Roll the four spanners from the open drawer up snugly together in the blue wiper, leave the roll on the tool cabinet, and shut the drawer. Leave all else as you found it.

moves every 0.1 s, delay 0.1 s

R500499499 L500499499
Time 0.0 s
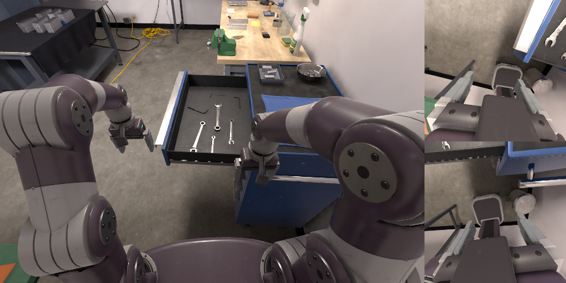C550 R529640320500600500600500505094e539540268 L429641351500600500600500504094e440550292 E497550

R500498499 L500497499
R500493499e500494500 L500493499e500494500
R500487499e500487500 L501487499e500487500
R500481499e500481500 L501481499e500481500
R501476499e500479498 L500476499e500478499
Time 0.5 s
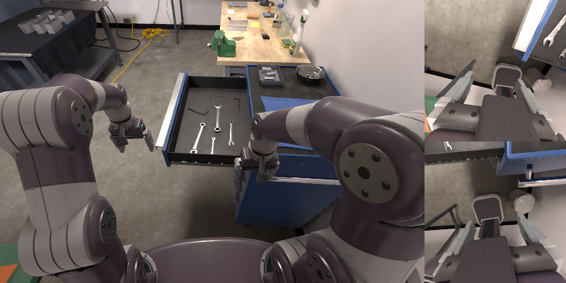C550 R529640320500600499600500505094e539541267 L429641351500600499600500504094e440551292 E497550

R501473499e501478497 L500472499e500477498
R500475498e500478498 L500475498e500478499
R500478498e500478500 L500478498e500479500
R500478499e500478500 L500478499e500479500
R500479500e500479501 L501478500e500479500
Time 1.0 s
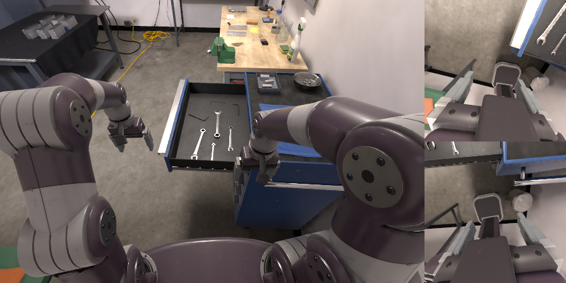C550 R529639320500600499600500505094e540541266 L429639351500600499600500504094e440550291 E497550

R500479499e500479500 L501478499e500479500
R501479499e500479500 L500478499e500479500
R501478499e500479500 L500478499e500479500
R500479499e500479500 L500479499e500479500
R500479499e500479500 L500479498e500479500
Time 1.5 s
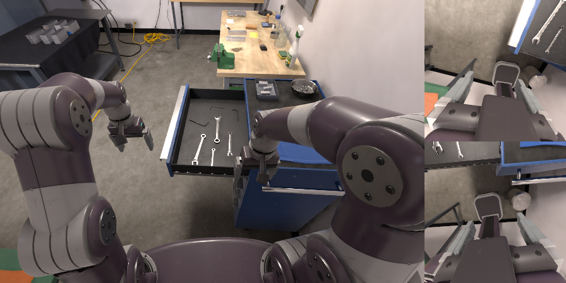C550 R529639320500600499600500505094e540541267 L429639351500600500600500504094e440550291 E497550

R500479499e500479500 L500479498e500479500
R500478499e500479500 L501479499e500479500
R500479499e500479500 L501479499e500479500
R501481499e500479501 L500481499e500480501
R501486498e499481504 L500486499e499483502
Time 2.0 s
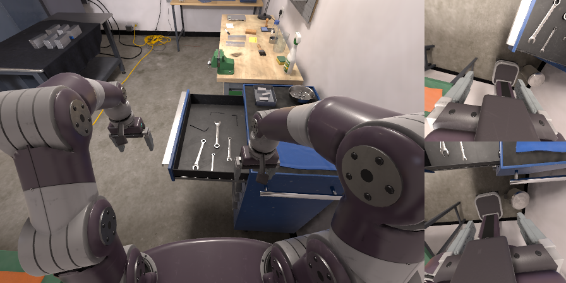C550 R529639320500600500600500505094e540541267 L429639351500600500600500504094e440550291 E497550

L500492499e500490502
R500498499
hold
hold
hold
hold
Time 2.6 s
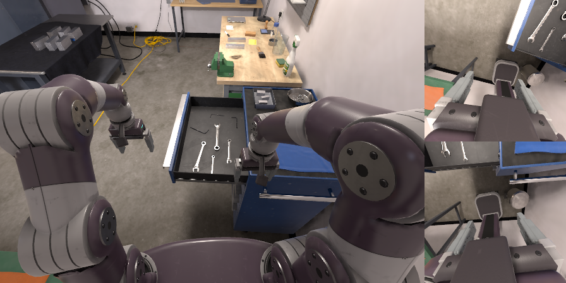C550 R529641320500600499600500505094e539540268 L429641351500600499600500504094e440550292 E497550

L501499499 E512511
E536534
E563560
E576573
E567564
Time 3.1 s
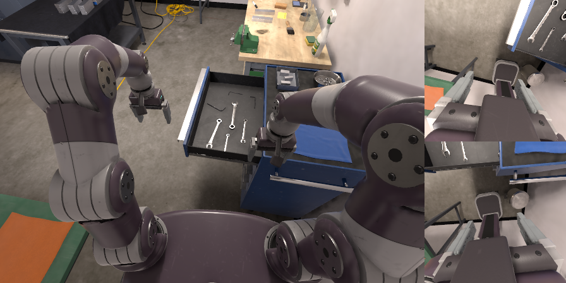C559 R543637315500600499599500489094e545536262 L450638361500600499599500488094e451546302 E506558

hold
hold
hold
hold
hold
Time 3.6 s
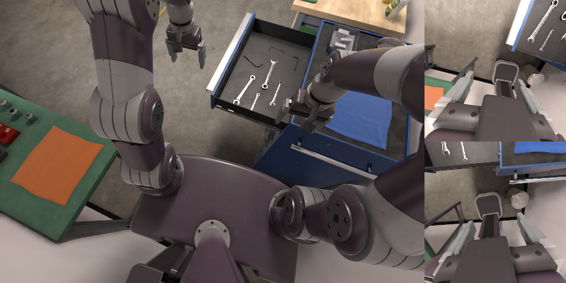C569 R559633307500600499596500471094e551532254 L476634370500600499595500470094e466542311 E517569

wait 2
B500500498
B502502491
B505504481
B508507469
B511509457
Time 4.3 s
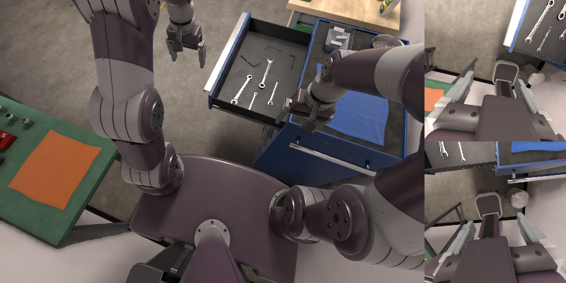C569 R559633307500600499596500471094e551532255 L476633370500600500595500470094e465542311 E517569

B513511447
B516513438
B518515431
B519516425
B520516422
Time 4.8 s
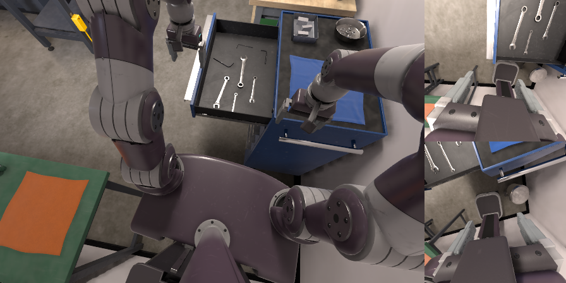C569 R559633307500600499596500471094e551532255 L476633370500600499595500470094e465542309 E517569

B520516421
B520516421
B520516422
B519515426
B518514432
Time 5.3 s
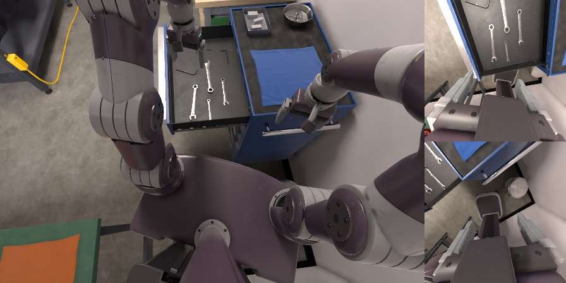C569 R559633307500600499596500471094e551532254 L476634370500600499595500470094e466542311 E517569

B516512439
B513511448
B510509458
B508507469
B505504481
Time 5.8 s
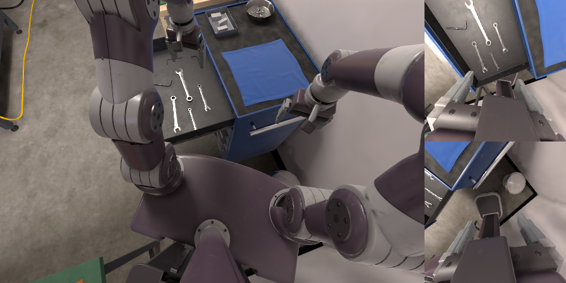C569 R559633307500600499596500471094e551532253 L476634370500600499595500470094e466542310 E517569

B502502492
B500504495
B500510492
B500518486
B500526479
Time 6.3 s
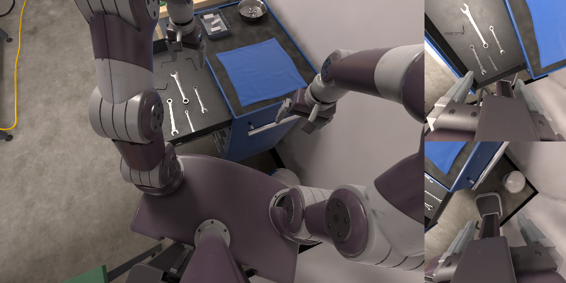C569 R559633307500600499596500471094e550532255 L475633370500600500595500470094e465542311 E517569

B500533473
B501539467
B501545462
B502551458
B502556453
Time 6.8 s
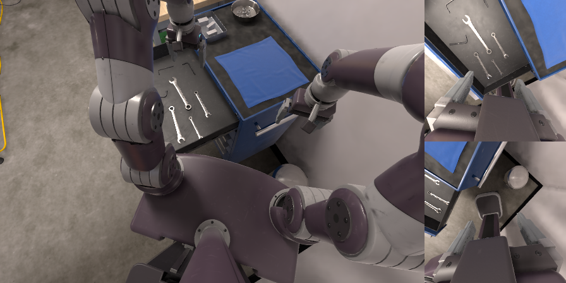C569 R559633307500600499596500471094e553532255 L476633370500600499595500470094e467542310 E517569

B503560449
B503564446
B503568444
B503570441
B504572440
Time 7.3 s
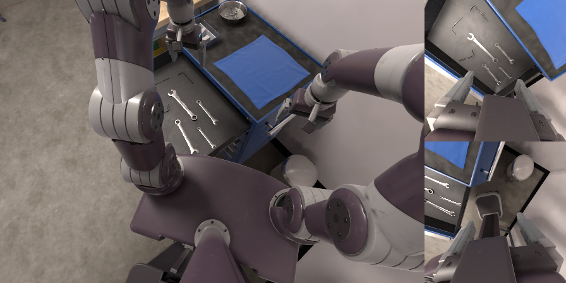C569 R559633307500600499596500471094e554532255 L476633370500600500595500470094e468542310 E517569

B504573439
B504573439
B504572439
B503571440
B503569442
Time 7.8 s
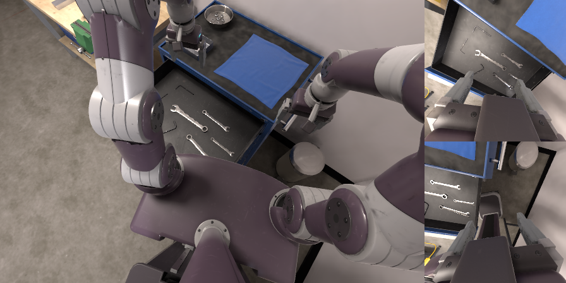C569 R559633307500600499596500471094e552532255 L476633370500600499595500470094e466542312 E517569

B503567444
B503563447
B503559450
B502555454
B502549459
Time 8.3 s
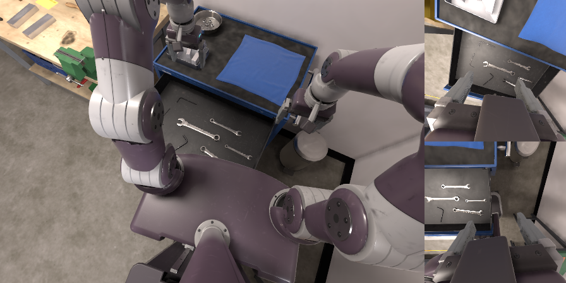C569 R560633307500600499596499471094e555532254 L476634370500600499595500470094e468542310 E517569

B501543464
B501537469
B501530474
B501523480
B500516487
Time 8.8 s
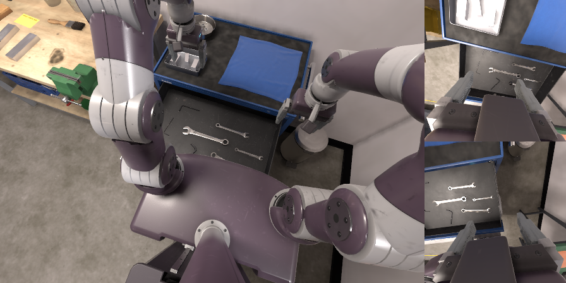C569 R560633307500600499596499471094e553532254 L476634370500600499595500470094e468542310 E517569

B500509493
hold
hold
hold
hold
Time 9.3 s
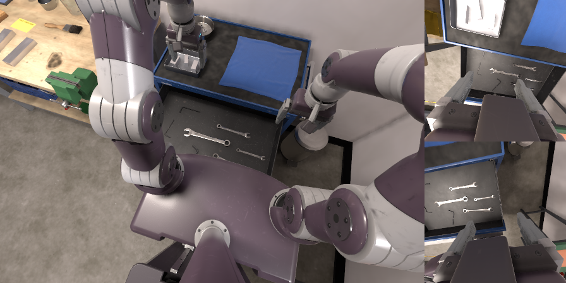C569 R559633307500600499596500471094e551532254 L476633370500600499595500470094e466542311 E517569

hold
L501509495500506500460
L504519490500512500460
L507526486500516500460
L508528486501518500479
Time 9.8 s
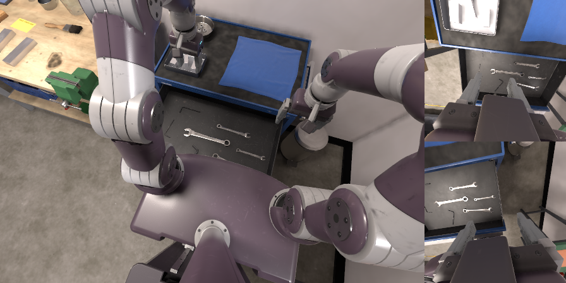C569 R559633307500600499596500471094e551532254 L477638368500600499592500462059e467543312 E517569

L507529486501519500500
L506529485500519500500
L507529485500518500500
L507530485500518500500
L506530484500519499500
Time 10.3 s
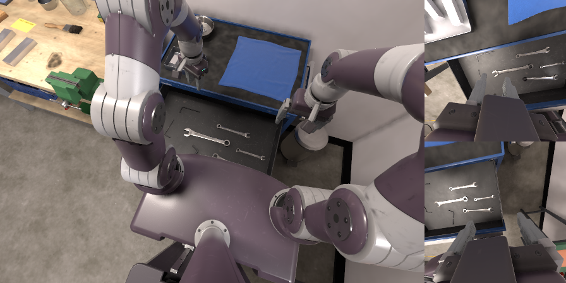C569 R559633307500600499596500471094e551532254 L480654361499600499574500433038e469547315 E517569

L506529484500519499500
L505528484501518500500
L505529483501518500500
L504529482500519500500
L504528482500519500500
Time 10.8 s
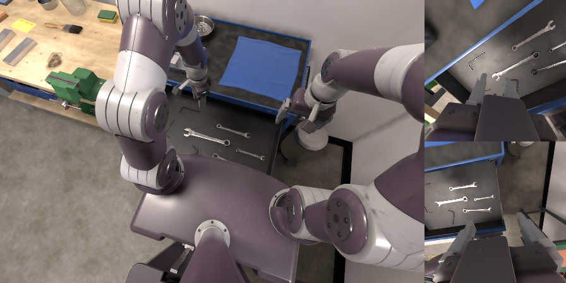C569 R559633307500600499596500471094e551532254 L484672352500600500544500410038e473553319 E517569

L503528481500519499500
L503528480500519499500
L503528481501518500500
L503528481501518500500
L503528481500518500500
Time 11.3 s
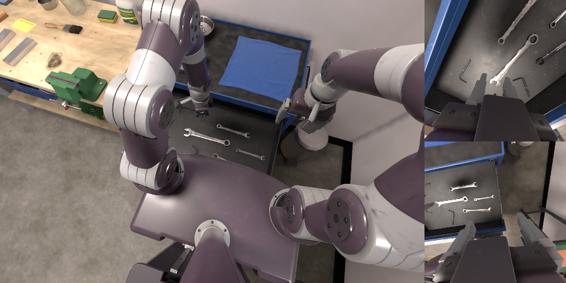C569 R559633307500600499596500471094e551532254 L485688343500600500510500401038e478562324 E517569

L503528481500519500500
L503528481501519499500
L502527481501518499500
Re500500499 L502524483500515500500e512522509
L502518487500512500500e511518509
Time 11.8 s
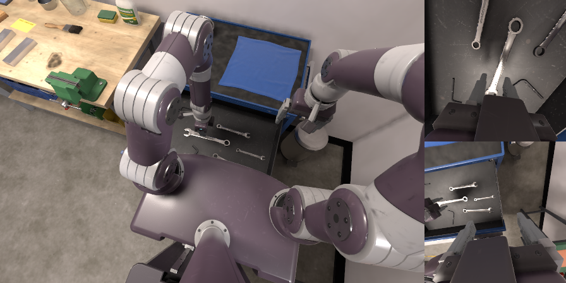C569 R559633307500600499596500471094e551532254 L487703333500600500476500403038e484575328 E517569

L501510492500507500500
hold
hold
hold
hold
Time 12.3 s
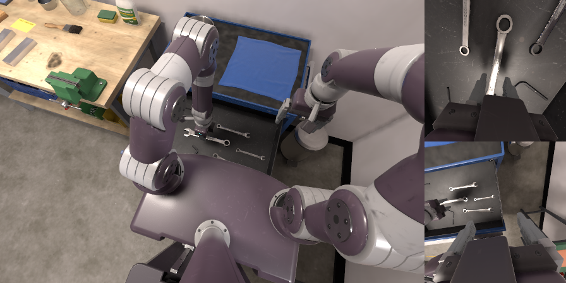C569 R559633307500600499596500471094e551532254 L487707331500600499468499405038e487580330 E517569

hold
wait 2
L501507500501500500500
L502515501501499500500
L502517501
L502513500
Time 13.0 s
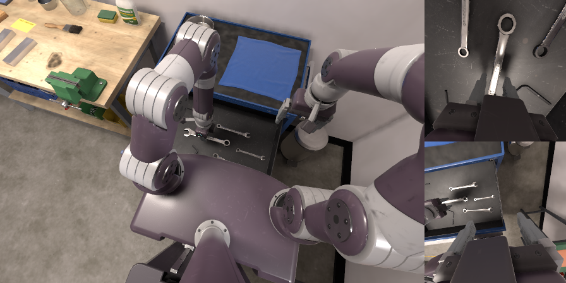C569 R559633307500600499596500471094e551532254 L488711331500600500469500405038e488583332 E517569

L501506499
L500501499
hold
hold
hold
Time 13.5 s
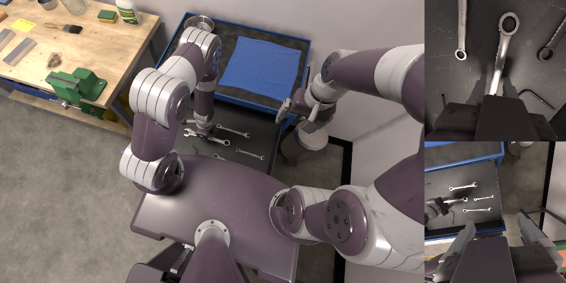C569 R559633307500600499596500471094e551532254 L488713331500600500469500405038e489587332 E517569

L500502499
L500504499
L499505499
L499505499
L500505499
L500499499
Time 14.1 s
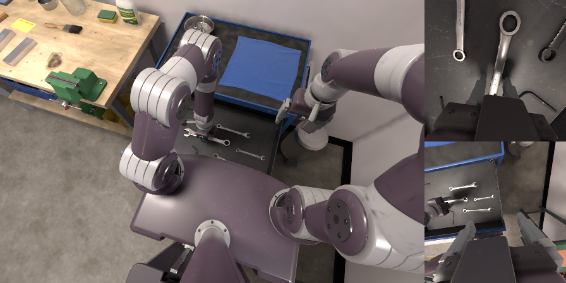C569 R559633307500600499596500471094e551532254 L488715332500600500469500405038e489588333 E517569

hold
hold
hold
hold
hold
hold
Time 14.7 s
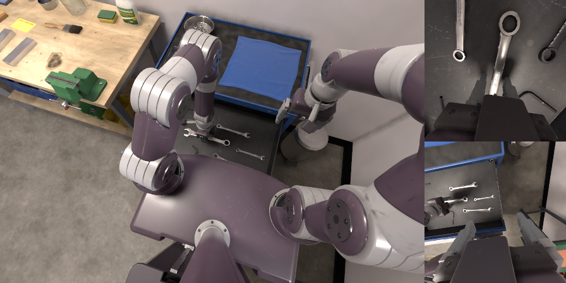C569 R559633307500600499596500471094e551532254 L488715331500600500469500405038e489588333 E517569

L499499500
hold
hold
L500499499
hold
L500499499500500500462
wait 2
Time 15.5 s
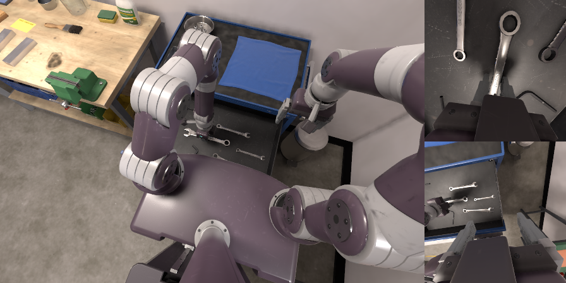C569 R559633307500600499596500471094e551532254 L488715332500600500469500405027e489588333 E517569

hold
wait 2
R498506497500494500460 L500489499
R496514495500489500460 L500478499
R494519493500485500460 L503464498
R493521492501483500482 L506454497
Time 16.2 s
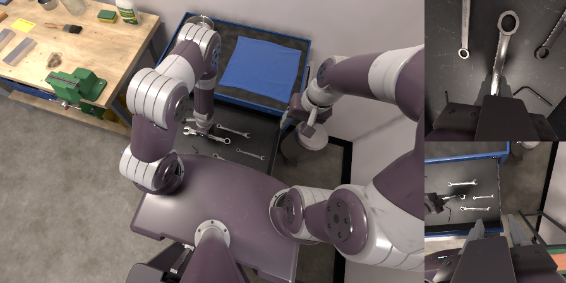C569 R558637306500600499598500481044e551532255 L488709331500600500469500405019e488584331 E517569

R494522492501482500500e500502513 L509449500
R494522492501482500500 L510448504
R494522493500482500500 L513451513500501500500
R493522493500482500500 L515454521
R493521493500482500500 L517457529
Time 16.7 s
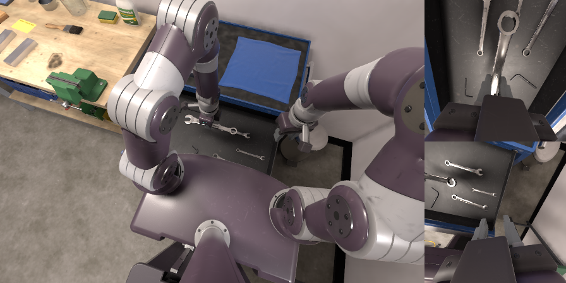C569 R555650303500600499599500514036e551535263 L494684335500600501468501405019e486561320 E517569

R493522492501482500500 L519461533499501499500
R494522493501482500500 L523466535
R494522493500482500500 L528472534500501500500
R494522493500483500500 L536483531501501500500
R494522492501483500500 L543494529502500499500
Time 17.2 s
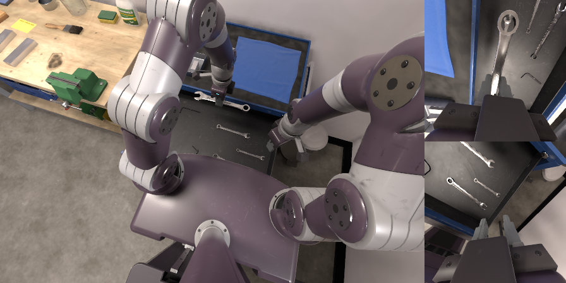C569 R552662299501600499589500546036e551540272 L506666352500600500467500406019e485552316 E517569

R494521492501482501500 L545502529504500498500
R494522492500482501500 L544506531507500497500
R493522493500482500500 L542508535509500496500
R493522493501482500500 L540508537511500496500
R493522493501482500500 L539509538512500496500
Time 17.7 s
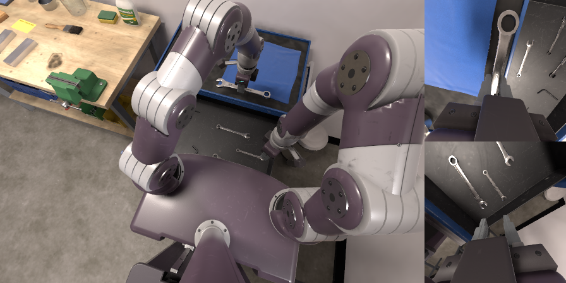C569 R548675296500600499569500573036e549548282 L529669369503600509467510406019e496563322 E517569

R493521492500483500500 L539508536512500495500
R494518493500485500500 L534507531510500496500
R496514495501489500500 L527505525508500497500
R497507496501494500500 L515502514505501498500
hold
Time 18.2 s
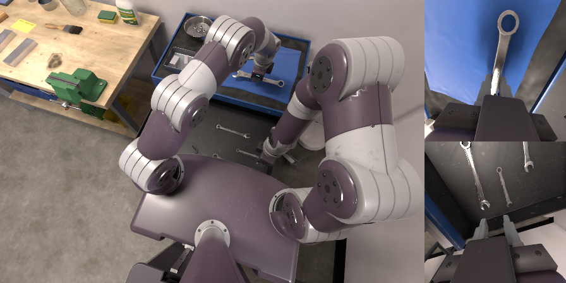C569 R545685293500600500547500588036e546557290 L547673385508597525468526409019e505577327 E517569

R499499498 L499498499502500499500
R500499499500500500500
L499499499
L501500502
R499500499 L504501513
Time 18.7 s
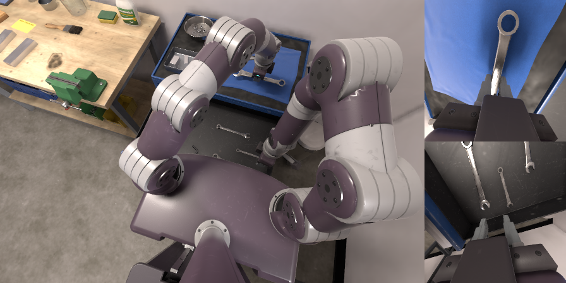C569 R546684293500600500546500589036e546557291 L547673386509596527468528410019e505578327 E517569

L507502525
L509505531500500500500
L509507529500500500500
L506509517
L502510505
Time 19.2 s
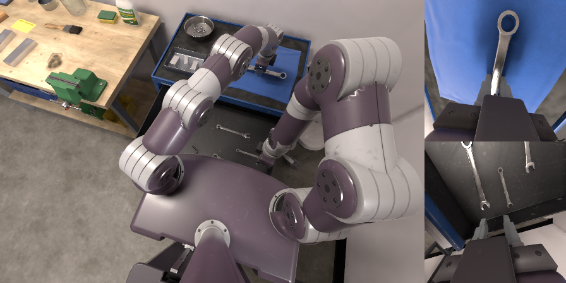C569 R545685293500600500546500589036e545558290 L552676399508596525468526409019e507592333 E517569

L499506499
hold
hold
hold
R486502501 L499499500500500500511
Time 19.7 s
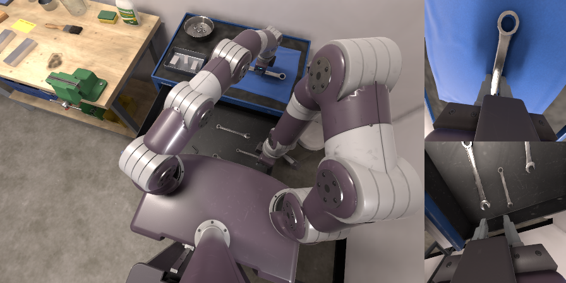C569 R545685293500600500546500589036e545558291 L552678399509596526468527409019e507596334 E517569

R471507501 L499496499
R464516501 L498482498
R463525501 L496468496
R466532501 L488461491498500500500
R471535501 L478464485497500501500
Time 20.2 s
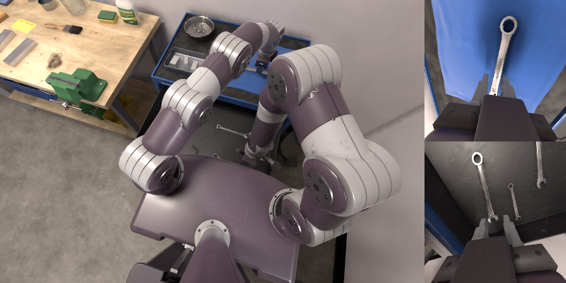C569 R531693294501600500546500589036e532564294 L551670398509596526468528409030e507591333 E517569

R478532501 L465476480496500501500
R483524501 L456489477494499502500
R490513500 L451496475493499503500
L451497475493500503500
L452498475493500502500
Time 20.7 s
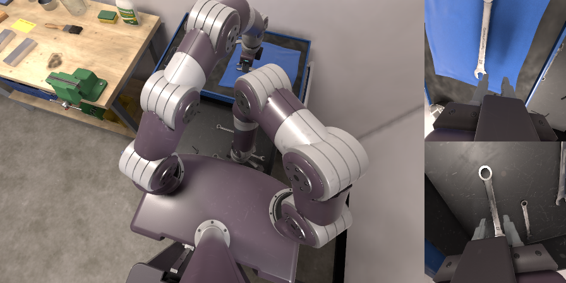C569 R522706295500600500546500589036e520579297 L531661388506598518468519407030e497570328 E517569

L452498474493500502500
R500499499500500500500 L451498474493500503500
L451497475494499503500
L451497475494499503500
L453498475493500503500
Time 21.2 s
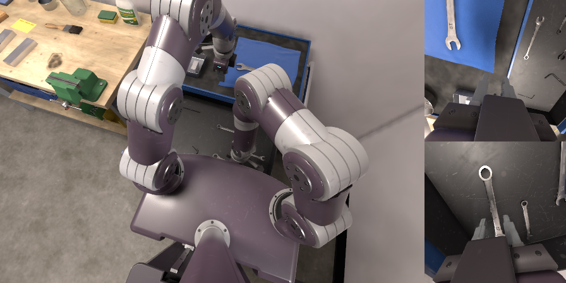C569 R522706295500600500546500589036e520579298 L505660376503600507468508406030e484558324 E517569

L459498479494500503500
L468498483495500502500
L482499490
hold
hold
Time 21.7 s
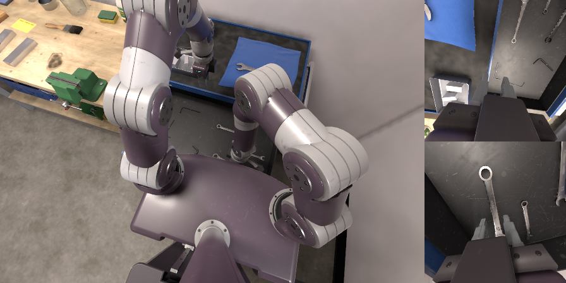C569 R522706295500600500546500589036e520579298 L489660368501600500468500405030e475553322 E517569

hold
L500499498
hold
hold
R500499498
L501499499
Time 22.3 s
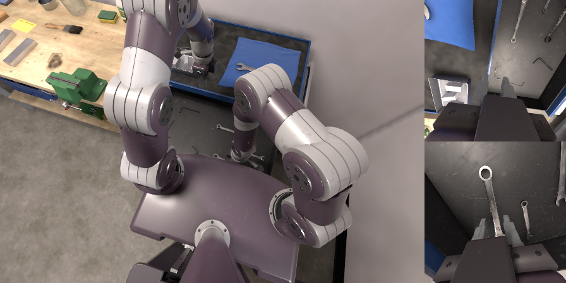C569 R522706295500600500546500589036e520579298 L489660368501600500468500405030e475553322 E517569

hold
hold
hold
R500511500500501500500
R500521500
R500521500500501500500
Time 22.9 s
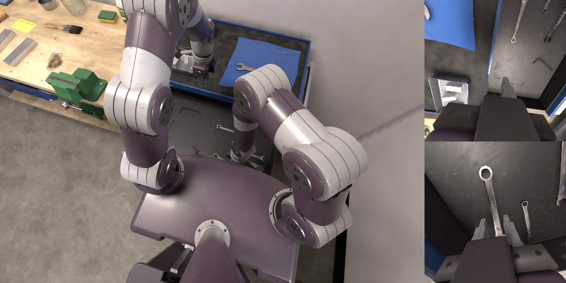C569 R522707295500600500547500588036e520581298 L489660368500600500468500405030e475553322 E517569

R500514499
R500507499
hold
hold
hold
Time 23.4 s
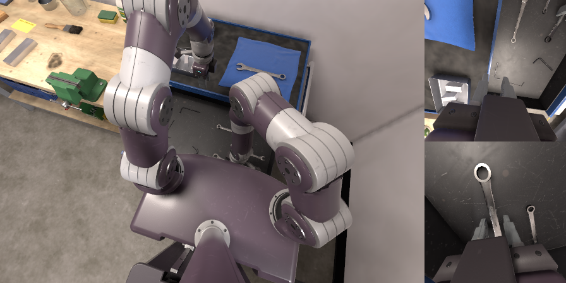C569 R522714295500600500548500588036e519588300 L489660368501600500468500405030e475553322 E517569

R500500499
R500502499
R501504499
R501505499
R501505499
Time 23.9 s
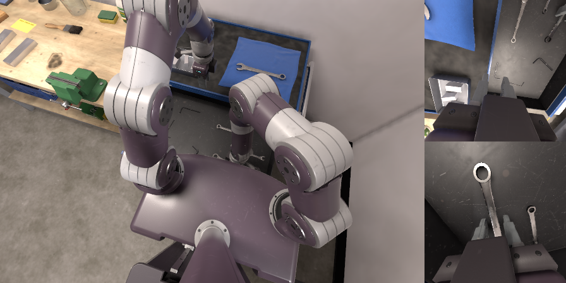C569 R522716295500600500548500588036e518589301 L489660368501600499468500405030e475553322 E517569

R500499499
hold
hold
hold
hold
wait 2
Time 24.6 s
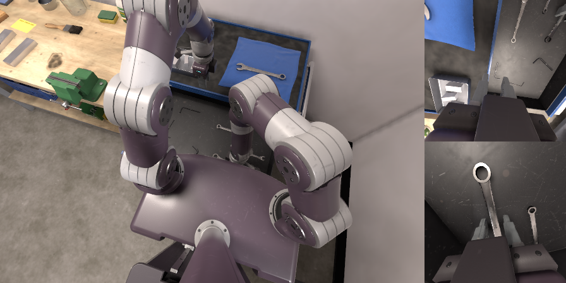C569 R522716295500600500548500588036e518589301 L489660368501600499468500405030e475553322 E517569

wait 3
R501499499500500500464
hold
R500499499
hold
hold
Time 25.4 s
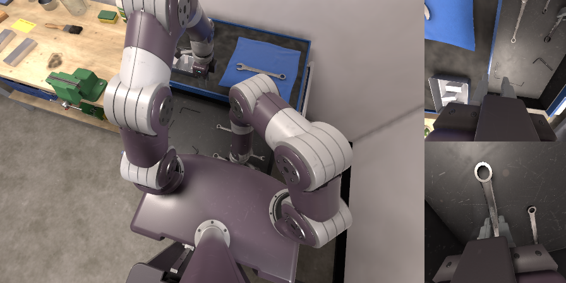C569 R522716295500600500548500588017e518589301 L489660368500600499468500405030e475553322 E517569

hold
R501489499 L510502488
R501477500 L520505477
R504464503 L527507469
R507455507 L529510465
R511450512 L528516465
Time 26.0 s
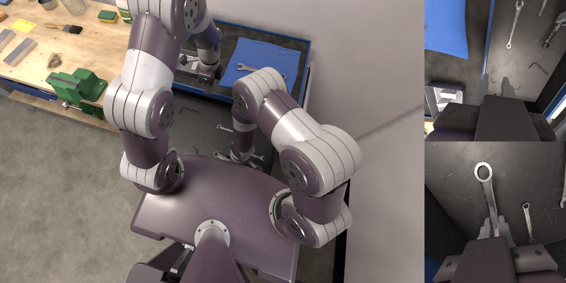C569 R522707295500600500548500588017e521580298 L496662360500600500468500405030e479552318 E517569

R514451515500499500500e525453489 L524522468500500500500e511503496
R520454520500497500500e530459486 L515533475
R525459524500496500500e533467485 L507540483
R530464527500495500500e534474487 L501537489
R533467530500494500500e530480491 L499528493
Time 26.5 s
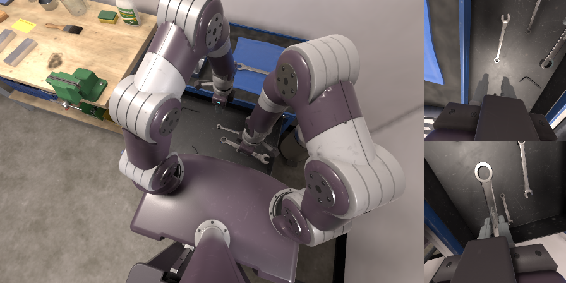C569 R531682305499600500544500590017e535557291 L505677346499600500468500405030e488558318 E517569

R534470532500494499500 L498516496
R532471534500495499500
R527476540501496499500
R521483546501496499500
R513492552
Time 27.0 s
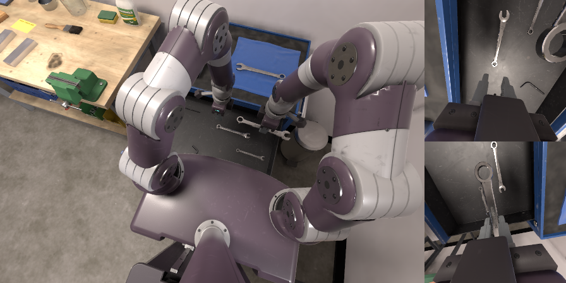C569 R547667322499600500536501593017e548549288 L505684344500600500468500405030e490563321 E517569

R505498555501499499500
R502502555503500499500
R501503555506500498500
R500505556508500497500
R500505557510500497500
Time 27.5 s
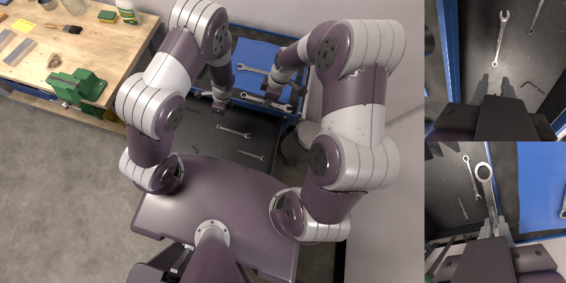C569 R551667350501600502533498594017e550559301 L505685344500600500468500405030e490563320 E517569

R500506557511500497500
R500506556512500497500
R499505549511500497500
R499503538509500497500
R500501521
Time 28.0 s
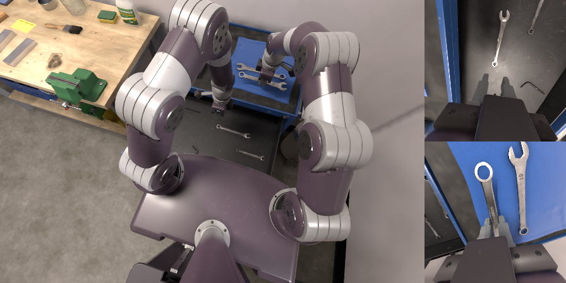C569 R551670379506598519533480592017e549573312 L505685344500600500468500405030e490563320 E517569

R500499507
hold
hold
R504501513
R508503527
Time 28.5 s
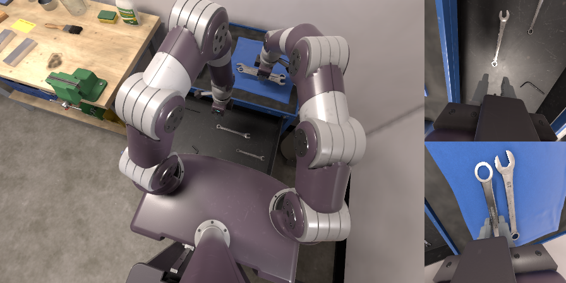C569 R551671385507597523533476591017e548576314 L505684344500600500468500405030e490563321 E517569

R510506531
R509508528
R506509517
R502509505
R500505499
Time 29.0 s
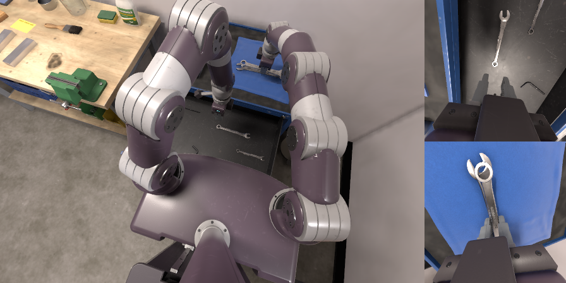C569 R555675398507597522533477592017e550593320 L505685344500600500468500405030e490563320 E517569

hold
hold
hold
R500500499500500501511 L512511496
R500496499 L524523491
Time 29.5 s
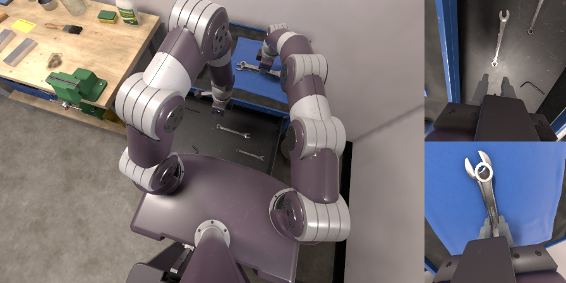C569 R556676398508597523533476591018e550594321 L505685344500600500468500405030e490563320 E517569

R500480497 L532531488
R501465492 L535534488
R507464477499500500500 L532530489
R515473462496499501500 L525524490501500499500
R521484451494499502500 L514513493
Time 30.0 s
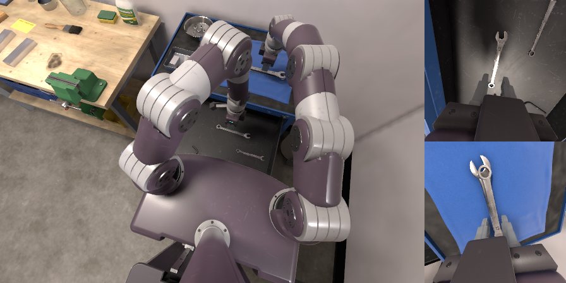C569 R557666394507597523533476591028e551582317 L520700339499600500468499405030e504577321 E517569

R524493447494500502500 L505504497
R524497445493500502500
R524497445493499502500
R525497445493499502500
R525497445493500501500
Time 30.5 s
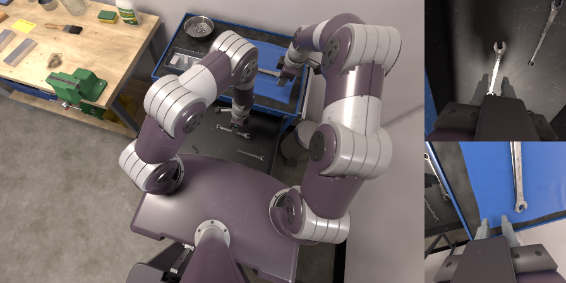C569 R569661368503599514532486594028e558563305 L523703338500600500468500405030e507581320 E517569

R525497445493500501500
R524497446493500502500
R521498453494500502500
R516498463495499501500
R509499478
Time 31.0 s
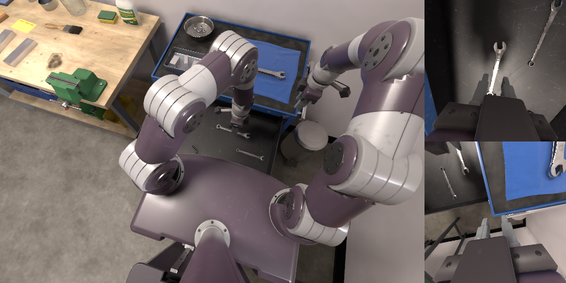C569 R581660341500600504532497595028e566553293 L523703338500600500468500405030e506581321 E517569

hold
hold
hold
R499499499499500500500
L499501499
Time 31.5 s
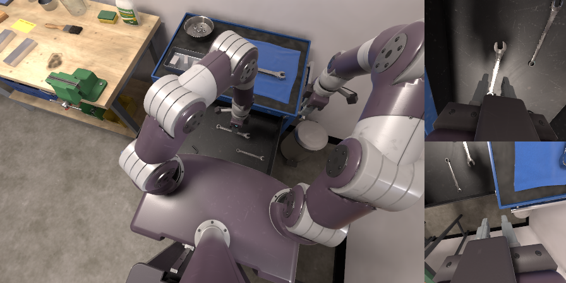C569 R584660336499600501532499595028e567552290 L523704338500600500468500405030e507581321 E517569

L499510500
R499499499 L498519500
L498522500500501500500
L499519500
L499515500
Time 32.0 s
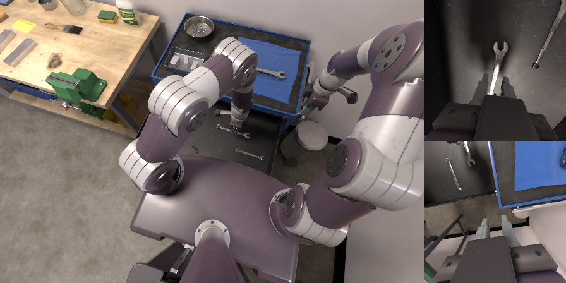C569 R584660336499600500532500595028e567552291 L523710338500600500468500405030e508587322 E517569

L499510499
L499505499
hold
hold
hold
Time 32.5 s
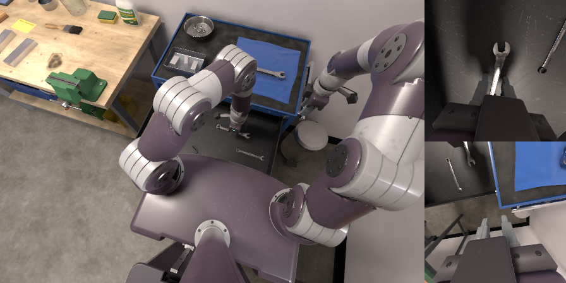C569 R584660336499600500532500595028e567552291 L523715338500600500467500406030e509592323 E517569

L499499500500500500469
hold
hold
hold
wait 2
R482502497 L499489499
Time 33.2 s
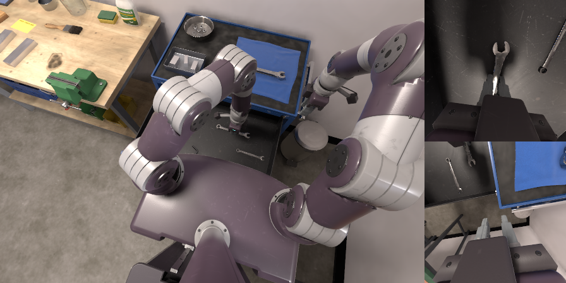C569 R584660336499600500532500595028e567552291 L523715339500600500467500406013e509592323 E517569

R463506494 L498478500
R450508492 L493465501
R446509491 L488456502
R447513486500500500500 L485450505
R452518478 L485449507
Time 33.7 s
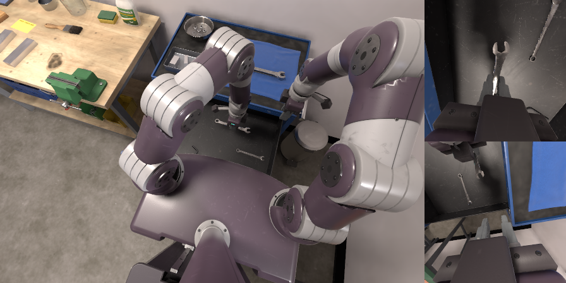C569 R563664333500600500532500595028e558551291 L520699340500600501467501406013e505579321 E517569

R463524469 L486448509
R474529462 L487448511
R482536462 L488449514
R485542467500501500500 L493453517499501500500
R487546475 L509466522
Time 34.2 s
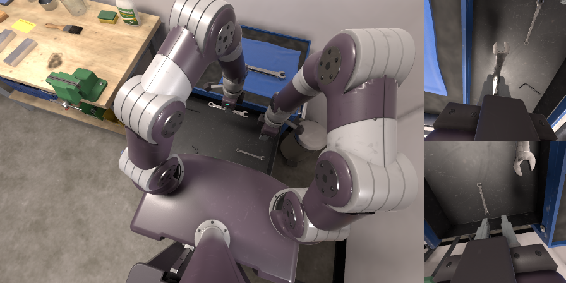C569 R547680316500600500532500595028e549556293 L514673346501600500467501406013e492558316 E517569

R488547482e490539519 L526481527500500500500e502498502
R491543487e491538520 L537494531503500500500e518514512
R494536489 L540501534505500499500
R496522493 L540503537508500497500
R498509495 L538503540511500495500
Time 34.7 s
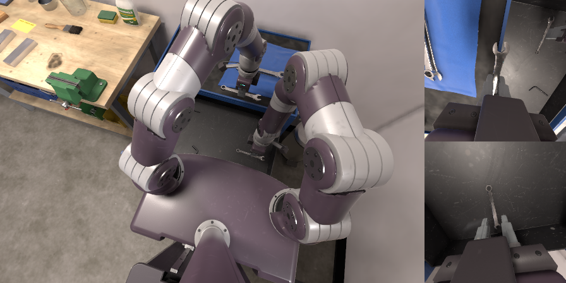C569 R542702308500600499533501595028e543574303 L529666361501600504466504406013e496560319 E517569

L537502541512500495500
L537502541512500495500
L533502537511500496500
L527502530510500497500
L516501517
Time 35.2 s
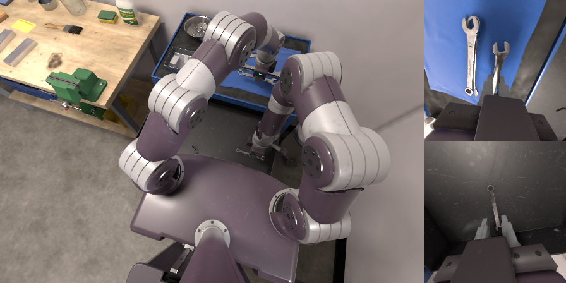C569 R542703308500600500532500595028e542576304 L548668382507597522467523408013e504574325 E517569

L506499506503500498500
hold
hold
hold
hold
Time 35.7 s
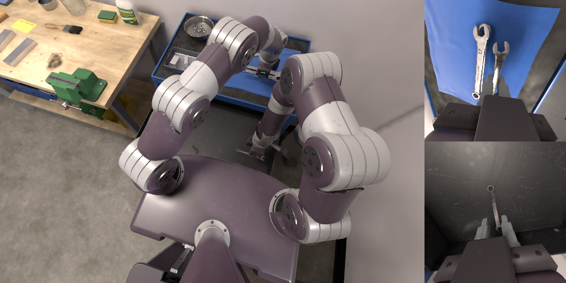C569 R542703308500600500533500595028e542576304 L551668385509596526468527409013e506577326 E517569

R500499500
R499499501
hold
hold
hold
R499511499 L503500512
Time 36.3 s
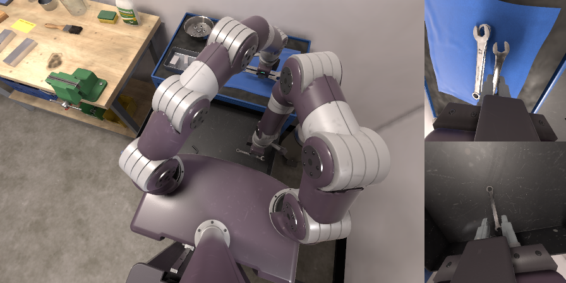C569 R542703308500600500532500595028e542576304 L551669385509596526468527409013e506577326 E517569

R499522499 L508502526
R499524500 L510506531501500500500
R499520501 L509508528
R499515499 L505510517
R500511498 L501510505
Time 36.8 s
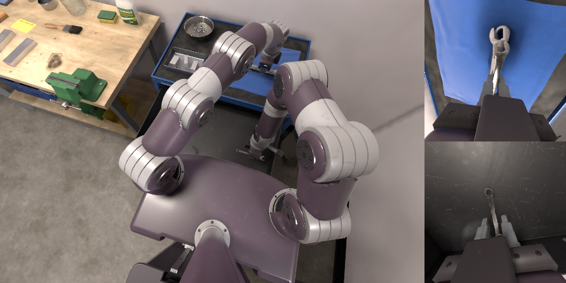C569 R542713308500600500532500595028e541586307 L554671396509596525467527409013e508591331 E517569

R500505498 L499505499501500500500
L499500498
hold
hold
hold
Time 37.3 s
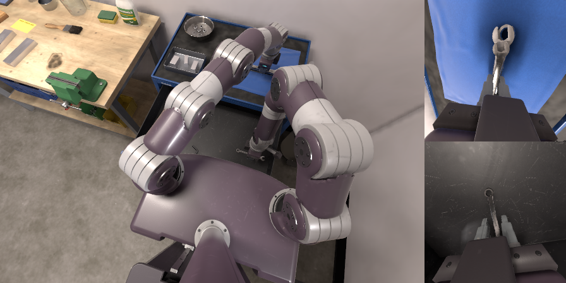C569 R542716308500600500532500595028e541589308 L555674398509596526468528410013e509595333 E517569

R499499500500501500472 L500499499500500500511
L500498499
R500500499500500500500
R500500499
hold
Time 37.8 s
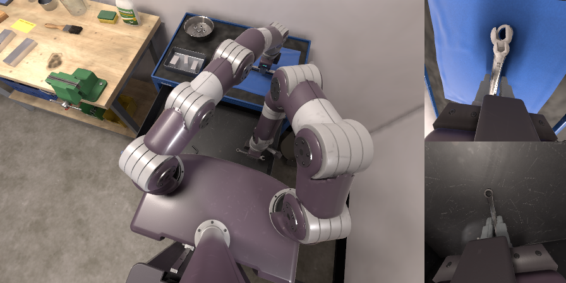C569 R542716308500600500533500594010e541589308 L555674399509596526468528410024e509596332 E517569

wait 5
L499498498
hold
L499499498
hold
hold
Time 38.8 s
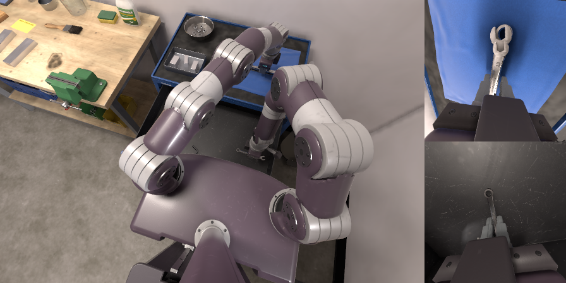C569 R542716308500600500533500594010e541589308 L555674398509596526468528410024e509595332 E517569

R499489499 L498482496500500500508
R499477499 L494468492
R499463499 L481468483498500501500
R500453499 L466479475496500502500
R499447504 L457489471495500502500
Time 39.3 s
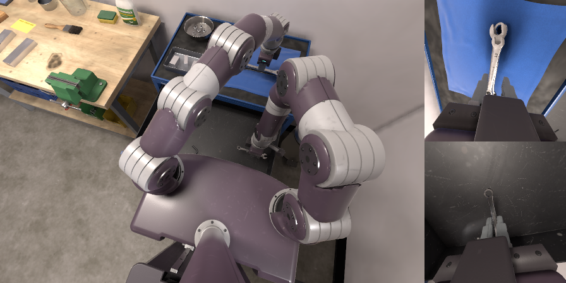C569 R541704308500600500533500594010e541580305 L550664394508596525467526409032e506583330 E517569

R499447511e504452485 L454497470494499502500e487478495
R500451523e504460489 L453500470493499502500
R501458533 L452501470493500502500
R501462540 L452500470494500502500
R500466544 L452501470494500503500
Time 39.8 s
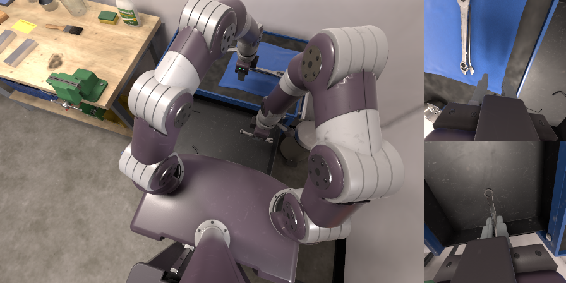C569 R542680319500600500533500594010e544558297 L526663379505599515467516407032e494566324 E517569

R499469547 L453500470493500503500
R498474549 L453501469493500502500
R496483551 L452501469493500502500
R495492551 L454500471494500503500
R495497546 L460500475495500503500
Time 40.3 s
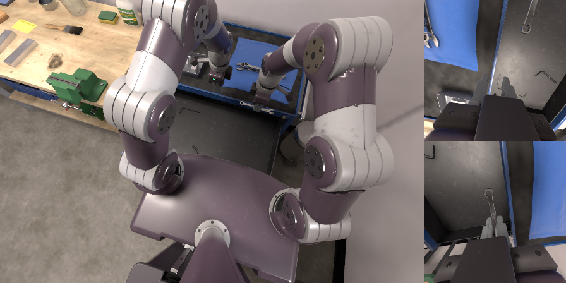C569 R541667346500600499533501594010e545557299 L501664364502600505466506406032e482556319 E517569

R496500536 L469500479495499502500
R497500520 L483500487
R499500506 L494500494499500501500
hold
hold
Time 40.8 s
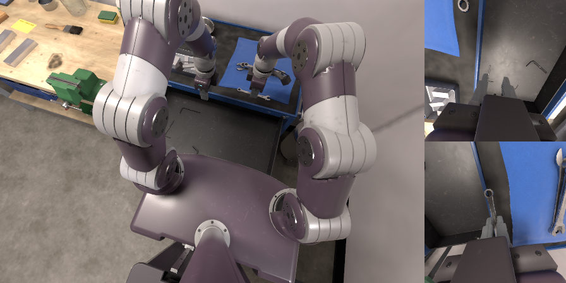C569 R540667358501600500533500594010e544564306 L491664357501600500467500406032e476552316 E517569

hold
hold
L500499500
L501499500
hold
hold
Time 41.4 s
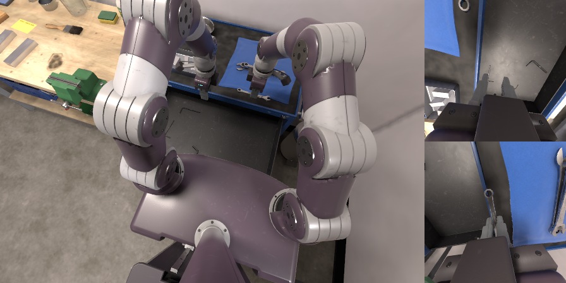C569 R540667358501600500533500594010e544564306 L491664357500600500467500406032e476552316 E517569

hold
B504500500
B514499500
B528498500
B540497500
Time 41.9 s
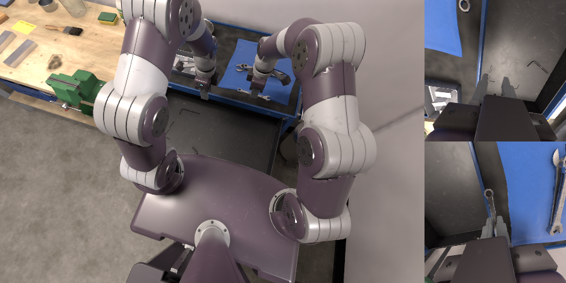C569 R540667359501600500533499594010e545564308 L491664358500600501467501406032e476552318 E517569

B547497499
B548496499
B542497500
B530498500
B514499500
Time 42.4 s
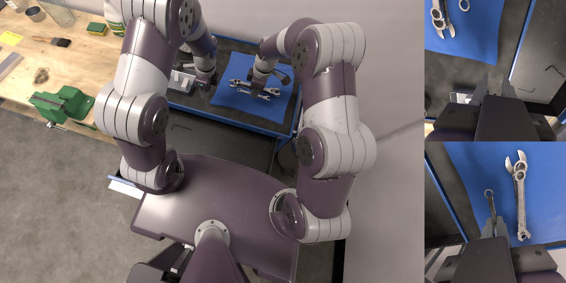C570 R539668357500600499533501594010e543564303 L490665356500600500467500406032e474552312 E517569

R498496494501500500500
hold
hold
hold
R501501503
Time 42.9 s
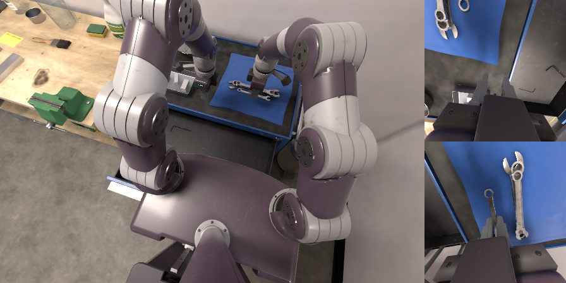C569 R540667359500600500533499594010e545564308 L491664357500600501467501406032e476552317 E517569

hold
hold
hold
hold
hold
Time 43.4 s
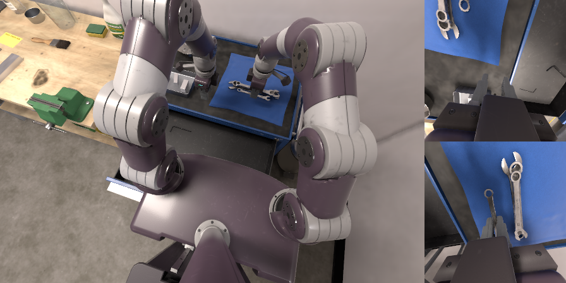C569 R540667358500600500533500594010e544564307 L491664357500600500467500406032e476552316 E517569

R505503513
R510506526
R512509531
R510510529
R506511518
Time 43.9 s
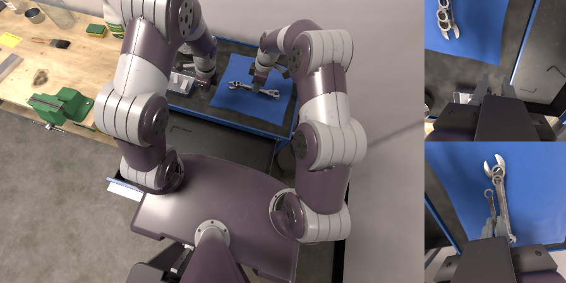C569 R543670369500600499533501594010e546571312 L491664357500600500467500406032e476552316 E517569

R503511506
R501507499
hold
hold
hold
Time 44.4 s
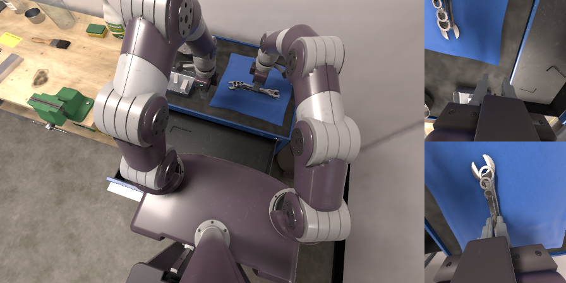C569 R545674372500600500533500594010e547577315 L491664357500600500467500406032e476552316 E517569

hold
R500499498500500500522 L513505494
R500497497 L526510489
R503486493 L530512487
R507477486 L527510489
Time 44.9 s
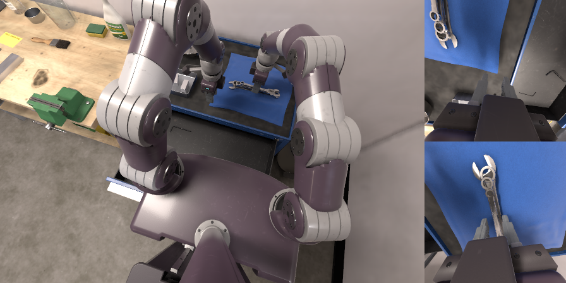C569 R545673371500600500533500594032e547577315 L497667355500600500467500406032e479554316 E517569

R514482472 L516506493
R520494458
R523501451 L500499498
R523502450499500499500
R523502451
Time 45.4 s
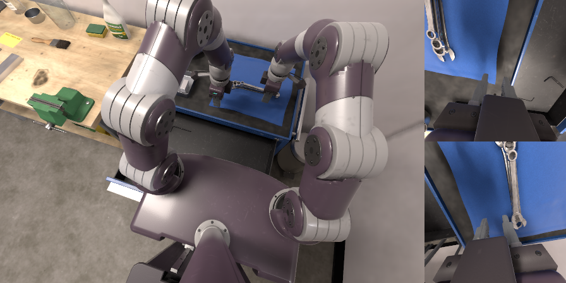C569 R553668353500600501533499594032e551563305 L503669352500600500467500406032e483556316 E517569

R523502452
R520502458
R516501467
R509501481
R503500492
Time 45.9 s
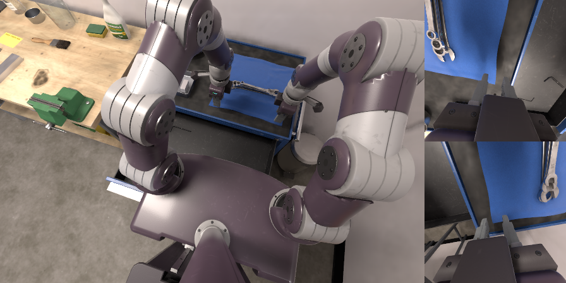C569 R563669333500600501533499594032e557554295 L503669353500600500467500406032e483556317 E517569

hold
hold
R499509503 L501509504
R499518507 L501518508
R499522508499501500500 L501523510499500500500
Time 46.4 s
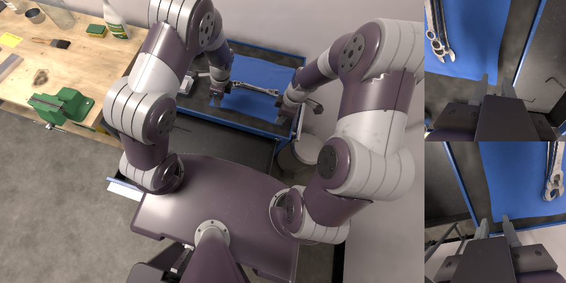C569 R563672333500600500533500594032e558555296 L503672354500600500467500406032e484557318 E517569

R499520507 L501521509
R499515503 L500515504
R499510499 L499509500
L499504497
R500501498
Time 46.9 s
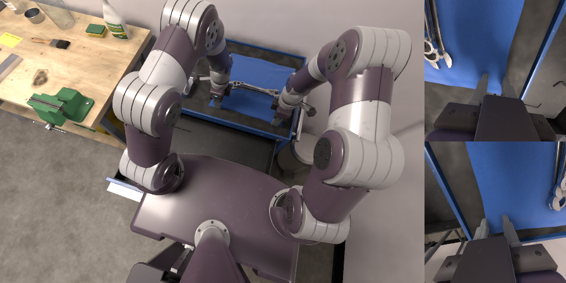C569 R563681336500600499534501594032e558563302 L503680357500600499467499406032e486565323 E517569

hold
hold
R500501499500500500490 L500501500500500500490
R500501500500500500490 L500501500500500500490
R500501500500500500490 L500501500500500500490
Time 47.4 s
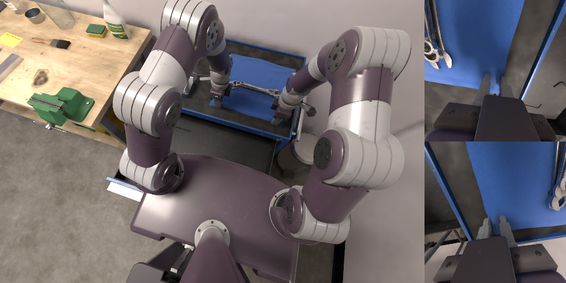C569 R563681336500600500534500594022e558563302 L504680357500600500467500406023e486565324 E517569

R500501500500500500490 L500501500500500500490
R500501500500500500494 L500501500500500500493
R501501500500500500494 L500501500500500500494
R501500500500500500494
hold
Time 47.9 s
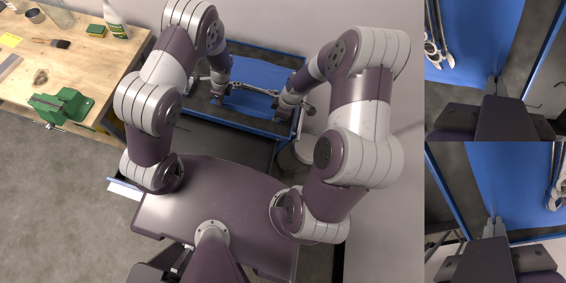C569 R564681337500600500534500594006e558563303 L504681358500600500467500406006e486565324 E517569

R500501499
hold
R500501499499500500490
hold
R500501499500500500500
hold
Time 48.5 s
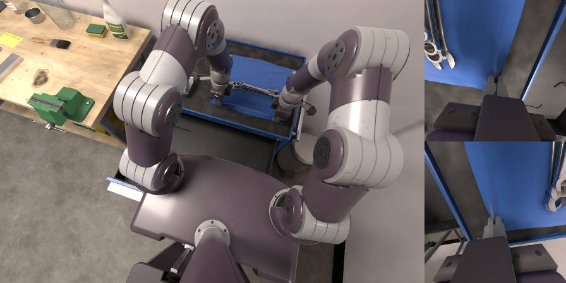C569 R564681337500600499534501594004e558563303 L504681358500600500467500406006e486565324 E517569

hold
R500488501 L500488502
R501475504 L502476505
R503469510500499501500 L504470511
R506471516 L506472516
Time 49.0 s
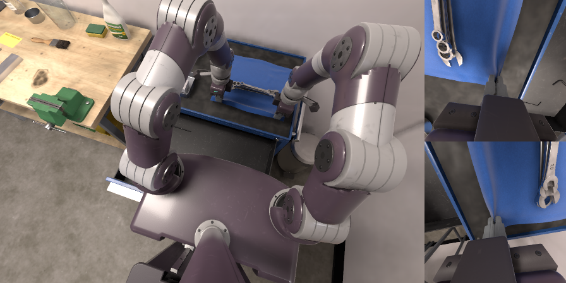C569 R564674338500600500534500594004e558560300 L504674359500600500467500406006e485562322 E517569

R508475523 L508475522
R510479528 L509480526
R511486530501500499500 L510486529
R511492530 L510492530501500500500
R510500529502500499500 L510500529502500500500
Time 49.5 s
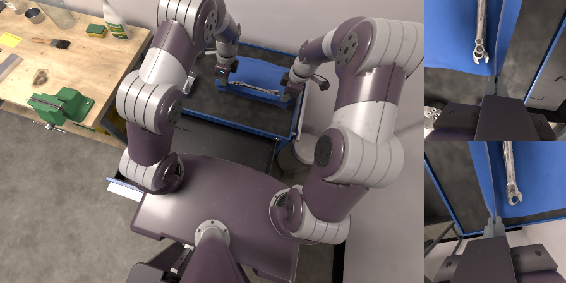C569 R569664352500600500533500594004e560559301 L509664373500600500467500406006e485561324 E517569

R509506528 L510506527503500499500
R508512524502500500500 L508512523503500499500
R507515519502500500500 L506515519503500499500
R506516516 L505516516
R505515513502500499500 L505515513502500499500
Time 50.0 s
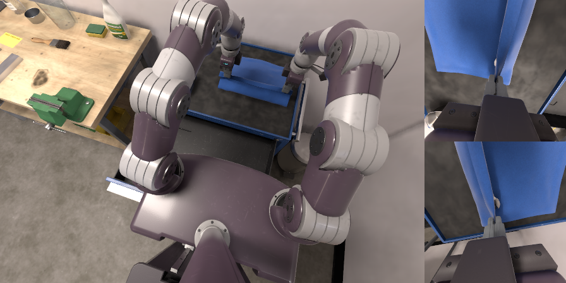C569 R573669365500600501533499594004e562569308 L514669386501600503467503406006e488571332 E517569

R502510508 L503509507
R500503502 L500503502
hold
L499499499501500500500
L500499499
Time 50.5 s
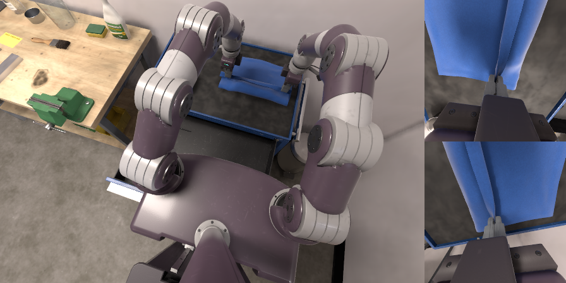C569 R574672368501600503533497594004e563574311 L515672389502600504467505406006e489576334 E517569

hold
R503501506502500500512 L502501506501500500510
R506504517504500499500 L506504517503500499500
R509506525505502499500 L509506526505499498500
R510507529505504499500 L510506529505497497500
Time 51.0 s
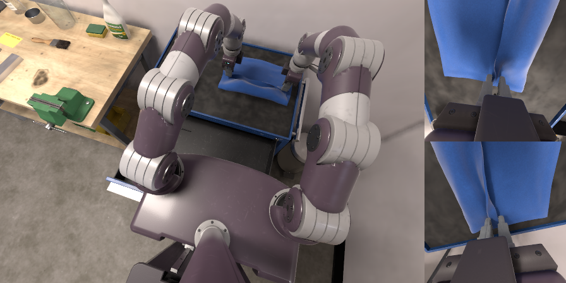C569 R576673372501600505533495594016e564576313 L516673393502600506467507406016e490579336 E517569

R508504525506508501500 L509503524504492496500
R504499517506513504500 L507499516502487494500
R501496510506516505500 L505496510501484492500
R501495509505517506500 L505495508501483491500
R502496509505517506500 L505496508500483492500
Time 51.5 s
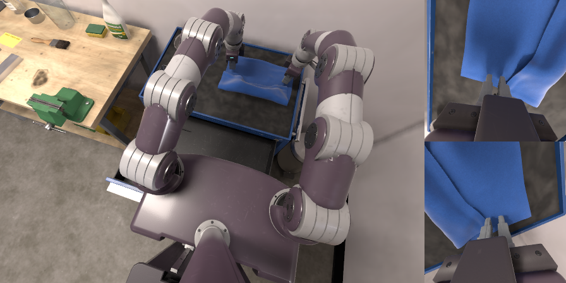C569 R579675383499599515553488584016e566583315 L521674404510599512488513402016e490587340 E517569

R502496510505517506500 L505497509499483492500
R502496510505517506500 L505497509499483492500
R502496510504517507500 L505496509500483492500
R502496510505517507500 L505495509500483492500
R502496509505517506500 L505495508500483492500
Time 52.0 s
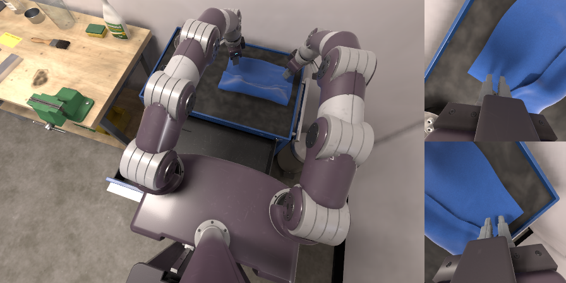C569 R580673389494597524578490562016e568585315 L524673409520597516521512403016e488589341 E517569

R502496509505517506500 L505496508500484492500
R502495510505517506500 L504496509500484492500
R502496510504517506500 L504496509499483492500
R502496510504516506500 L504495510499483492500
R502496508504515506500 L504496509500485493500
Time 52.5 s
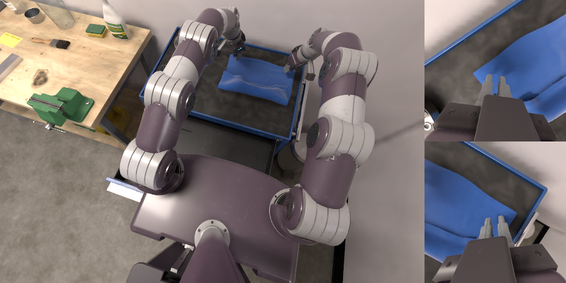C569 R582671395493594534594495534016e570586315 L527671415527594522551505414016e487590342 E517569

R502496507504513505500 L503496507500487494500
R501497504503509503500 L502497503500491496500
R500498501
L500499499
hold
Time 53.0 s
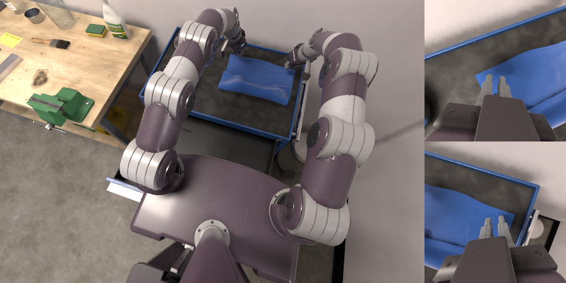C569 R583670398493591540598500518016e570586315 L528670418530592526565500424016e487591343 E517569

hold
hold
hold
R499498497 L499498497
hold
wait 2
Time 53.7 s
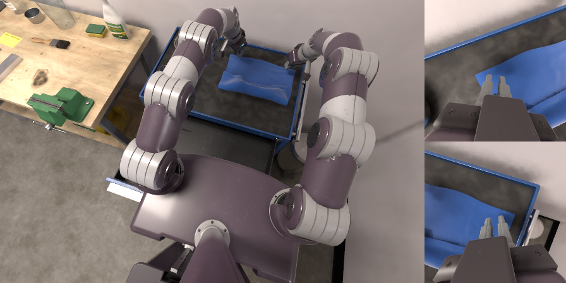C569 R582670398493591540598500518016e570585315 L528670417530592526565501424016e487590342 E517569

hold
R500508503500500500522 L502508502500500499522
R499516507 L504516505
R499520507 L504519506
R499517505501500500500 L504517505
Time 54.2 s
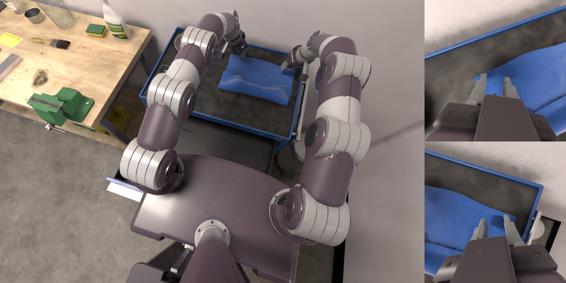C569 R582675400493592539598500518038e570590317 L529675419531592526565500424038e487595344 E517569

R500512501 L502512502501499499500
R500507499 L500507498
L499503497
R499501498
hold
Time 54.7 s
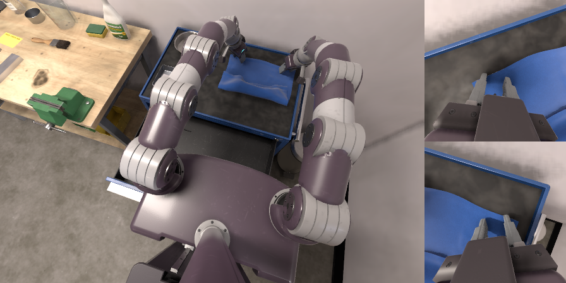C569 R582679402493591540598500518038e570596318 L530679421532591527565500424038e488602345 E517569

hold
R500501499500500501490 L499502499499500500490
R500501500500500501490 L500502500499500500490
R500501500500500500490 L500502500500500501490
R500501500500500499490 L499502500500500501490
R500501500500500500491 L499502500500500500490
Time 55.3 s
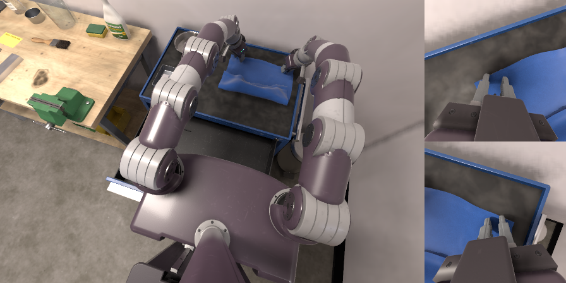C569 R583679402492591541598500518019e571596319 L531679421531591527565500424024e488603345 E517569

R500501500500500500491 L499502500500500500491
R501501500500500500495 L499502499500500500492
R501501500500500500495 L499502499500500500495
R501501500500500500495 L499502499
R501501499
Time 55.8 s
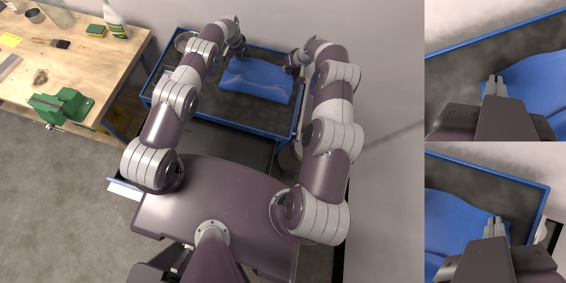C569 R582679403492591541598500518004e571597319 L531679422531591527565500424004e488604345 E517569

hold
hold
R501501499499500499490 L499502499500500501490
hold
hold
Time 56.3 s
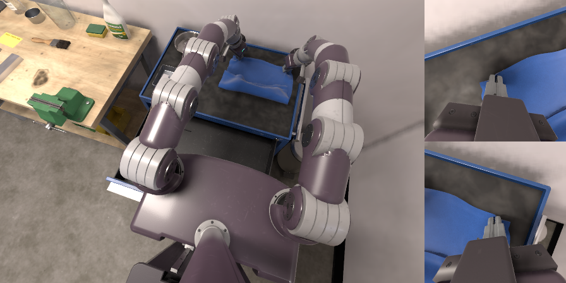C569 R582679403492591540598500518003e571597319 L531679422531591527565500424004e488604346 E517569

hold
R500486495 L497487495500501500500
R498471490500499499500 L495472490500502501500
R494460482499495498500 L493460482499505503500
R490459474497491497500 L491458473499510505500
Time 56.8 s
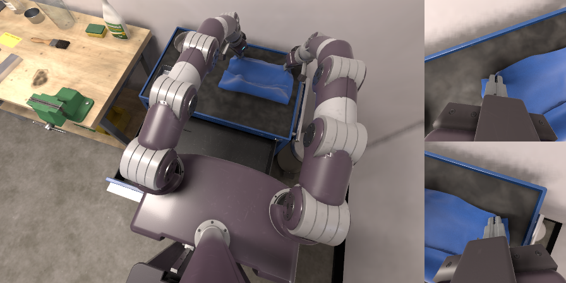C569 R582674401492591540598500519003e570591316 L530674419532591527565500424004e488597343 E517569

R488462469495487496500 L490461467498514506500
R486467467494484495500 L490467464498517508500
R486473467493482495500 L490473463498518509500
R486479464493482495500 L489478462498518508500
R485484461493482495500 L487484459497518508500
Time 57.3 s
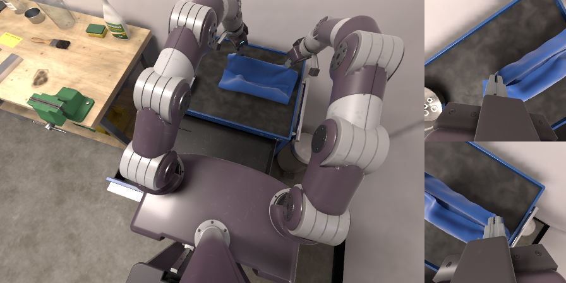C569 R575657387490594532591495541003e566570309 L526656404527595518544505410004e486573335 E517569

R485489458493482495500 L486488456497518508500
R485494456493482495500 L484494455498518508500
R485499456494482495500 L484499455498518508500
R486505458494482495500 L484506456498518509500
R487512459493482494500 L485513458498518509500
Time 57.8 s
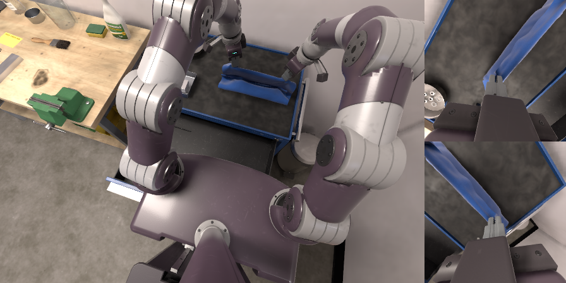C569 R567652366491598519573494568003e561557299 L519652382519598508513506401003e483559324 E517569

R488520462493482494500 L486521462498518508500
R489526466494483495500 L487527465498518508500
R492530472494483495500 L489531472498517508500
R494531478494484495500 L491532478499515508500
R496529484495487496500 L493529484499513506500
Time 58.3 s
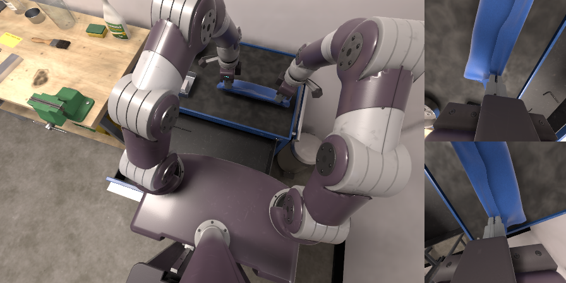C569 R561664348495600506548497588003e557556298 L513664364507600501481503402003e485558320 E517569

R498524488497490496500 L495523490499511505500
R499513493498494497500 L496514494
R500504496499497499500
hold
R501499497
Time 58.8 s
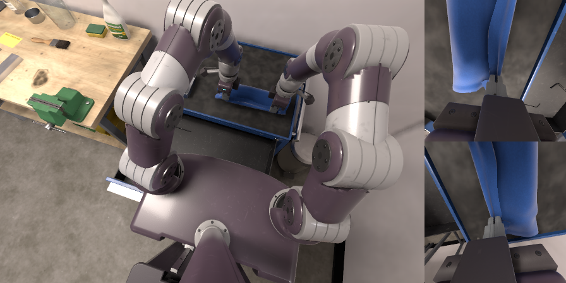C569 R559674344499600500534500594003e555561301 L511674360500600499467499406003e488563321 E517569

hold
R501499498500500499535 L498499499501501501534
R498500489 L495500490
R494500477499500499500 L491500477
R495490481500500499500 L492489481
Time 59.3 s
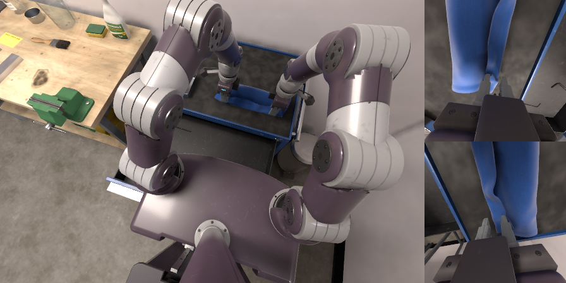C569 R559674342499600500534500594039e555560300 L510674358500600500466500406037e488562320 E517569

R501476495 L496475498501500500500
R515475514502500499500 L498475522503500500500
R528485529504500498500 L497486542504500499500
R532494533505500498500 L497494546505500499500
R528497528504500498500 L497497540505500499500
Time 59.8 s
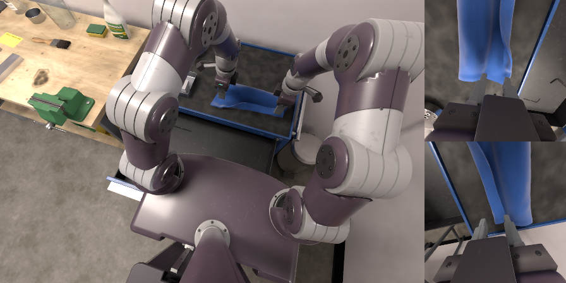C569 R564666344501600504534496594038e557556298 L508666364501600504466504406037e485558320 E517569

R518497516503500498500 L498497524
L498497507
hold
hold
hold
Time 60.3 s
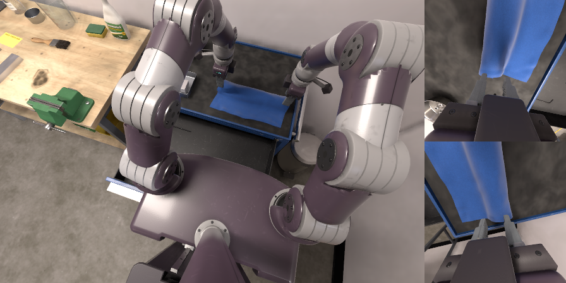C569 R572665351503600508533492594038e560558299 L507665374502600508466508406037e484560323 E517569

hold
R500500501 L500500500
R500500501 L500500500
L500500500
hold
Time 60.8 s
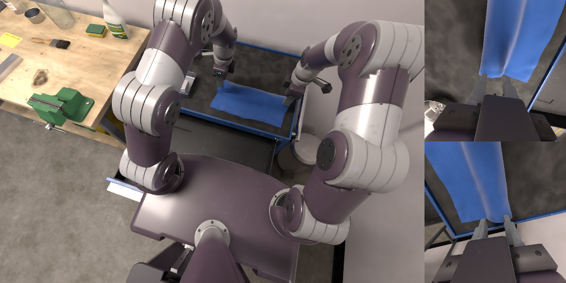C569 R572665352504600508533492594038e560559299 L507665374502600508466508406037e484561323 E517569

hold
R501511499501500500508 L500511500500500499508
R502523499501500501500 L500523501
R502528499 L500528501
R501526499 L500526501
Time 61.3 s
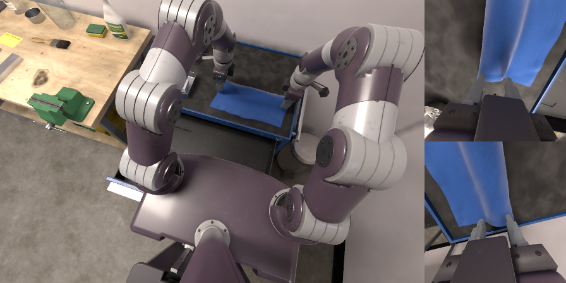C569 R573672352503600508534491594046e562562302 L507672375502600508466508406045e485564326 E517569

R500519498 L499519500501500499500
R500512498 L499512499
hold
L499503498
hold
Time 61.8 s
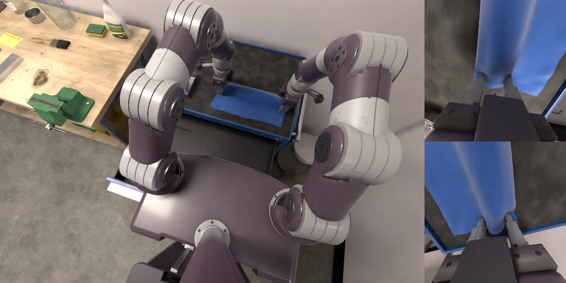C569 R573679352503600509533491594046e563567305 L507679376504600509466510406046e486569329 E517569

hold
hold
R499500500500500500490 L500501499499500501490
R500501500500500500490 L500501499499500501490
R500501500500500500490 L500502500500500500490
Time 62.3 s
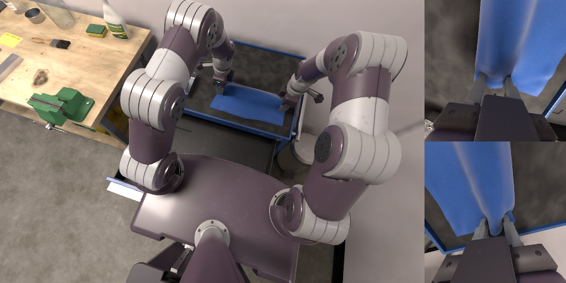C569 R573679352503600509534491594036e563567305 L507679376503600509467510406044e486570329 E517569

R500500500500500500490 L499502499500500500490
R500500501500499500490 L499502499499500500490
R500501501500500500490 L500502499499500501490
R500501500500500500490
R500500499500500500491 L499502499500500500490
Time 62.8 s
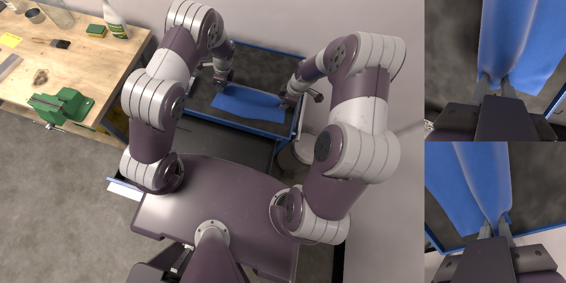C569 R573680353502600509533491594019e563568306 L508679377503600509467510406027e486570330 E517569

R500500499500500500491 L499502499499500500490
R500501499500500500493 L499502498499500501490
R500501499500500500493 L499502498499500501490
R500501498500500500493 L498502498499500500490
L498502498500500500491
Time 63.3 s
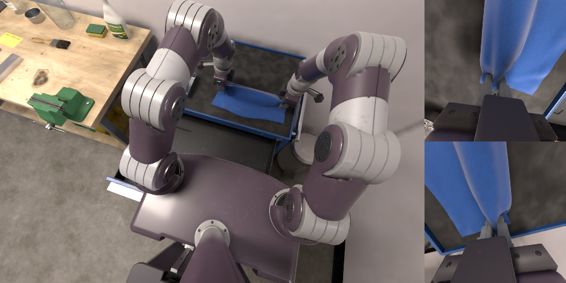C569 R573680353502600509533490594014e563568306 L508679377503600509467510406016e486570330 E517569

L498503498500500501492
L498503499499500501492
hold
R500501499
R500499500500500499500 L499501499501500500500
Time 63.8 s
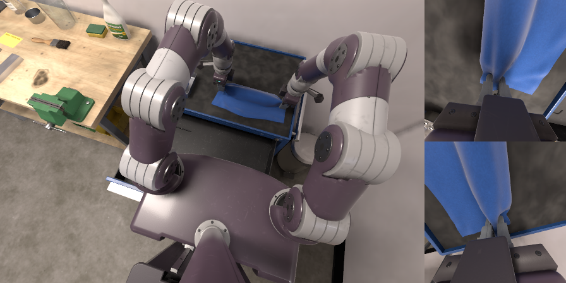C569 R573680353502600510533490594014e563568306 L508679377504600509467509406015e486570330 E517569

R501490502503500498500 L500491502505500499500
R502479506507500496500 L502479507509500498500
R502471508510501495500 L503470510512500497500
R503468509511501496500 L504465511513500496500
R504467510510500496500 L504463512512500496500
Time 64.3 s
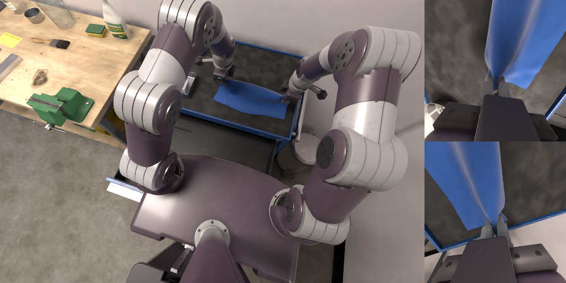C569 R574671356507598520533479592013e561562301 L509670380507597522467523408013e484564325 E517569

R505467512509500496500 L504465513510500497500
R505468513508500497500 L503476509
R504471512507500498500 L500488502
R500490501502500499500 L497504491498500501500
R496510488497500501500 L493516482495500502500
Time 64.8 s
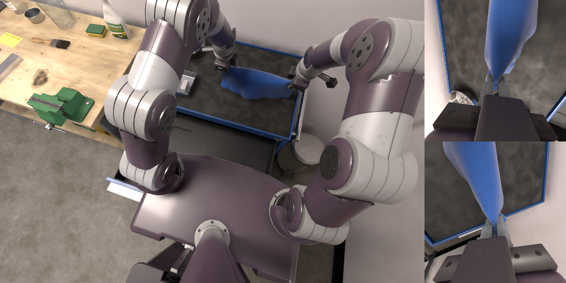C569 R576656362512594533531465588013e559554294 L510659384511594532468534411013e482557319 E517569

R494520481494500502500 L492521477493500503500
R493519479493500502500 L491519475492500503500
R492518476493500503500 L491517473492500503500
R492516475493500503500 L490516473492500502500
R492515475493500502500 L491514475492500502500
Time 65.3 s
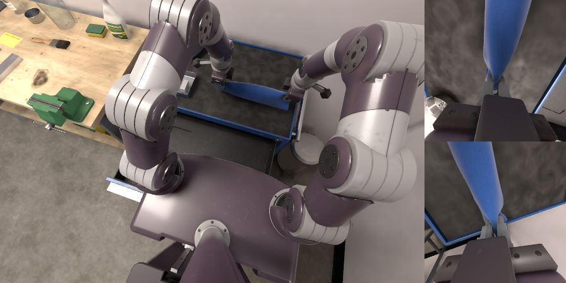C569 R573666352508597522533476592013e559556295 L506669372506598519467520408013e483559320 E517569

R492513477493500502500 L492513477493500503500
R492512478493500502500e501502507 L493512480494500503500e502503501
R493512480493500502500e500500505 L494510483494500502500e502504504
R494511482494500502500 L496506489
R495509484495500502500
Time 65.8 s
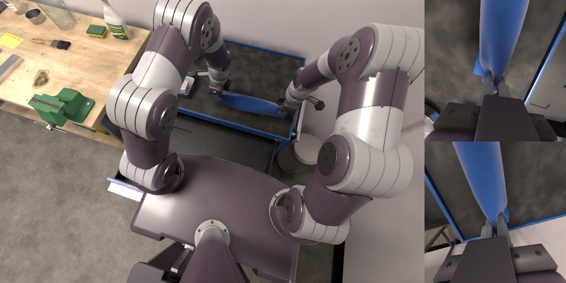C569 R569674342505599510533488594013e559559298 L503677362502600509467509406013e484562321 E517569

R496503489
R498500495
hold
hold
hold
hold
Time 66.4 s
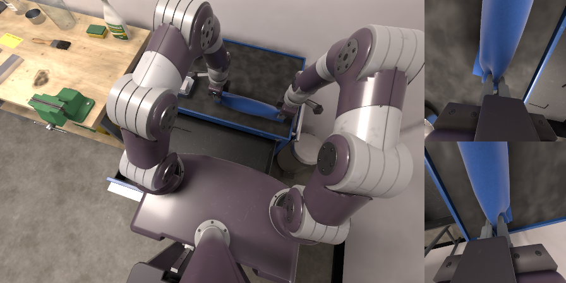C569 R568676338504600507534492594013e559559298 L503677362502600508467509406013e484562322 E517569

L499499498
R499499498
L499499498
hold
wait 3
R500498498500500500517 L499498499500500500517
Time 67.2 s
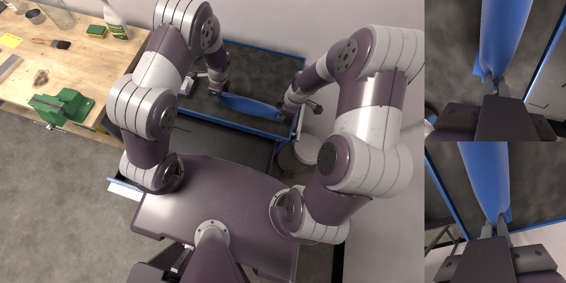C569 R568676338504600507534492594013e559559298 L502677362502600508467509406013e484562321 E517569

R500496498 L499495499
R500486499 L499483498
R499475499 L498471497499500500500
R498468495498499501500 L490468487497500501500
R497466492497499502500 L480472475496499501500
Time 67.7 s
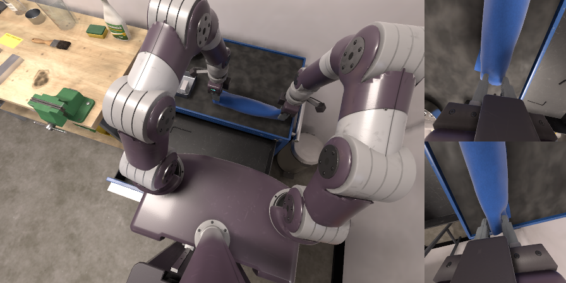C569 R568671338504600507534492594030e559556295 L502670361502600508467508406030e482558318 E517569

R495470487495499502500 L471483465495499502500
R494477486494499503500 L466494458494499502500
R496488490 L466502455
R499496496498499501500 L467506454
L470512454
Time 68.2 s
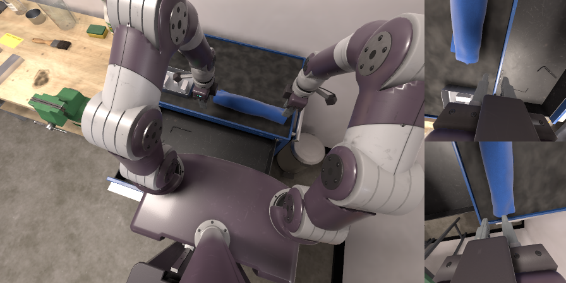C569 R566658333500600501532500595030e558548288 L488663344501600501468501405030e473548308 E517569

L474518453499500501500
L479524454
L484528456
L487526462
L490520470
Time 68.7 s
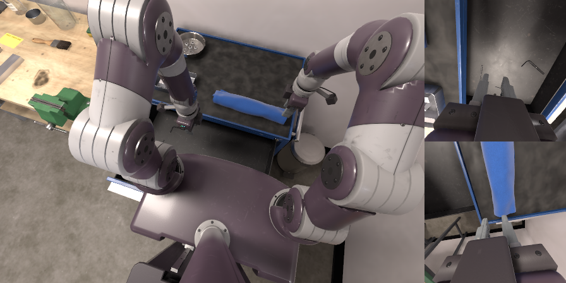C569 R566658333499600500531501595030e558548288 L475674321500600500468500405030e470549304 E517569

L494511483
hold
hold
hold
hold
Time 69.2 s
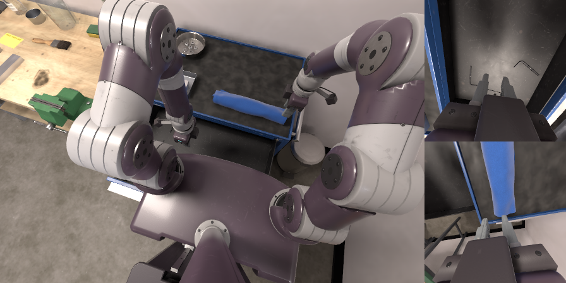C569 R566658333500600500531501595030e558548288 L472680313500600500468500405030e470553305 E517569

hold
B498500500
B490500500
L500499498500500500500 B479500499
B467500498
B457501498
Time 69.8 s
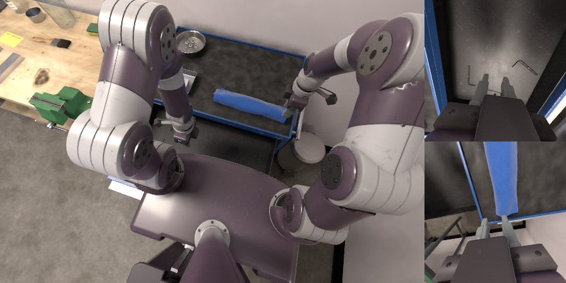C570 R566658332499600499531501595030e557548286 L472680311500600499468499405030e469553302 E517569

B449501498
B442501498
B436501498
B433501497
B432501497
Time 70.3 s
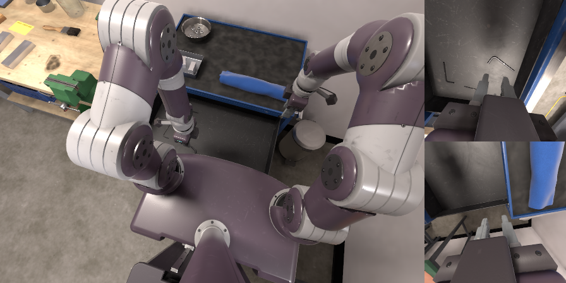C569 R566658333500600500531501595030e557548284 L472680312500600500468500405030e469553300 E517569

B433501497
B436500498
B441500498
B447501498
B456501498
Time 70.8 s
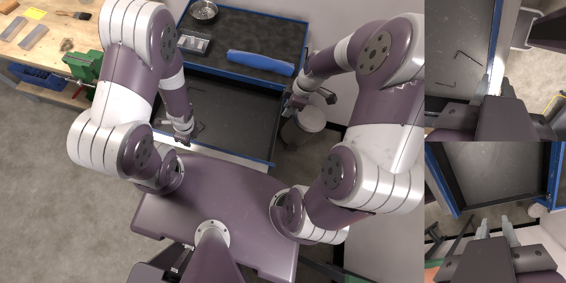C569 R566657334500600500531500595030e558548289 L473680313500600500468500405030e470553306 E517569

B466500498
B476500499
B487500500
hold
hold
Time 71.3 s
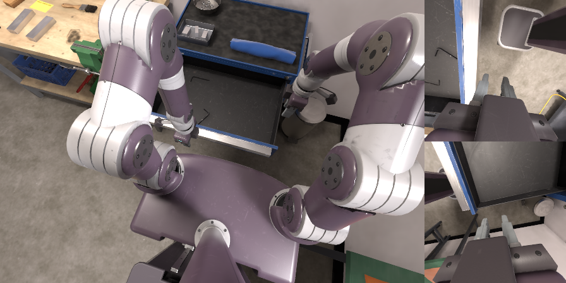C569 R566657334500600500531500595030e558548290 L473680313500600500468500405030e470553306 E517569

hold
hold
hold
hold
hold
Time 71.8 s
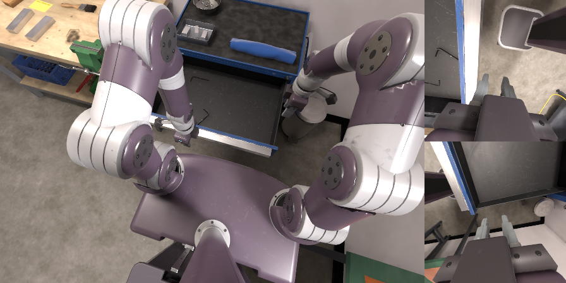C569 R566658333500600500531501595030e558548288 L472680313500600500468500405030e470553304 E517569

hold
L500515499e506514519
L499531497500499500500e512529535
Re500500501 L499540497501498500500e511540534
L500539499501498500500
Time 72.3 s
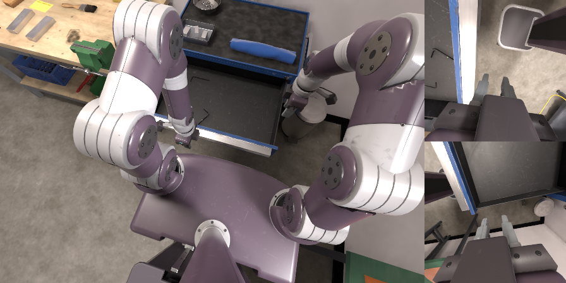C569 R566658333500600500531500595030e558548289 L472686312500600499468499405030e472559312 E517569

L502529507
L505516516
L508506527
L511502538
L515500550e503501515
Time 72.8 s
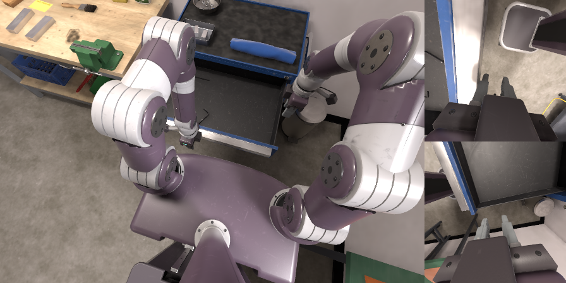C569 R566657333500600500531500595030e558548288 L474699318499600499470499405027e475572322 E517569

L517499555e504502515
L517499555e504504512
Re500502497 L516498555e503508510
L516498553
L516497553
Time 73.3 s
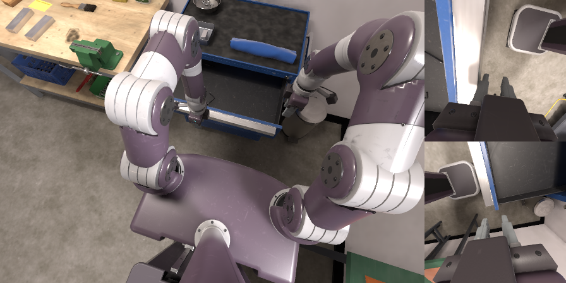C569 R566657333500600500531500595030e558547288 L482699344499600499470499405029e477574328 E517569

L516498553
L516498553
L516498551503500499500
L515497549505500498500
L514497546506500498500
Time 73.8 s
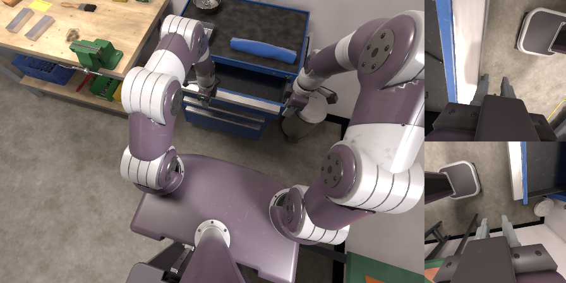C569 R566657333500600500531500595030e558547288 L491699371500600499470499405029e480583336 E517569

L514497545506500498500
L513498541506500498500
L511498537506500499500
L509498529505500499500
L508498524504500499500
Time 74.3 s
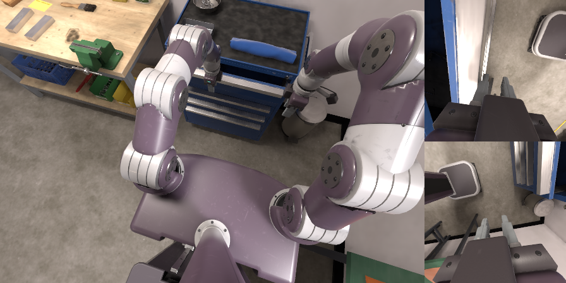C569 R566657333500600500531500595030e558547288 L498699394502600508470508405029e481593342 E517569

L506499520504500499500
L505499518
L503499511502500499500
hold
L500499499
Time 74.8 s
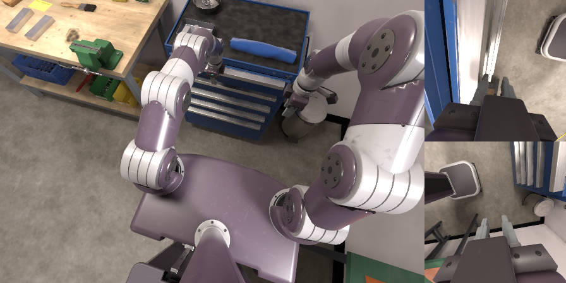C569 R566657333500600500531500595030e558547288 L501699404504599512470513405029e482599344 E517569

L500499498
hold
L500499499
L500499501
L501499503
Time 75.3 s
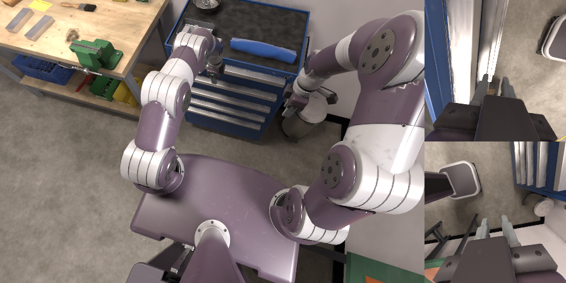C569 R566657333500600500531500595030e558547288 L501699404504599513470514405030e482599344 E517569

L501499504
L502500504
L502499505
L502499504
L501499505
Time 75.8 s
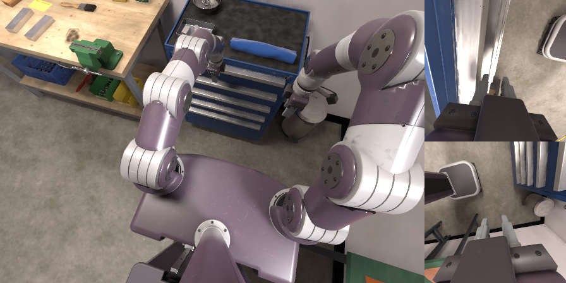C569 R566657333500600500531500595030e558547287 L502699407504599513470514405030e482602345 E517569

L501499505
L502499506
L500500500500500500500
hold
hold
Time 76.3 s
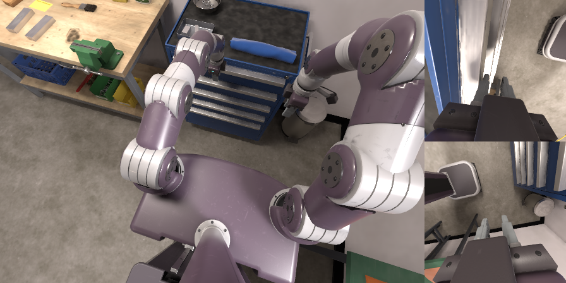C569 R566657333500600500531500595030e558547289 L502699409504599513470513405029e483604347 E517569

hold
hold
hold
L500499500
L498499493501500500500
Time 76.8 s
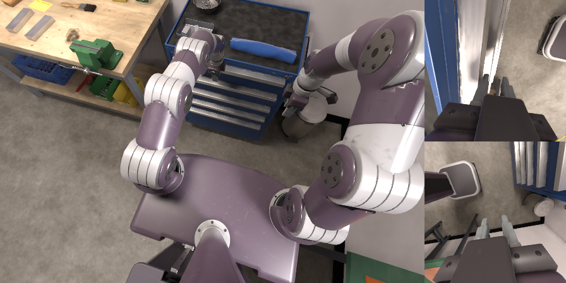C569 R566657333500600500531500595030e558547288 L502699408504599513470513405029e482603346 E517569

L495497483
L490489468
L487479458
L487470456
L488467459
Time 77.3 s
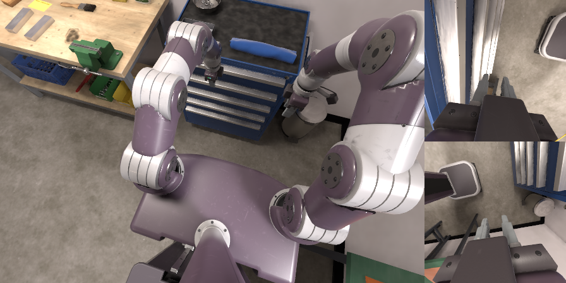C569 R566657333499600499531501595030e558547287 L498693394504599514470515406030e481589340 E517569

L491472470
L494480481
L497489491
L499495496
hold
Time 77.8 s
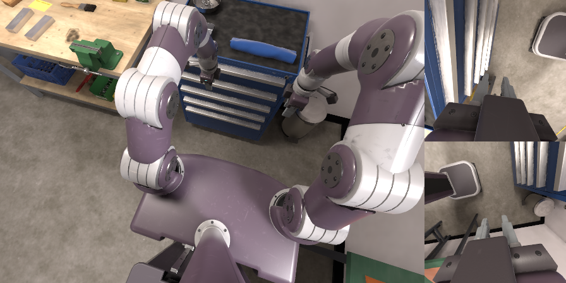C569 R566657333499600500531501595030e558547288 L494682383504599514470515406030e478573332 E517569

hold
hold
hold
hold
hold
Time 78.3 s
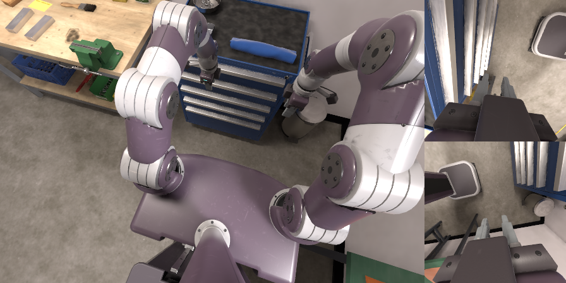C569 R566657333500600500531500595030e558547288 L494682383504599513470514406030e478572332 E517569

hold
hold
hold
hold
hold
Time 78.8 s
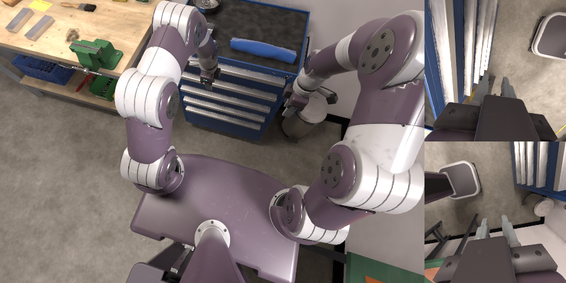C569 R566657333500600500531501595030e558547288 L494682383504599513470514406030e478573332 E517569

done
